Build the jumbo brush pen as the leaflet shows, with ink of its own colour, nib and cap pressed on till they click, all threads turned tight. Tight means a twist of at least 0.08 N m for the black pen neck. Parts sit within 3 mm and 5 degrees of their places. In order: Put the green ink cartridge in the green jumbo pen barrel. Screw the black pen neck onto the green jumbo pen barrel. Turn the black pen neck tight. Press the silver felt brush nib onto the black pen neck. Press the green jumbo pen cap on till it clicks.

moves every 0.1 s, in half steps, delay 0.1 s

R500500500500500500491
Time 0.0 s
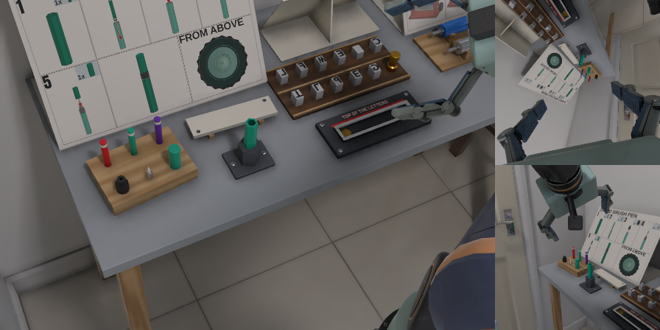C553 R555659411427563526504542409138e566582322

R490506506502494501500
R476518514508484502470
R453532524516470504500
R430544533524458502460
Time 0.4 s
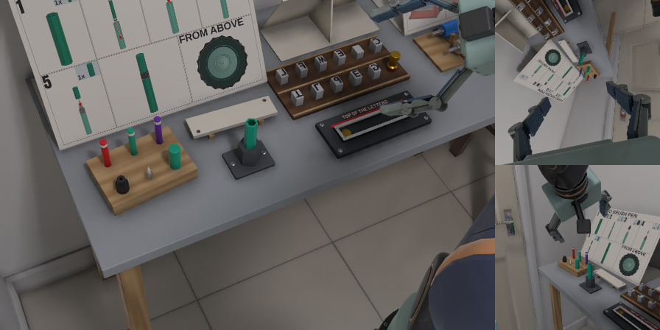C553 R552662413424561522511545412118e568582325

R408554536532450499466
R391560537540446497460
R386562534543448492466
R386560530545450488463
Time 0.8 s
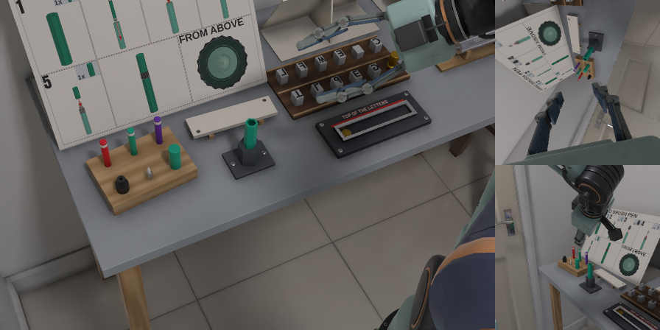C553 R531674421419559507542565437062e573583343

R386560527545452484500
R384562526547452480500
R383560523549452476500
R382558520551454473500
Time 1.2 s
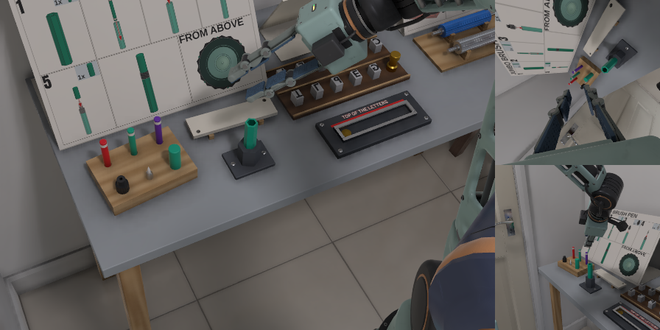C553 R505688427427568498567572482032e570587357

R382556516553452469500
R382550511556452464500
R387538503557452462500
R392526494555450461500
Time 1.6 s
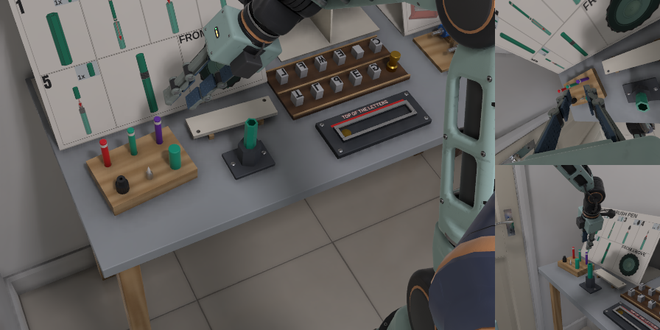C553 R477701429448585505579545542032e554592366

R409518487549454460500
R431514481541462463500
R454510480531474469500
R475508484520486476500
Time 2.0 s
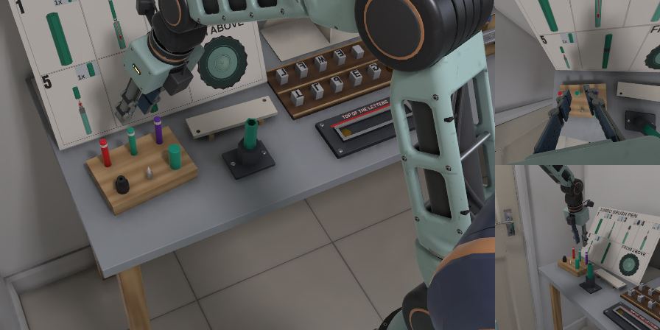C553 R461705426467593518569511571032e541594362

R488504493509496487500
R496502498505498496500
R500500500
hold
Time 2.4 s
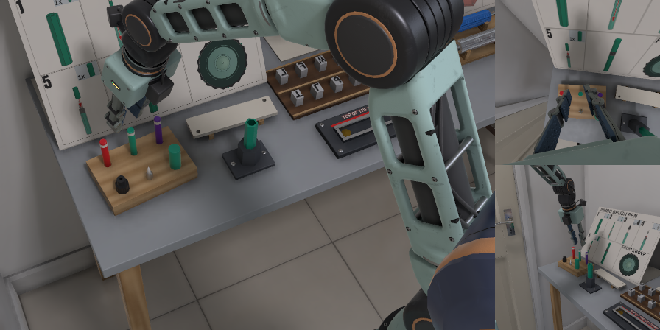C553 R459706424474594523567500574032e534595358

R500500500500502500497
R504510500
R510526499500500500489
R510538499
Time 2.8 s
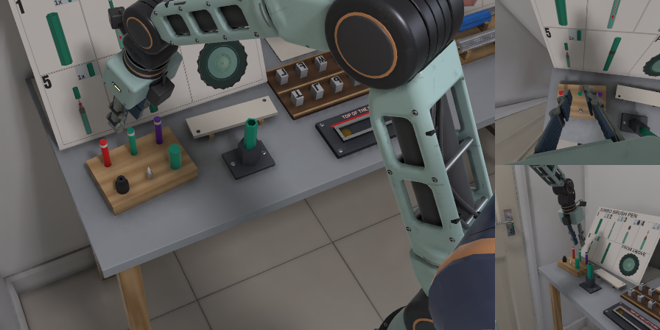C553 R460708424474594524567500574024e534595358

R505542498
R501530498
R500512500
hold
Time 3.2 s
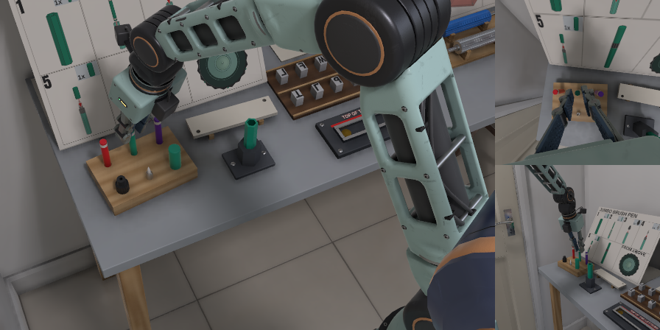C553 R461714424474594523567500574021e532596360

R500500500500502500487
hold
hold
hold
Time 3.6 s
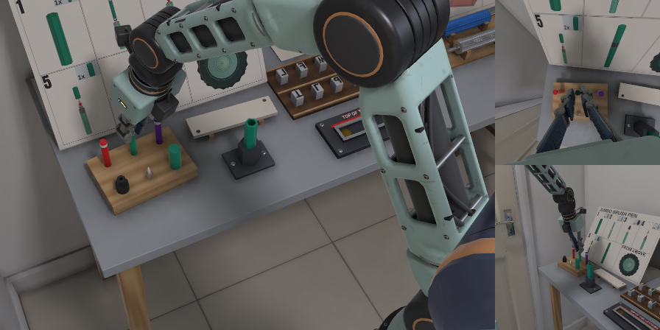C553 R461714424474594524568500573011e532597360

hold
hold
R500480500500500500497
R500456500
R501426498
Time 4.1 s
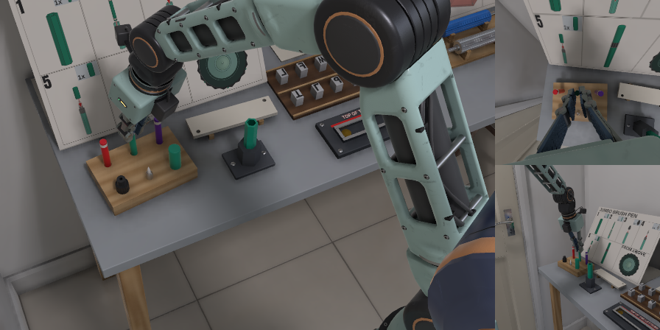C553 R461713424474594524568500573011e532596360

R503406499
R512394502
R527398501498504499500
R552412501498510499500
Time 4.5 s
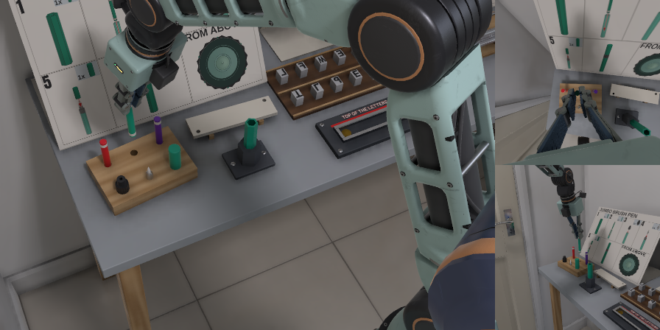C553 R463691424474594524568500573011e541590352

R576434502500514500500
R595464506500518500500
R605492504500520500500
R609512504500520500500
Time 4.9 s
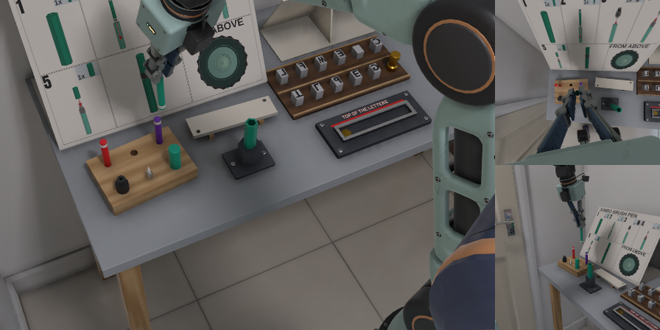C553 R477679425477594526575500566011e550585345

R609518504498520499500
R606520505499520497500
R596522504499518497500
R567526502500512500500
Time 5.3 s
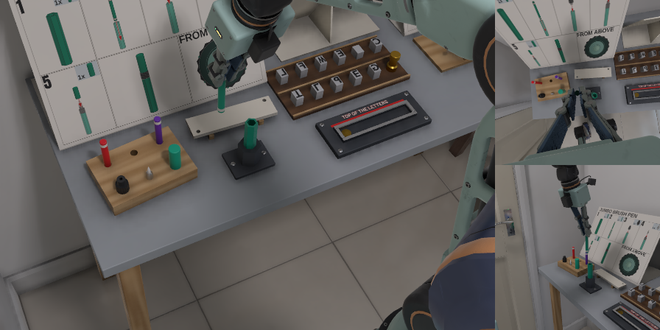C553 R501682426481594529584501554011e560583338

R536528501500506500500
R512518502
R504506502499502497500
hold
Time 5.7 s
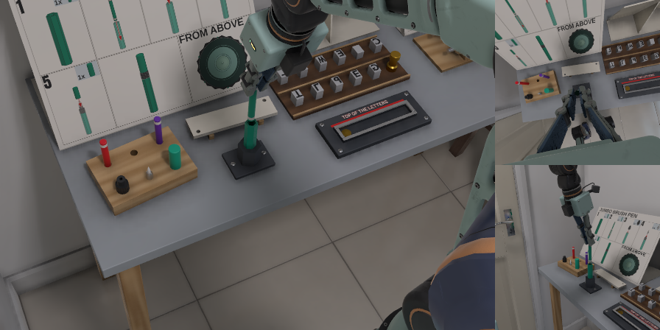C553 R511687426482594530587501549011e562582336

hold
R499508497
R499518497
R499528497
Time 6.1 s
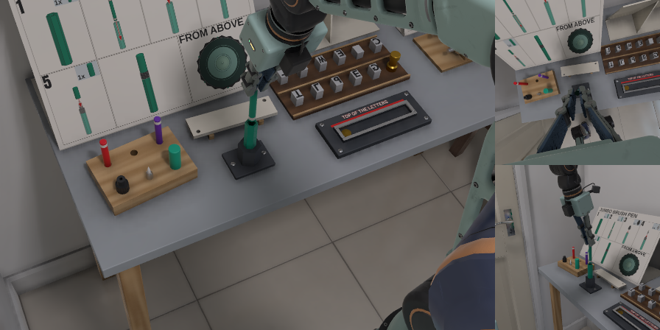C553 R511688426483594530587500549011e561583337

R500536500
R500554500
R499566502
R500562500
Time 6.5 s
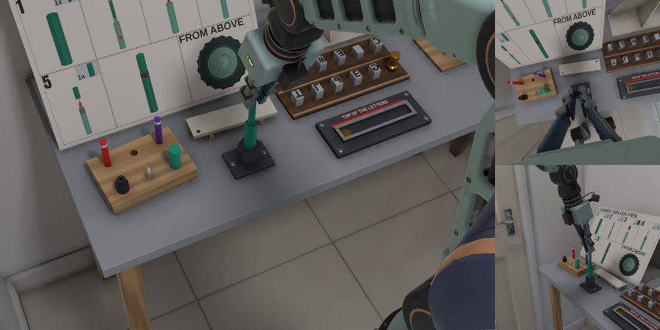C553 R511696426483594530587500549011e559583340

R500546500
R501524498
R500506500
hold
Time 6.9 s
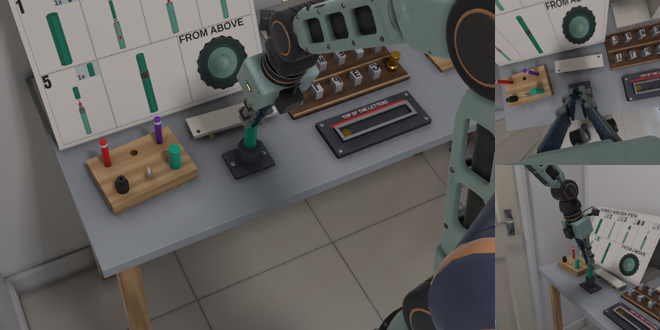C553 R511706426483594530587500549011e555585345

hold
R500500500500500500515
hold
hold
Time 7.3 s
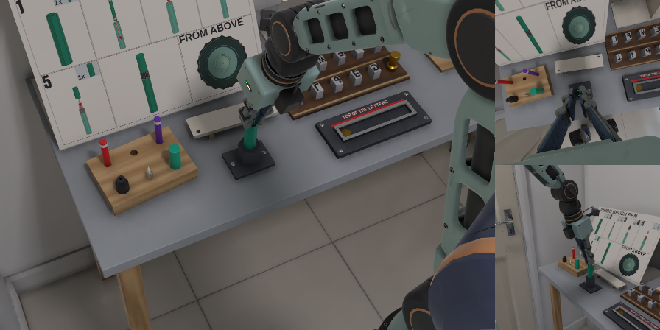C553 R511706426483594530587500549016e555585345

hold
R500498500500498500500
R496486500500492500500
R488476496502482496500
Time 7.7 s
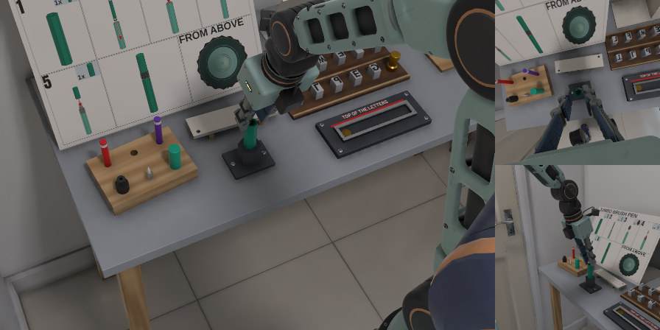C553 R511706426483594530587500549026e555585345

R470486488504456493500
R453504482507428488503
R444512481508412486500
R439512478506406485500
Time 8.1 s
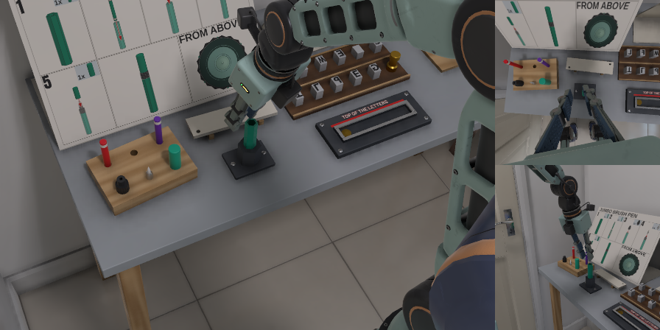C553 R505704423479594526567494574029e556584345

R440512477506404485500
R439512478508404486503
R440512477508404486500
R440512477509404484500
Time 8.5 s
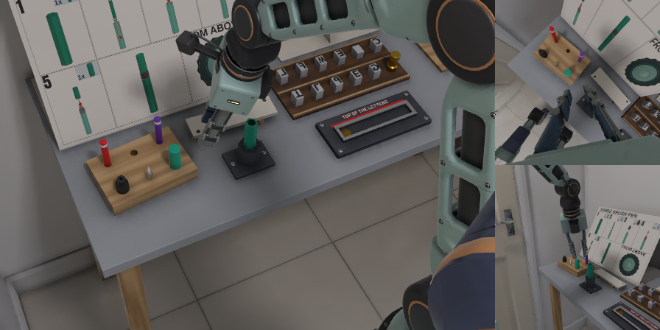C553 R490707418475596512490485598032e551588355

R442512478509404484500
R440512477508402486503
R441514479508404486500
R441512479508404486500
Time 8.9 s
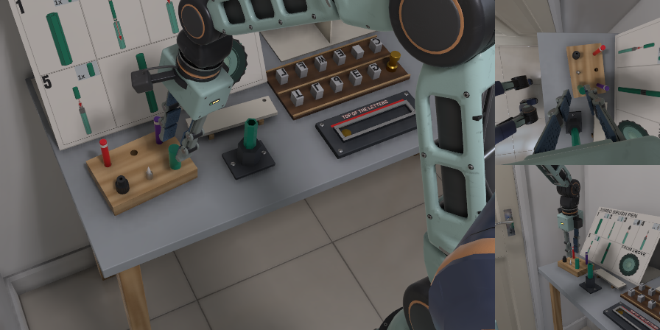C553 R478709413481598503432485571035e547592362

R440512477508406486500
R442512478508406486503
R443512479508408486500
R449512481507418488500
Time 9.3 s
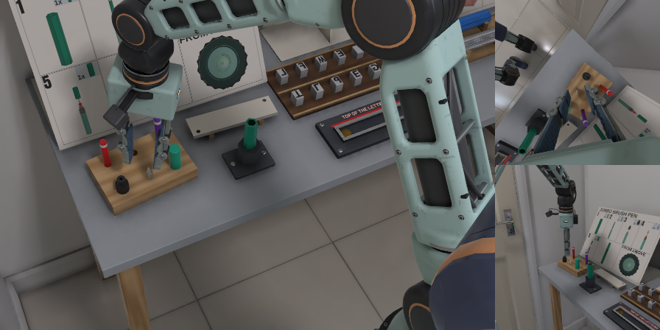C553 R465712408492600498400493506038e537600371

R464520487507442492500
R479526493505466496500
R490516497501486498500
hold
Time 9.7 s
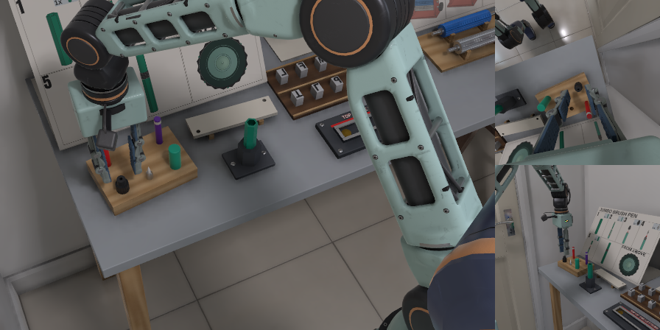C553 R457716405500600500408501461038e529606375

hold
hold
R502520501
R502540501499500502494
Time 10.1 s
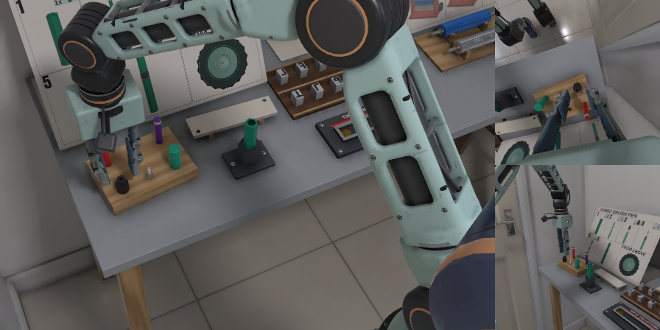C553 R457716405501600500409501459038e529607375

R502548501
R501544503500500500500
R500526500
hold
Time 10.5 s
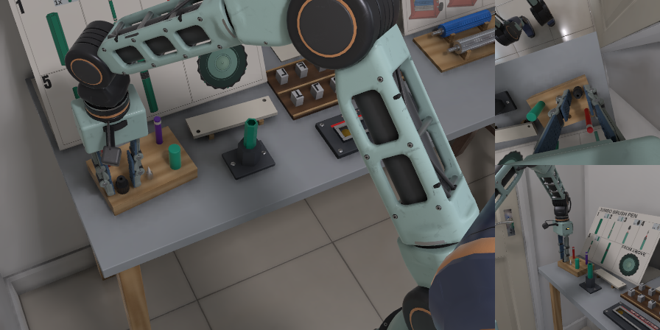C553 R457726406500600500409500459032e527610378

hold
R500500500500500500486
hold
hold
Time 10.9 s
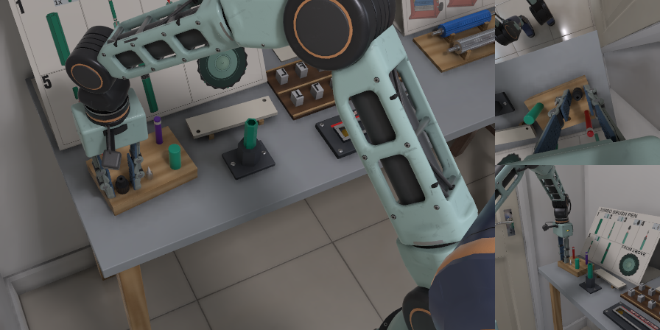C553 R457727405500600500409500459032e526611378

hold
hold
hold
R502480501500500500496
R505458503
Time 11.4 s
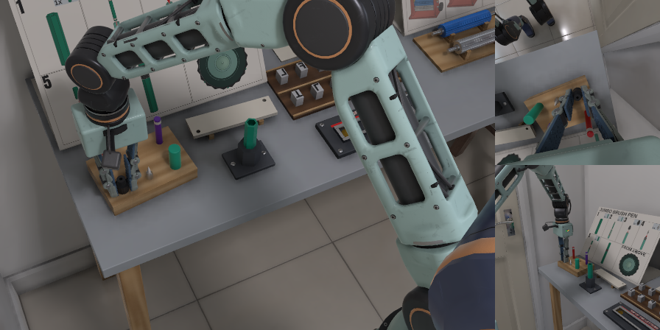C553 R457727405500600500409500459021e526611378

R527438510500496500500
R552434521500490500500
R579448531500484500500
R595464538498482499500
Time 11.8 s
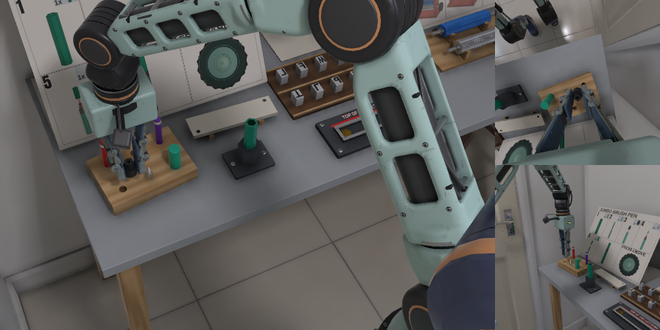C553 R463715408500600500410500456021e534604375

R600472538498482499500
R600474538499482497500
R598472537499480497500
R597474539501482498500
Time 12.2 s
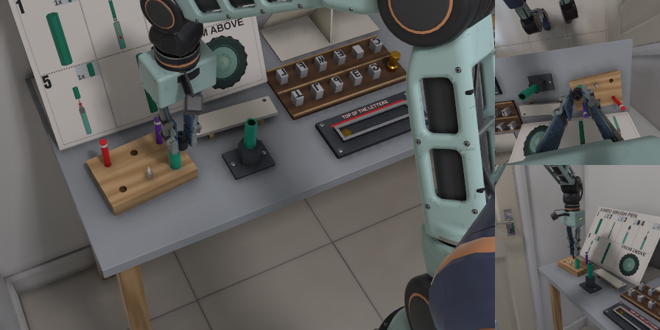C553 R484708416500600500417500444021e549597373

R587476536501484498500
R575480529499486497500e557496504
R562488524498488499500e569508524
R549502519500492500500e561514526
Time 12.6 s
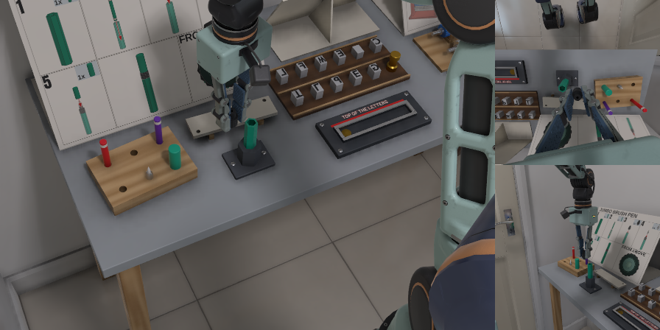C553 R505702425500600500426501433021e565594372

R530512512500494500500e539512521
Re514506512
hold
R500500500
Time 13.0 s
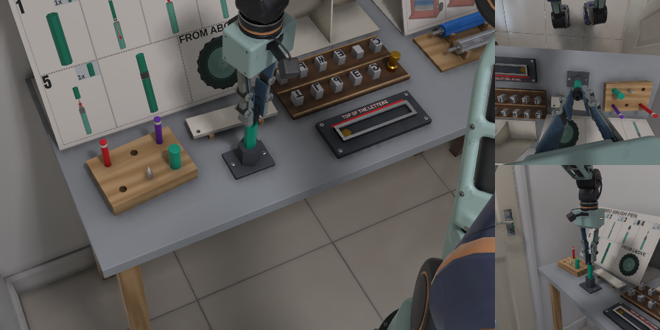C553 R510703427500600500429500430021e570596375

hold
R500502500
R499506502
R497512501e507510513
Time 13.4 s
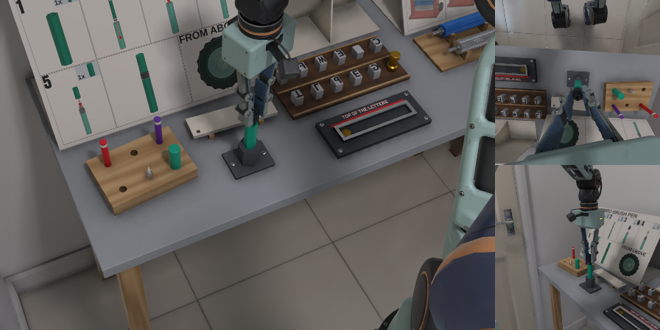C553 R510704427500600500429500430021e570596375

R498514499e511512517
R500510500500518500500e504506509
R500504500500564500500
R500504500500600500500
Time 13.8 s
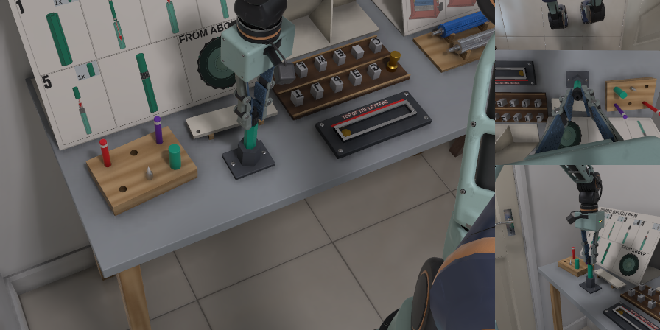C553 R510706427500600500421500439021e571597377

R500504500500614500500
R500504500501618498500
R500504500501618498500
R500504500500616500500
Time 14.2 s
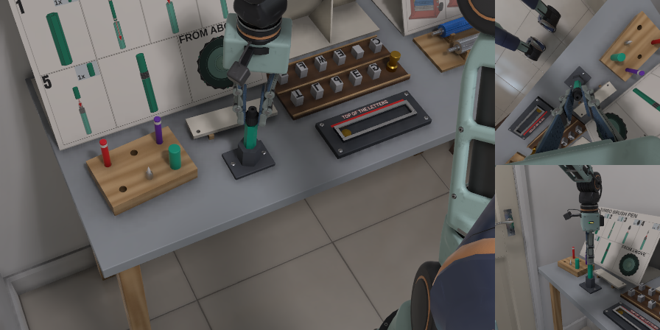C553 R510706427501600500402501520021e565595373

R500504500500618500500
R500504500501618498500
R500504500501616498500
R500504500500618500500
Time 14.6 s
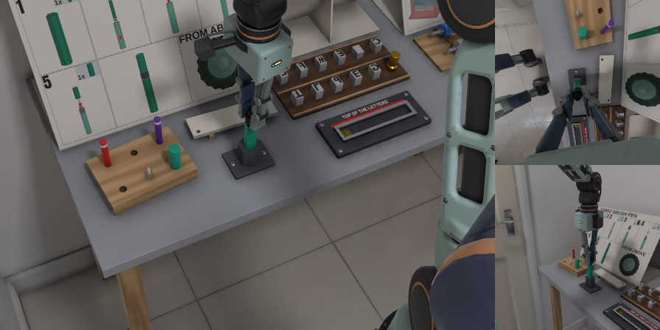C553 R510706427501600500452500588021e560593369

R500504500500618500500
R500504500500616500500
R500504500500616500500
R500504500500618500500
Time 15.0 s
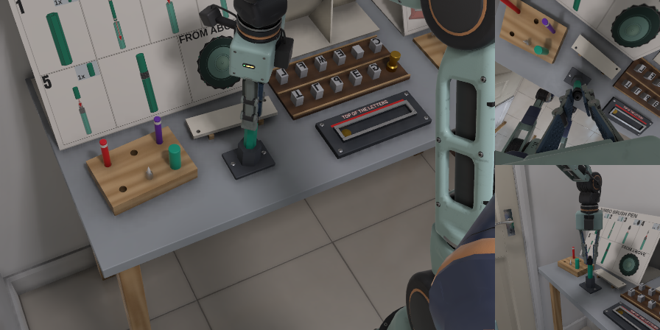C553 R510706427500600500538500593021e555592366

R500504500500618500500
R500504500500616500500
R500502500500616500500
R500502500501618498500
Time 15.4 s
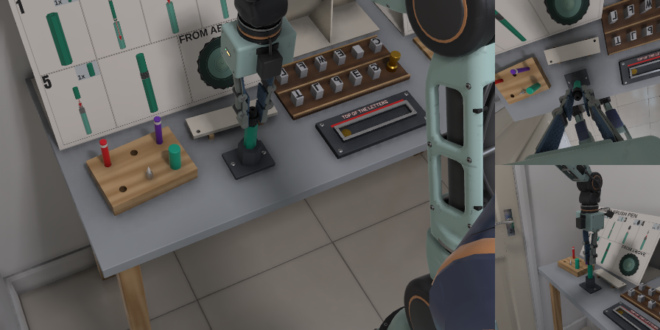C553 R510706427500600499595500531021e552591364

R500502500501618498500
R502502501502616501500
R502502501502618501500
R500502500500618500500
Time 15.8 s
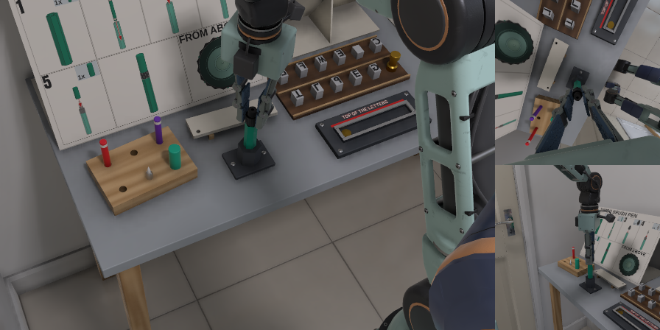C553 R510706427500600500577500437021e547591361

R500502500501618498500
R500502500501616498500
R500502500500616500500
R500502500500618500500
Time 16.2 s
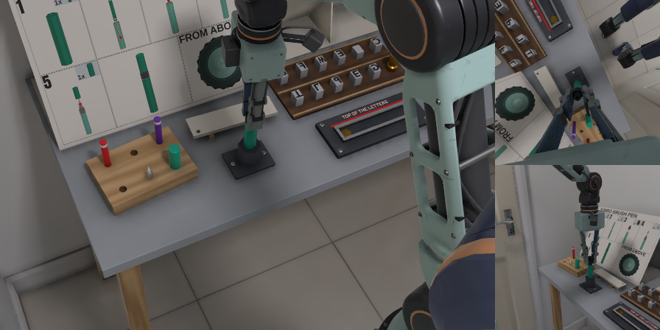C553 R510706427500600500511500401021e544591359

R500502500500614500500
R500502500500606500500
R500502500500584500500
R500502500500562500500
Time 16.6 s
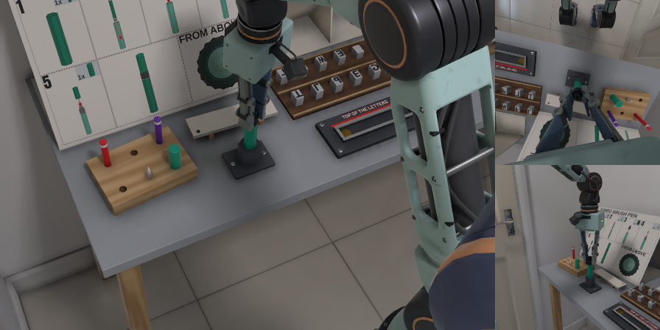C553 R510706427500600500431500428021e539592357

R500502500501556498500
R500502500501550498500e482504490
R500502500500530500500
hold
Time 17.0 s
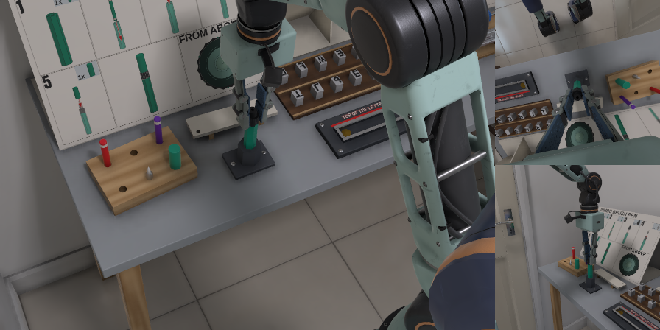C553 R510706427500600500410500456021e537592355

hold
R500502500500498500510
hold
hold
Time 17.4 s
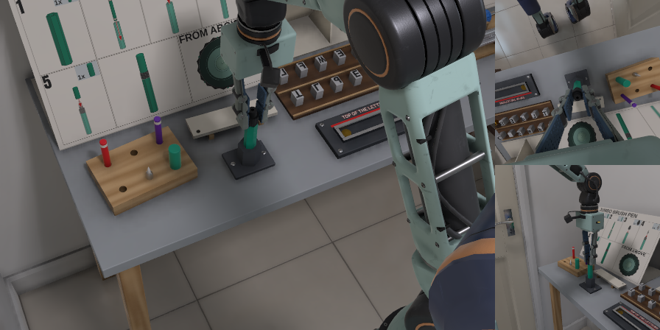C553 R510706427500600500410500456031e537592356

hold
R500498500500488500500
R500498500500446500500
R500500500500402500500
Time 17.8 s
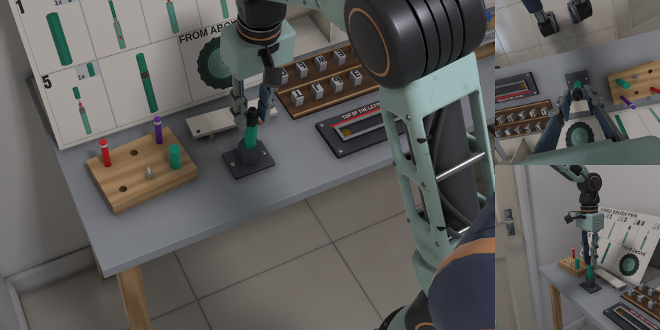C553 R510706427500600500419500441031e538592356

R500500500500384500500
R500500500500382500500
R500500500500384500500
R500500500500382500500
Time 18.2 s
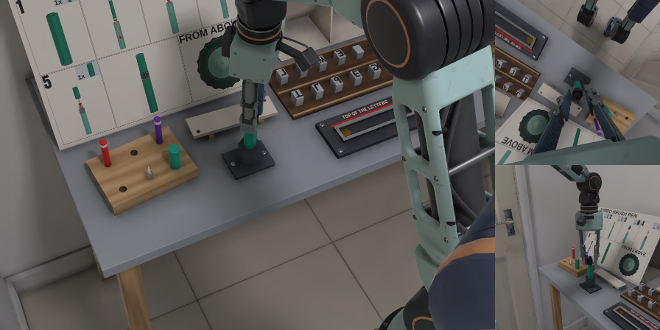C553 R510706427501600500484500401031e541592357

R500500500500380500500
R500500500498382499500
R500500500498382499500
R500500500500382500500
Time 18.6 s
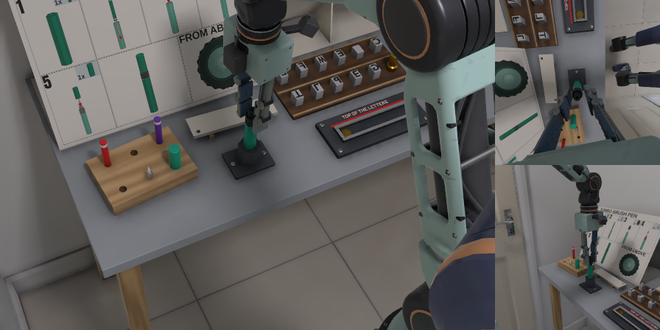C553 R510706427501600500567499426031e544591359

R502498501499382502500
R500498500498382499500
R500500500498380499500
R500502500500382500500
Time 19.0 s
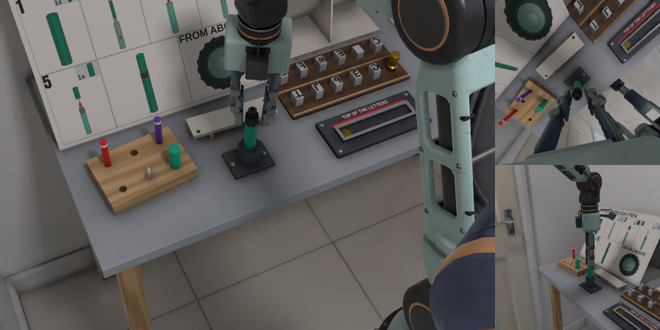C553 R510706427501600500600499506031e548591361

R502500501500382500500
R500500500500382500500
R500500500498382499500
R500500500498382499500
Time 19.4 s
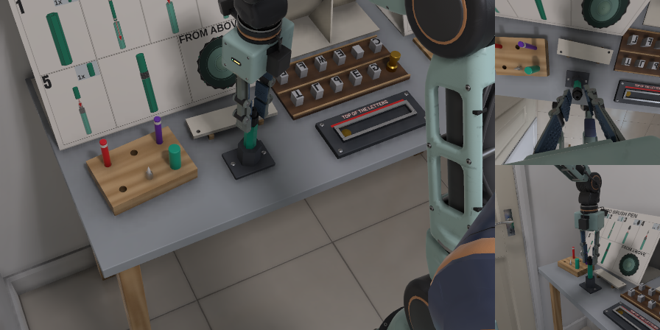C553 R511706427501600500548500588031e552591364

R500500500500382500500
R500500500500382500500
R500500500498382499500
R499500502498382499500
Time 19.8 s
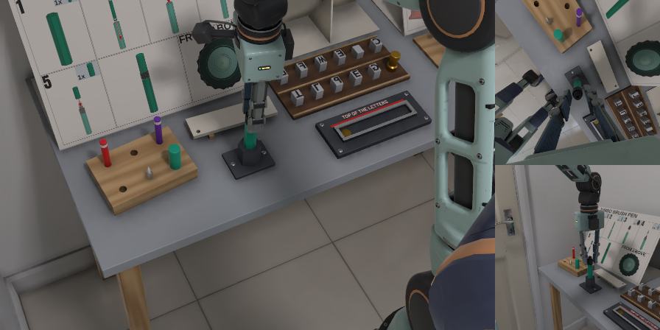C553 R510706427501600500471500596031e555592366

R500500500500382500500
R500500500500384500500
R500500500498384499500
R500500500498384499500
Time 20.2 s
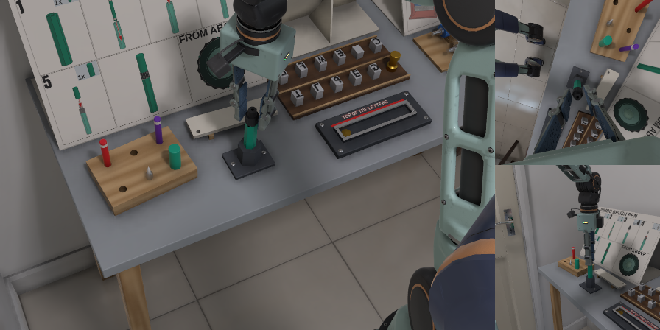C553 R510706427501600500404501527031e560593369

R500500500499382502500e531508519
R500500500499394502487
R502500501500436500500
R500500500500480500500
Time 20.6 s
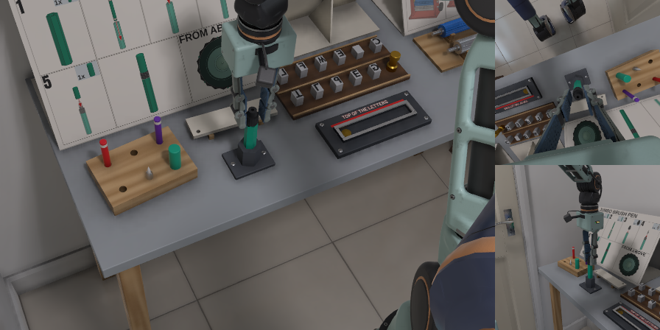C553 R510706427500600500409500459025e564594372

hold
R500500500500512500500
R500500500500554500496
R500500500500598500500
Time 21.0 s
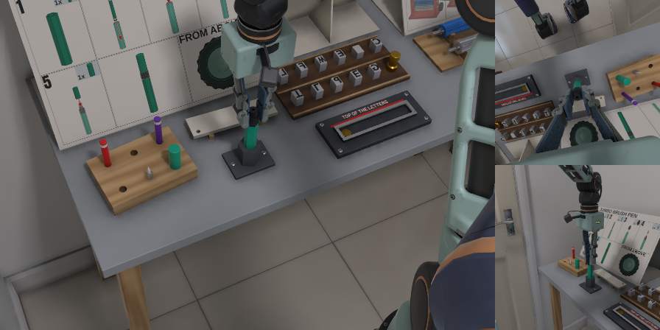C553 R510706427500600500407500464021e565594372

R500500500500616500500
R500500500500618500500
R500500500503616499500
R500500500503618499500
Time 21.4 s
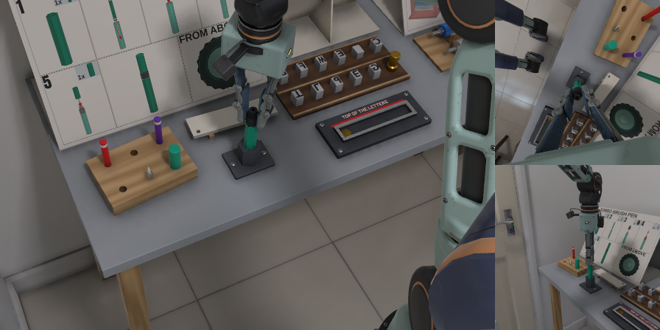C553 R510706427500600499412501547021e560593369

R500500500500620500500
R500500500500618500500
R500500500502618501500
R500500500503618499500
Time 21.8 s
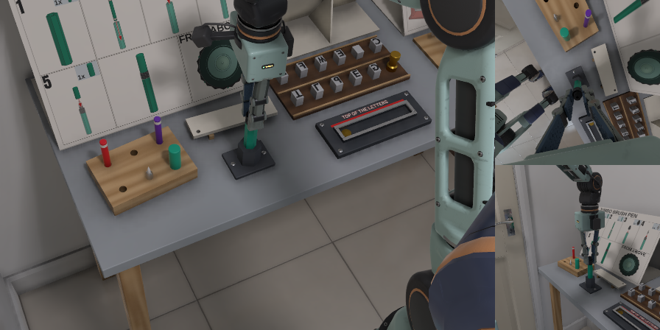C553 R510706427501600499482501598021e555592366

R501500503502620501500
R501500503502616501500
R502500501501616498500
R502500501501618498500
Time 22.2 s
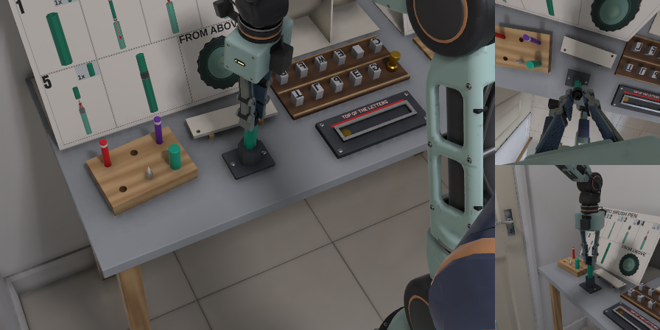C553 R510706427500600499566501576021e552591364

R502500501501618498500
R502500501503618499500
R502500501501618498500
R502500501501620498500
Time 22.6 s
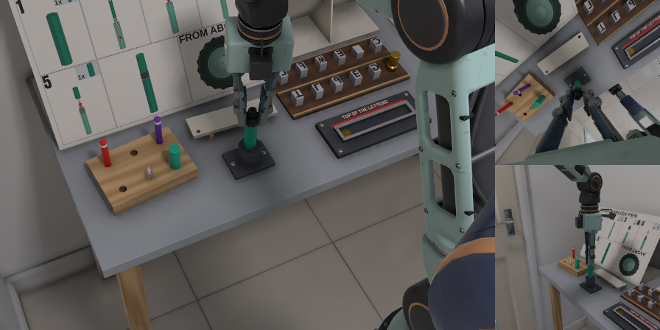C553 R510706427500600500600500495021e548591362

R502500501501618498500
R502500501501618498500
R502500501501618498500
R502500501501616498500
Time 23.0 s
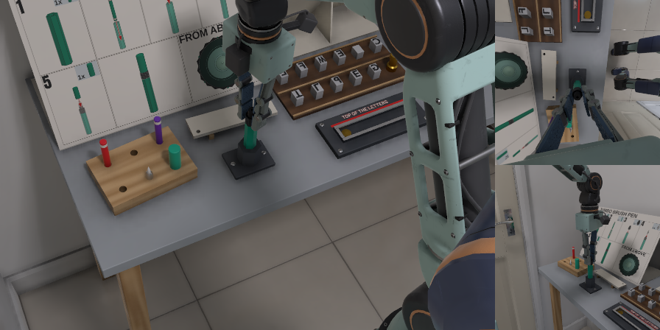C553 R510706427500600500550500413021e543591359

R502500501501618498500
R502500501501618498500
R502500501500618500500
R502500501501618498500
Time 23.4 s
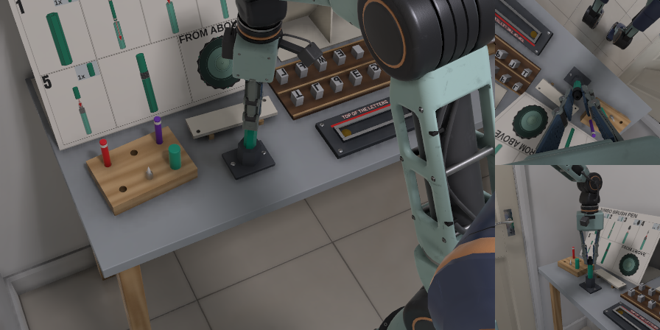C553 R510706427500600499463499407021e539592357

R502500501501618498500e485502490
R502500501501606498500
R502500501501564498500
R502500501501522498500
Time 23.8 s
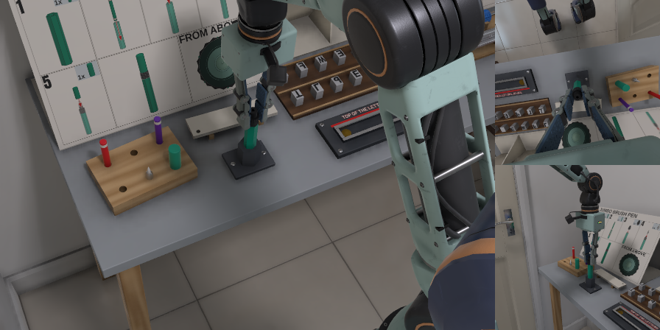C553 R511706427500600499412500453021e537593356

hold
hold
R502500501501498498510
hold
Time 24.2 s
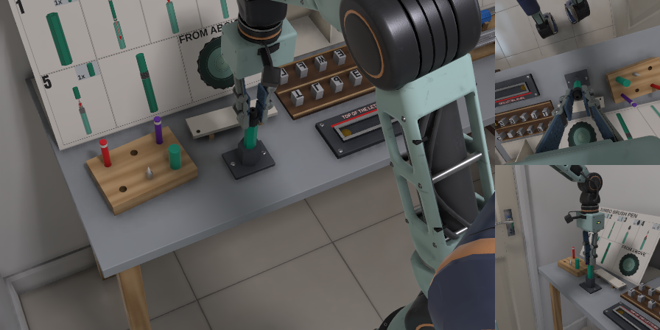C553 R511706427500600499410500456023e536593355

hold
hold
R499500497500488500500
R499500497500446500500
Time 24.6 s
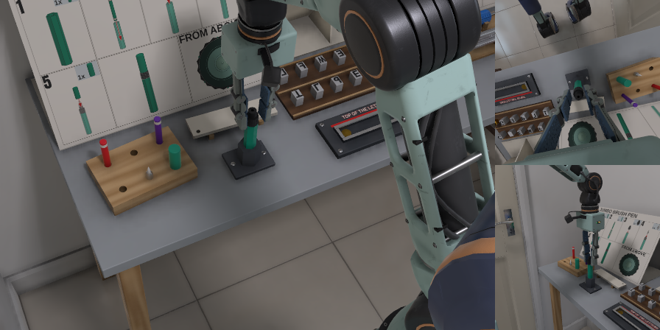C553 R511706427501600500412500453031e536593355

R500500500500402500500
R500500500500384500500
R500500500500382500500
R500500500500382500500
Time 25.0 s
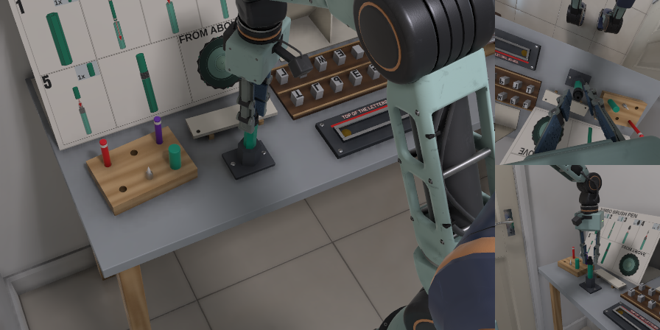C553 R511706427501600500462500408031e539592357

R500500500499380502500
R500500500497382501500
R500500500498382499500
R500500500500384500500
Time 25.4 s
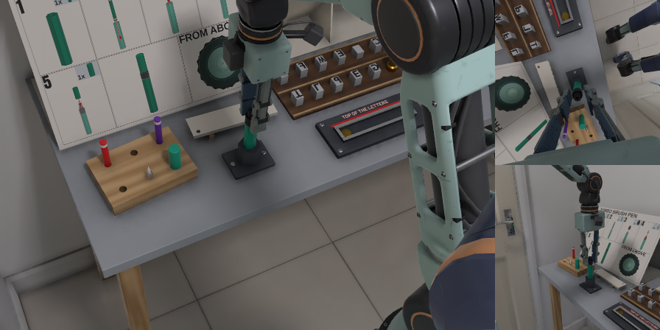C553 R511706427500600500549499413031e543592359

R500500500500384500500
R500500500500384500500
R499500502500380500500
R500500500500382500500
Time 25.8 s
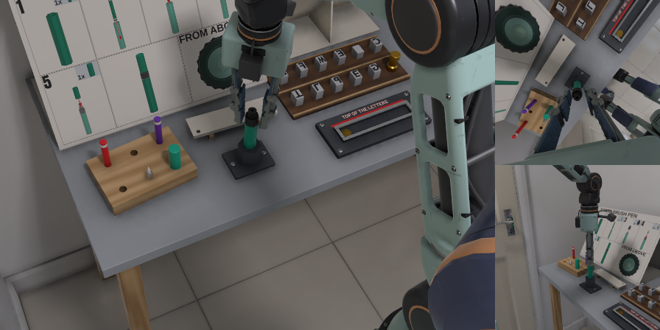C553 R511706427500600500600500495031e547591361

R500500500498382499500
R500500500498382499500
R500500500498382499500
R500500500500382500500
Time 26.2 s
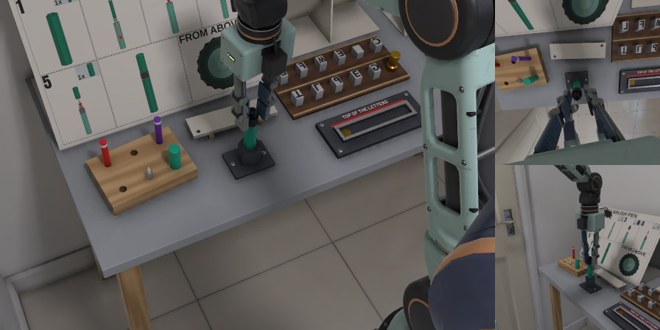C553 R511706427501600500574500567031e550591363

R500500500500382500500
R500500500500384500500
R500500500498382499500e524504515
R500500500498382499500
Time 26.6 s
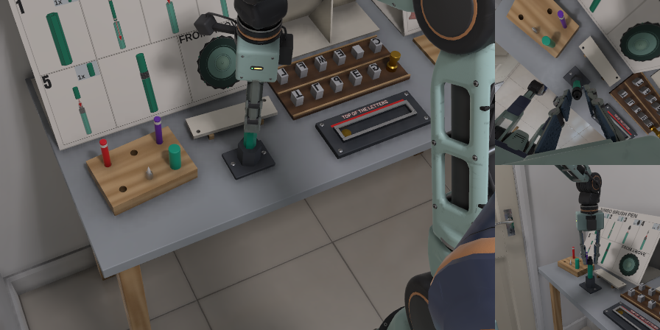C553 R510706427501600500494500600031e554592365

R500500500500380500500
R498500499500380500500
R500500500498382499500
R502502501498382499500
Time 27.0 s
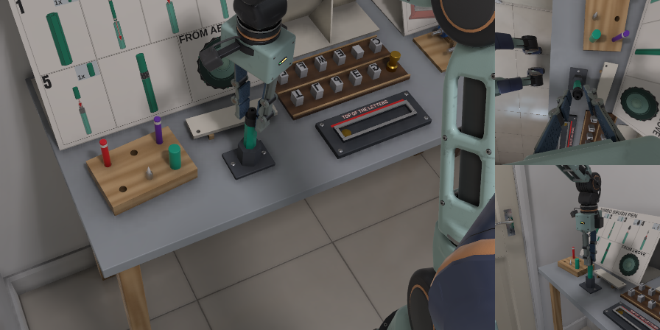C553 R510706427501600500418500557031e558592368

R500502500500382500500
R501500498499382502500
R500500500498392499487
R500500500500436500500
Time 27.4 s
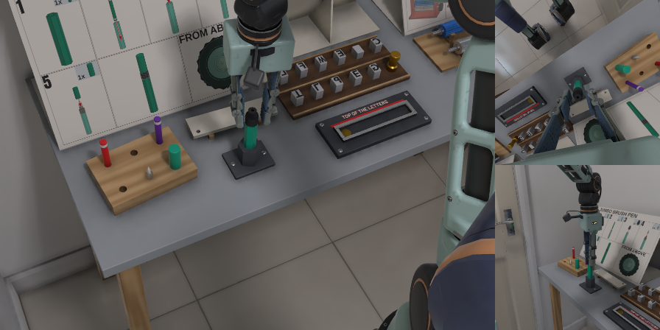C553 R511706427500600500404500473031e563594371

R498500499500480500500
hold
R500500500500512500500
R500500500500556500500
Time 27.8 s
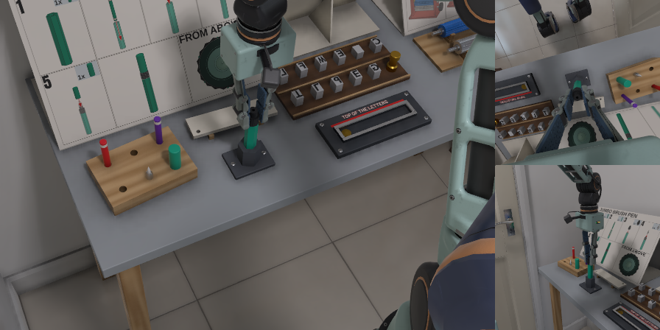C553 R510706427501600500410501457021e565594372

R500500500500598500496
R500500500500614500500
R500500500502618501500
R500500500502618501500
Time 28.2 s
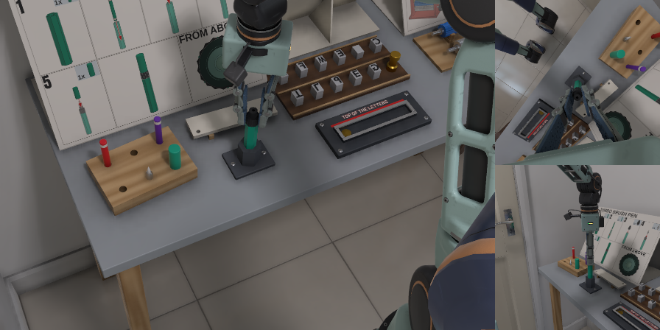C553 R510706427501600500407501537021e560593369

R500500500502618501500
R499500502500618500500
R499500502500618500500
R500500500503618499500
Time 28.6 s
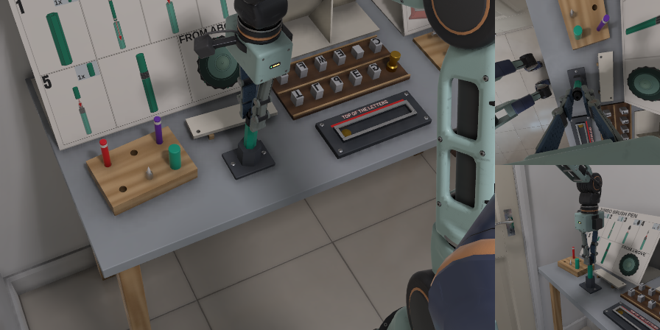C553 R510706427501600499460501592021e556592367

R500500500503618499500
R502500501502620501500
R501500503502618501500
R502500501501616498500
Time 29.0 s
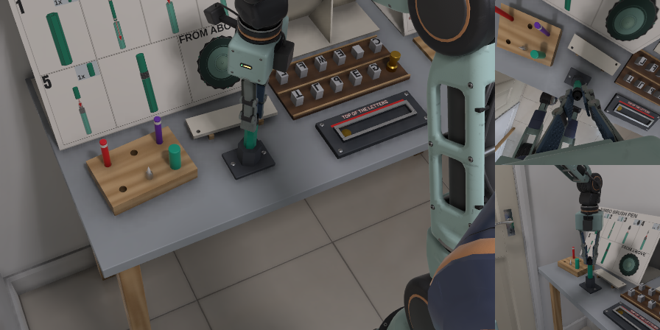C553 R510707427500600499557501582021e551592364

R502500501501618498500
R502500501501618498500
R502500501501618498500
R502500501501616498500
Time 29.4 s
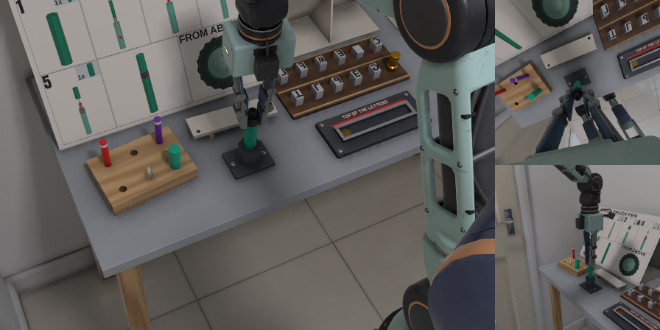C553 R510707427500600499598500518021e549592362

R502500501501618498500
R502500501501618498500
R502500501501618498500
R502500501501618498500
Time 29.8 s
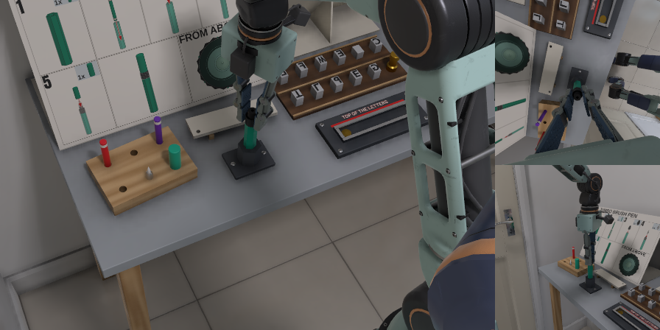C553 R510707427500600500575500434021e545592360

R502500501501618498500
R502500501501620498500
R502500501501620498500e488500493
R502500501501618498500
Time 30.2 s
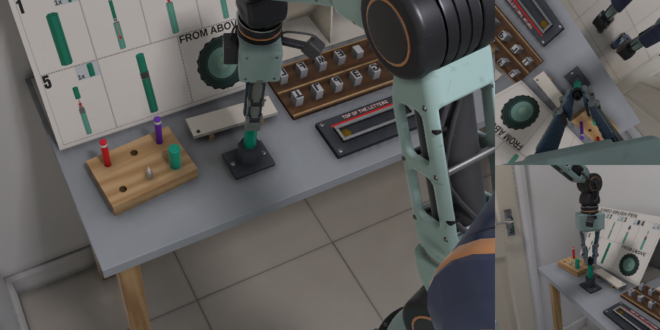C553 R510707427500600500484500401021e540592358

R502500501500618500500
R502500501501618498500
R502500501501608498500
R502500501501566498500
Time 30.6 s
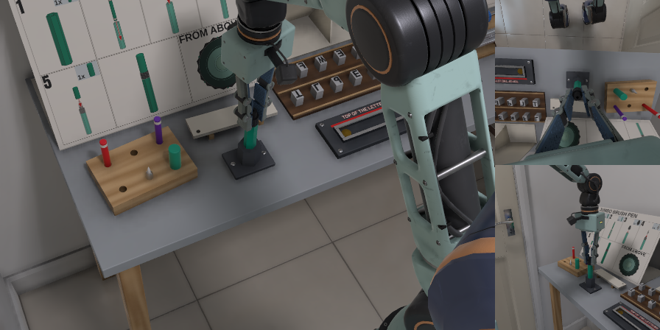C553 R510707427500600500420500440021e537592356

R502500501
R502500501500504500500
hold
R502500501500500500511
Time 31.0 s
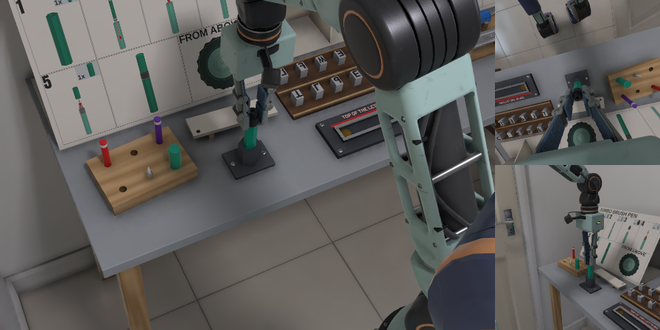C553 R511707427500600500410500456021e536593355

hold
hold
hold
R498496499
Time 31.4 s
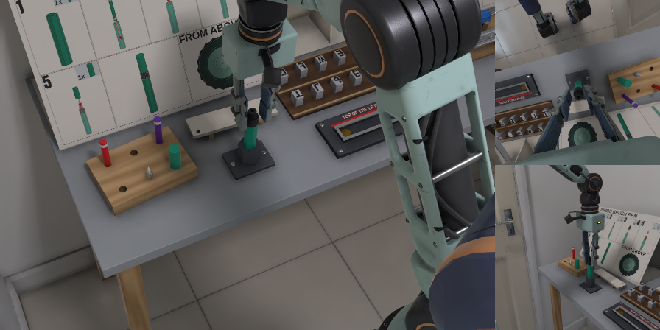C553 R511707427501600500410500456032e536593355

R500480500
R498456499
R495426497502494501500
R485412494500480500500
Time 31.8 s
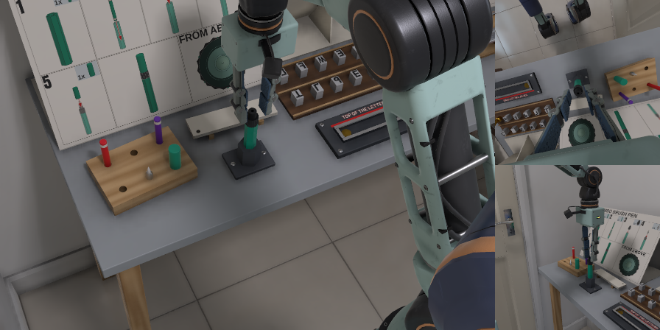C553 R510700427500600500411500455032e537592354

R460438485500448500500
R434480478498420499497
R423520474498408499500
R425546475500406500500
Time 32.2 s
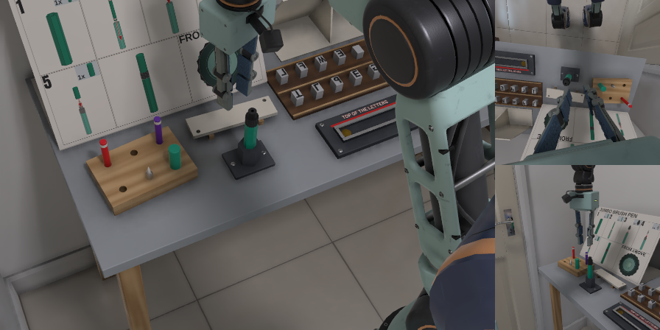C553 R498691423501600500446500416029e538590351

R425556475500404500500
R425556475500406500500
R423556474499406502500
R426554473499408502497
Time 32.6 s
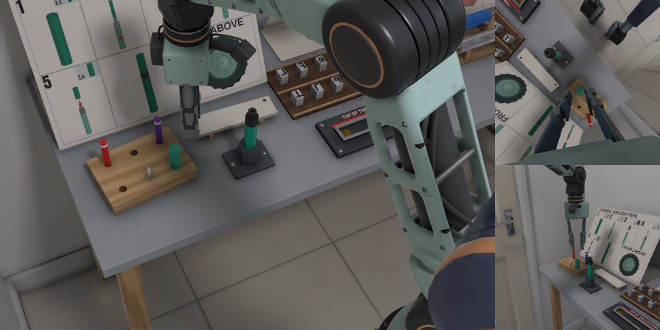C553 R484702418501600500506500400029e533594354

R431552476499412502500
R438548480499422502500
R459544487499448502500
R477536492501472503500
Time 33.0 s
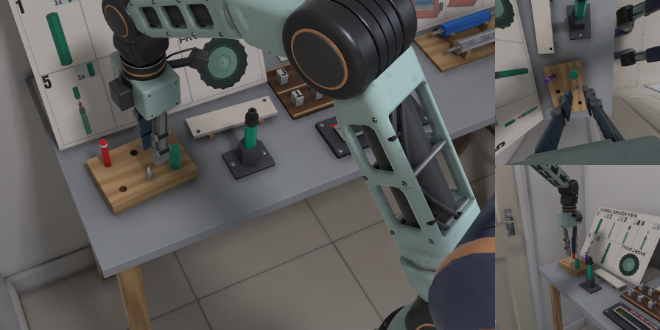C553 R469713413501600499563499423026e525600359

R493518496501488503500
hold
R500500500
hold
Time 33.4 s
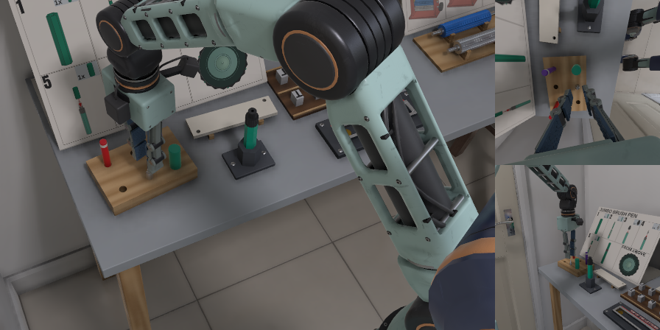C553 R468717412500600500570500428026e523602361

R500504500500502500497
R502516501500502500497
R500528500500500500490
R499532502
R500530500
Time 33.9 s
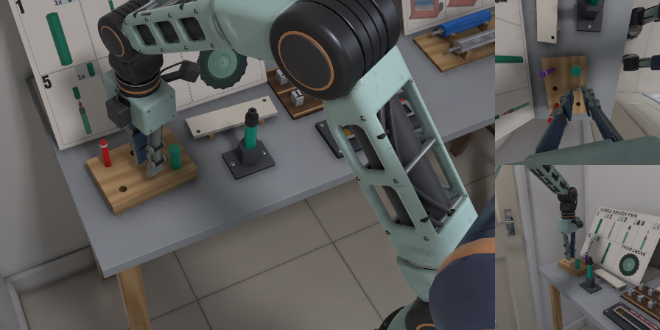C553 R468720412500600500569500428017e522603362

R500518500
hold
hold
R500500500500500500491
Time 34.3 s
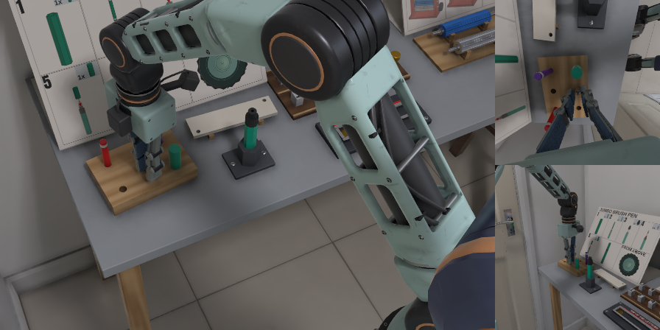C553 R468724412500600500569500428016e521604363

hold
hold
hold
hold
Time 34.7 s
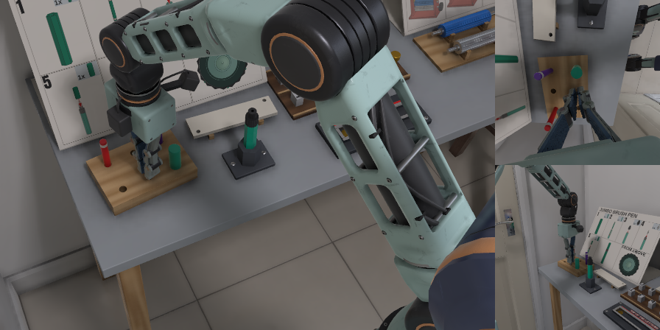C553 R468724412500600500569500428005e521604363

hold
R500482500
R503460499
R512438504500502500500
R525424509
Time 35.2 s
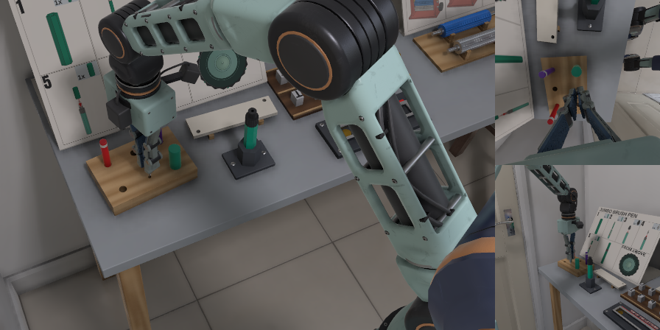C553 R468718412500600500569500428005e522603362

R550428518500502500500
R571440525500504500500
R584452530498506499500
R589458530498504499500
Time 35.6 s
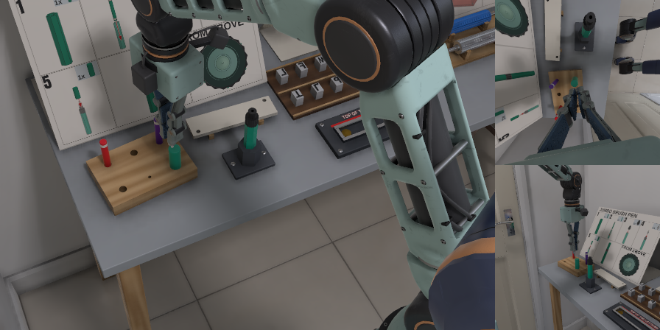C553 R483702418499600500567500426005e534594357

R589462530498504499500
R588460531500506500500
R586462530
R577468526499504497500
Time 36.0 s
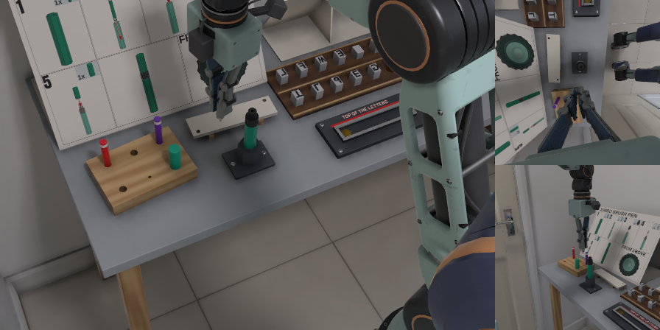C553 R500695424499600500565501424005e542590355

R556488519499504497500
R532506513
R515510506
hold
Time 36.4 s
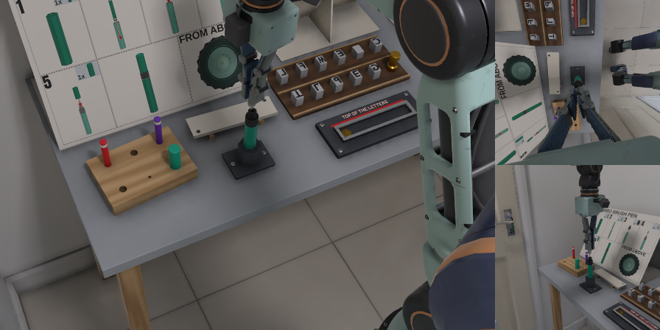C553 R510693427499600499563500422005e547589355

hold
hold
R500508500
R500516500
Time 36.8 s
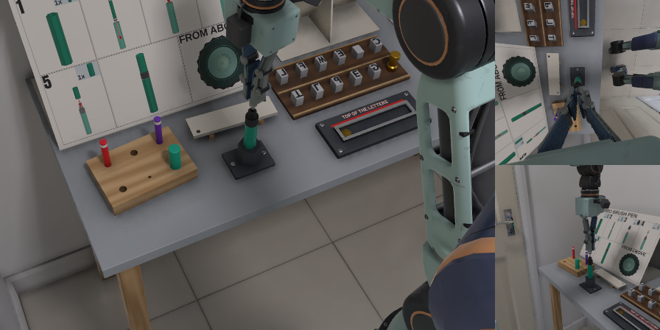C553 R510693427500600499563500423005e547589355

hold
R500504500
hold
hold
R500516500
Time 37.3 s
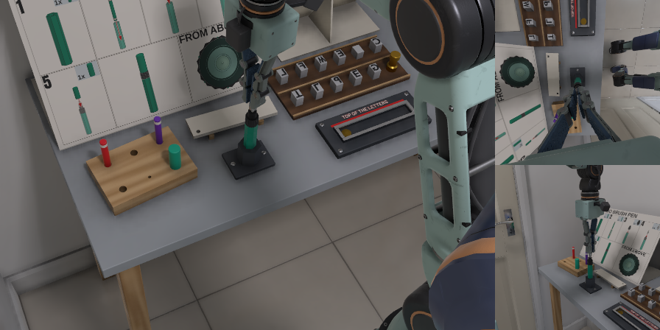C553 R510695428500600499563500422005e546589356

R500530500
R497536501
R500544500
R500544500
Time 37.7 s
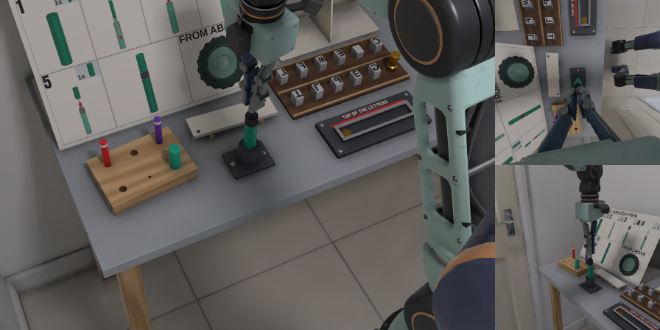C553 R510697428499600500563501422005e546590357

R501542498
R501530498
R501516498
R500502500
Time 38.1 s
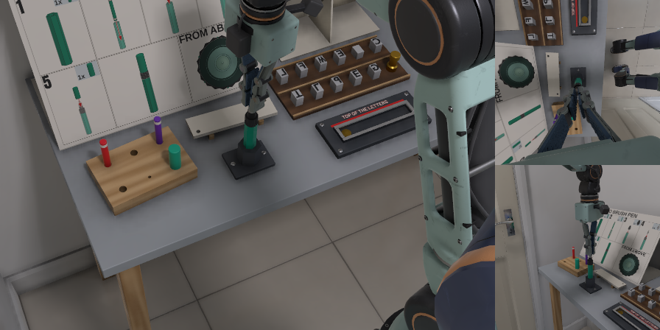C553 R510697428499600500563501422006e546590356

R500490500
R500490500
R500492500
R500498500
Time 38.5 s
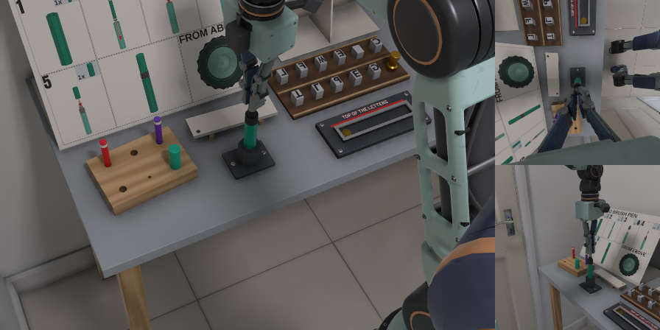C553 R510696427500600499563500422005e546590356

hold
hold
R500506500
R500512500500500500516
R500510500
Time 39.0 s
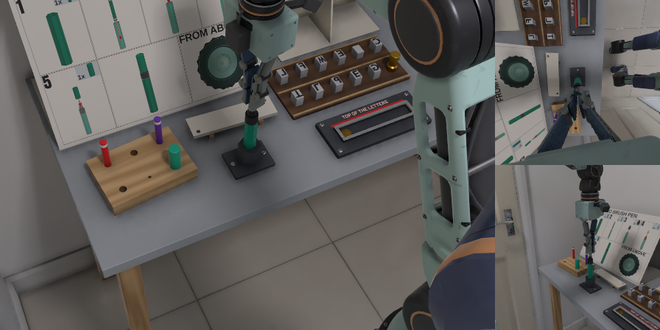C553 R510696427500600499563500422005e546590356

hold
hold
R500498500
R500482500
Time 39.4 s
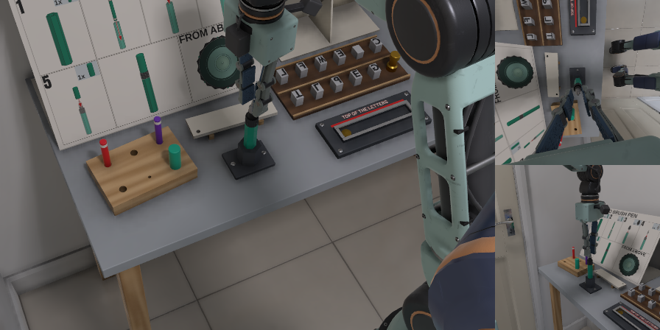C553 R510697427500600499563500422022e546590356

R496464500502494501500
R482454495507472499500
R465456490512448499505
R450488487516428500500
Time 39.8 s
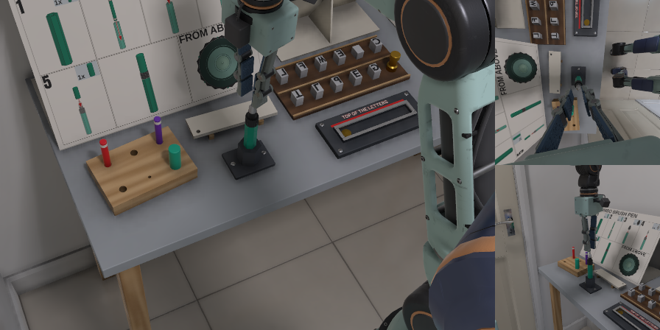C553 R509691427500600502570502429022e547588353

R442524485519416499507
R440546481520412497500
R439548483521412500503
R439548483521410500500
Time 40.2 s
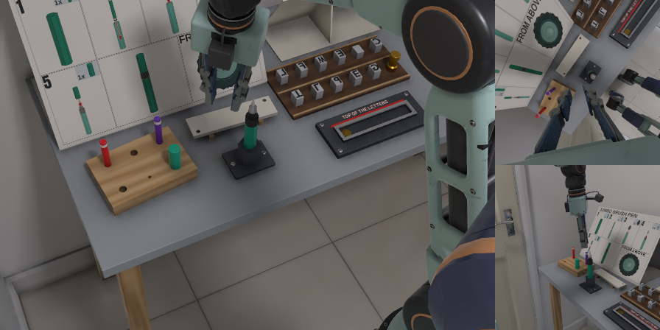C553 R495695423495599516599507490031e547587350

R442548482521412500500
R445546484518416501503
R451542485516426500500
R465538490512448499500
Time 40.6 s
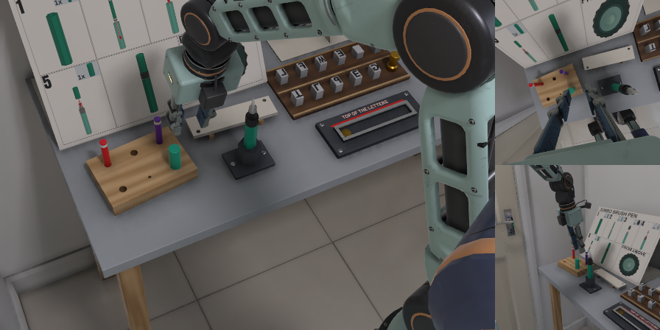C553 R484704420484596522588504548036e546588351

R481534494506472501500
R493522496502488501500
hold
hold
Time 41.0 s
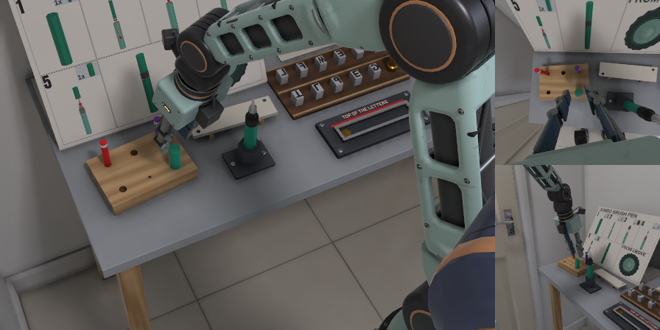C553 R479711418478595523572500569036e544590355

hold
R501520503
R501540503500502500494
R500550500
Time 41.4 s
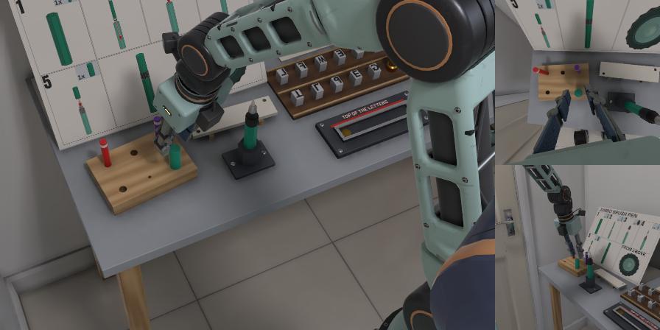C553 R479715418478595522573501569035e542591357

R501544498
R500526500
hold
hold
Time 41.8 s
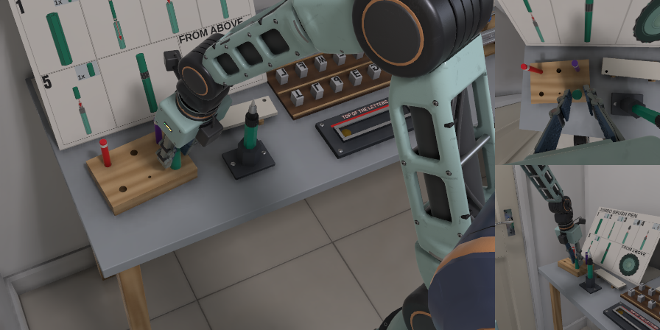C553 R479722418478595523573501569030e540593360

R500498500500500500480
hold
hold
hold
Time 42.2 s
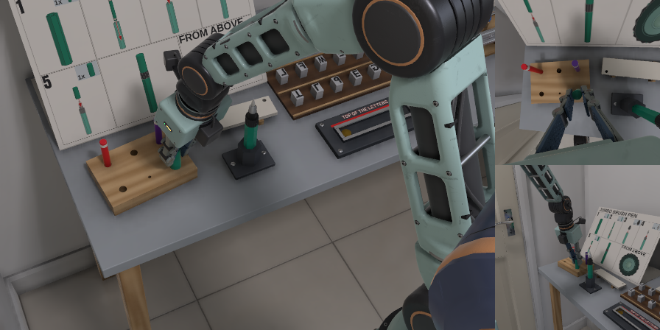C553 R479721418478595523573500569019e540593360

hold
hold
hold
hold
R502482501
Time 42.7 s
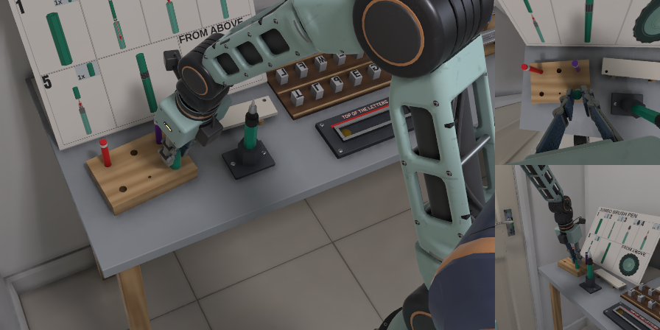C553 R479721418478595523573501569019e540593360

R506460501
R516432504500502500500
R528416506500506500500
R544410510500510500500
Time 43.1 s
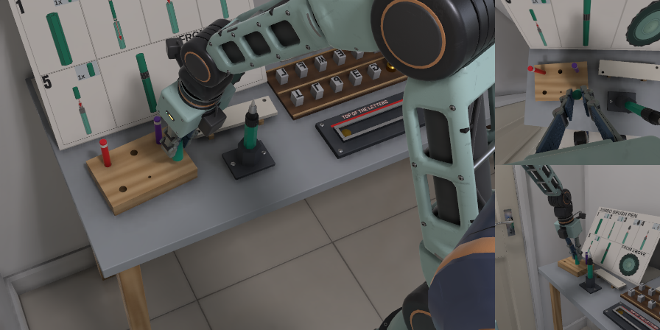C553 R480713419478595523573500568019e544590355

R556412514500514500500
R562414515498516499500
R564418516499514497500
R569422519499516497500
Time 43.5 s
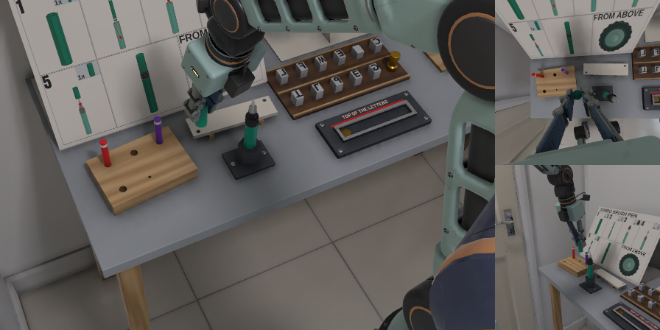C553 R493691422480595525580501560019e557584342

R571434520500516500500
R564484516500514500500
R554534513501514498500
R531554510
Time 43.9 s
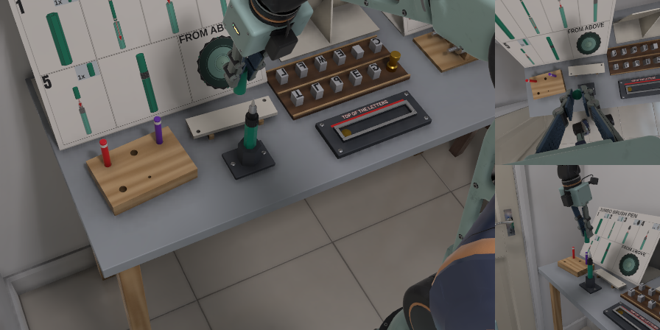C553 R507681425483595527586501552019e561582337

R512546504
R502526501
hold
hold
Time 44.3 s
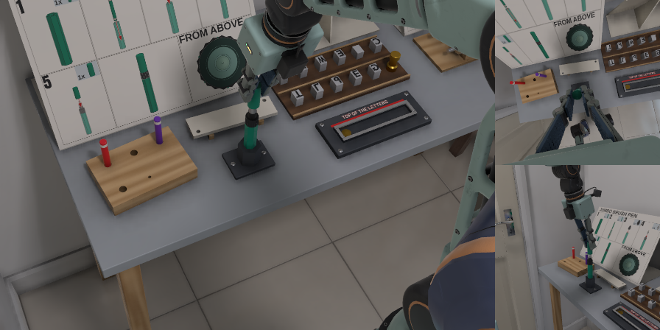C553 R511690427485595528587500548019e560583340

hold
R498512499
R498522499
R498524499
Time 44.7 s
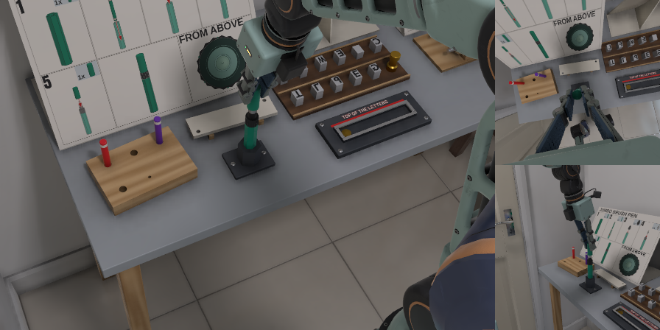C553 R511692426485595528587500548019e560583340

R500518500
R501510498
hold
R500510500497500501500
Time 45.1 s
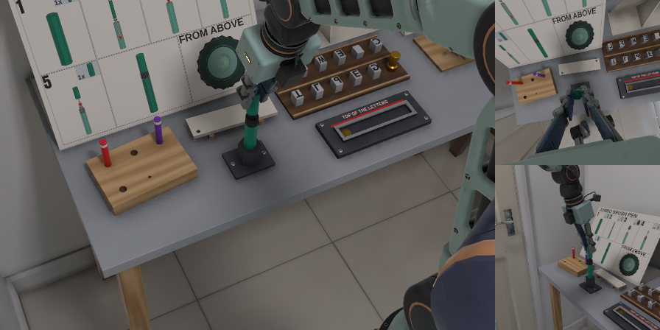C553 R511694426485595528587500549019e559583341

hold
hold
hold
R501502498
R501496498
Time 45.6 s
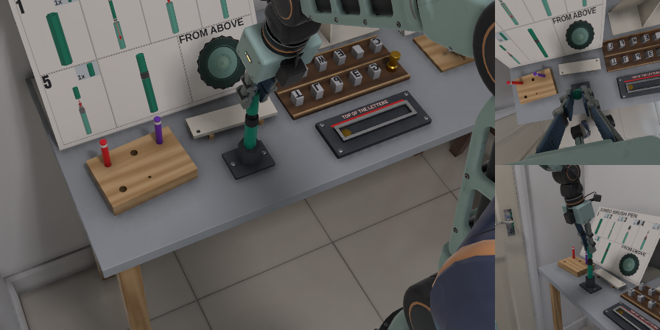C553 R511694426484595528587500549019e560583341

hold
R499498502
R499506502
R500512500
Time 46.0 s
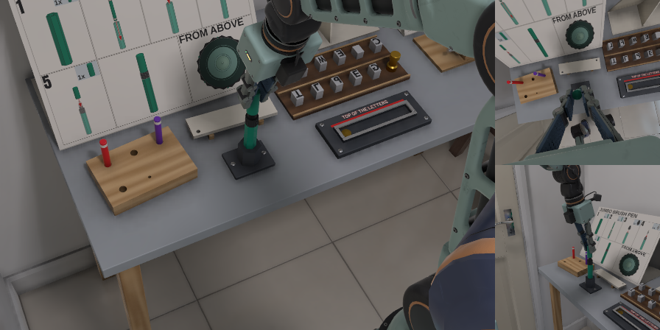C553 R511694426484595527587501549019e559583341

R501510498
hold
hold
R500514500
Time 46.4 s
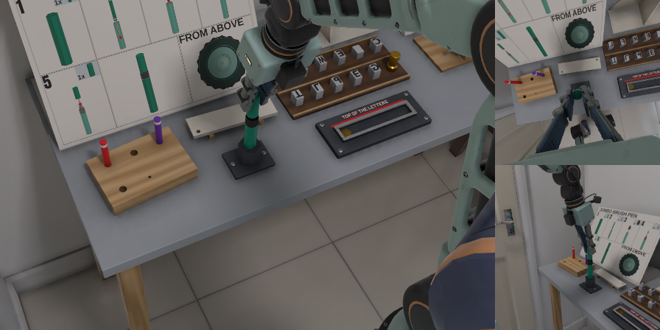C553 R511695426484595527587501549019e559583342

R499528502
R499534502
R501542498
R501542498
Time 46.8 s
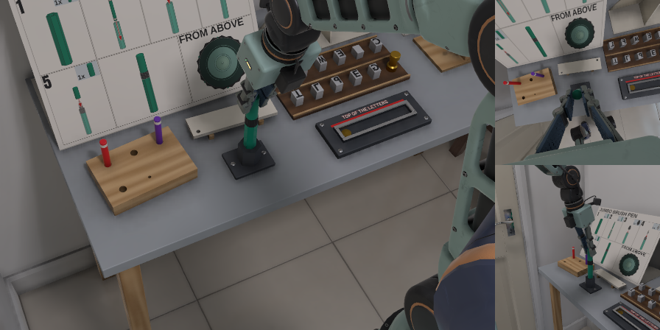C553 R510697427484594529587500549019e558584343

hold
R502530496
R502516496
R502504496
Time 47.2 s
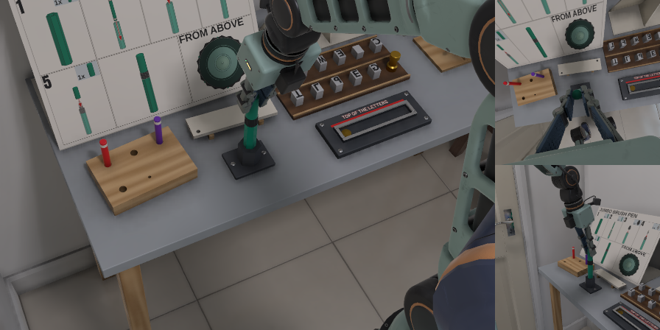C553 R510697427483594529587500549019e559584342

R502492496
R501490498
hold
hold
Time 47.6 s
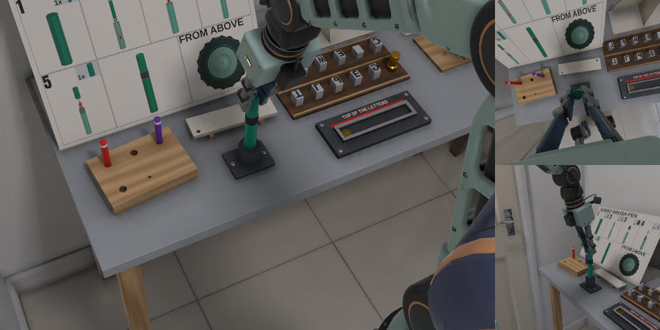C553 R511696427484595528587501549019e559584342

hold
R501504498
R501506498498500499519
R501506498
hold
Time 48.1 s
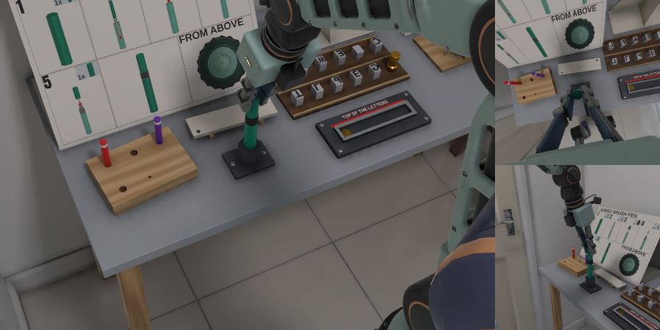C553 R511697426484595528587500549023e559584342

hold
R500498500
R501484498
R503466495500500500506
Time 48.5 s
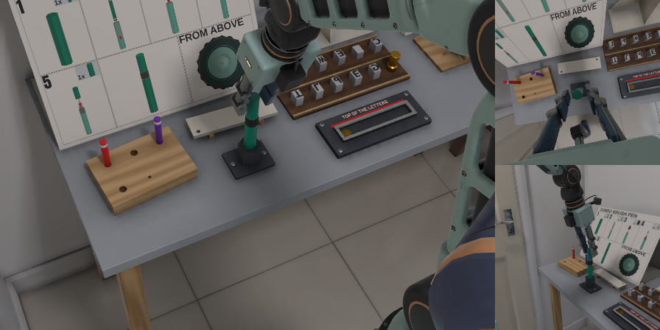C553 R511696426484595527587501549038e559583342

R509444484
R515428472500500500517
R524430456
R529440450500500500510
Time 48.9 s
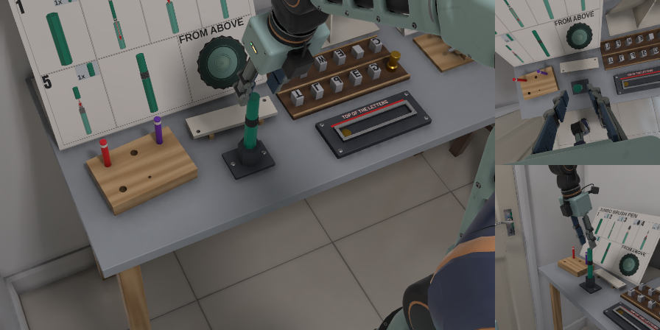C553 R513685423484595528587500549050e563582334

R500500500
hold
hold
hold
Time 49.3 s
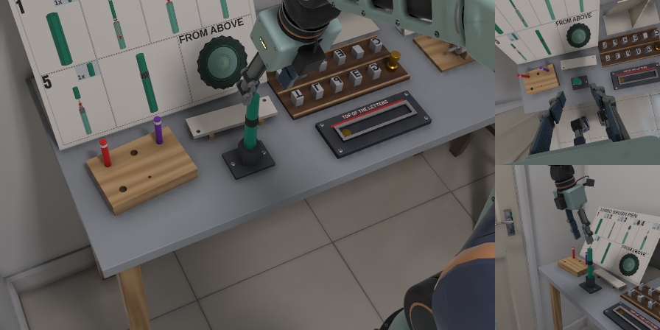C553 R514682421484595527587500548060e565582330

hold
R499500502
R500490500498500499500
R500476500496500498500
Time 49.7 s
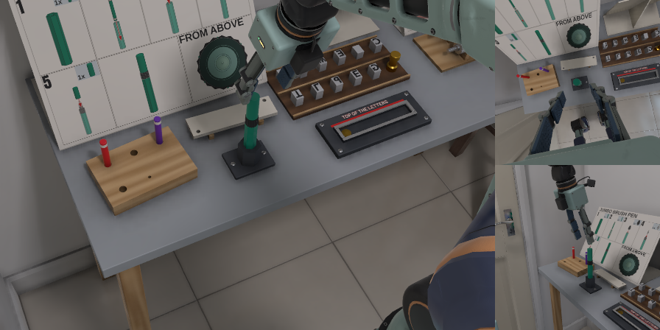C553 R514681420484595527587500549060e565582330

R500466500493500496500
R501458498491500495500
R501462498491500495500
R500472500493500496500
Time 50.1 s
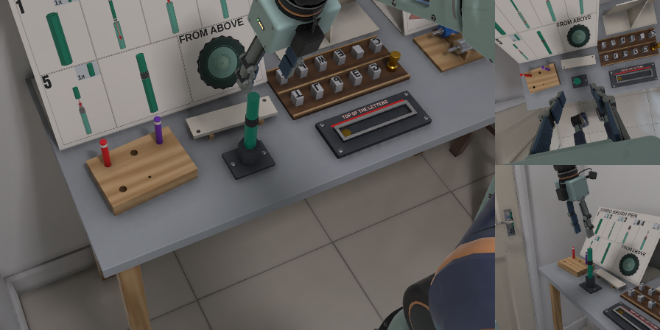C553 R514673420487597522587501549060e565582331

R499486502
R500496500
hold
hold
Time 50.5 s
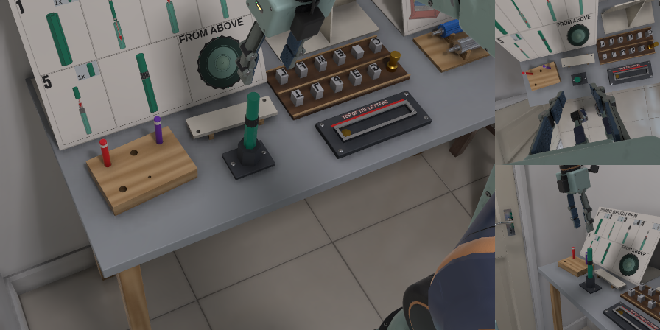C553 R514670420488597520587501549060e565582331

hold
hold
hold
hold
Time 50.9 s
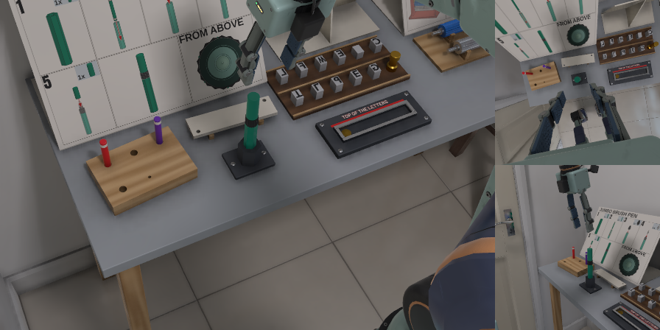C553 R514670420488597520587501549060e565582331

hold
hold
hold
hold
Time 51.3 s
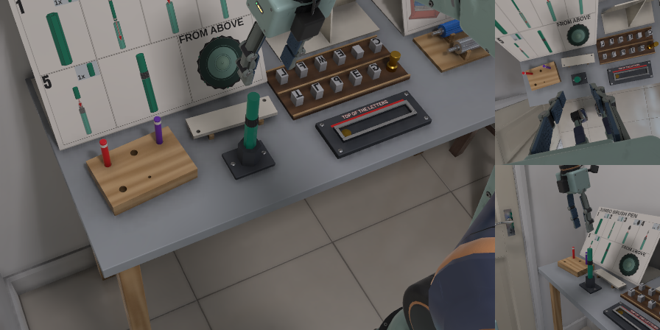C553 R514670420488597520587501549060e565582331

done
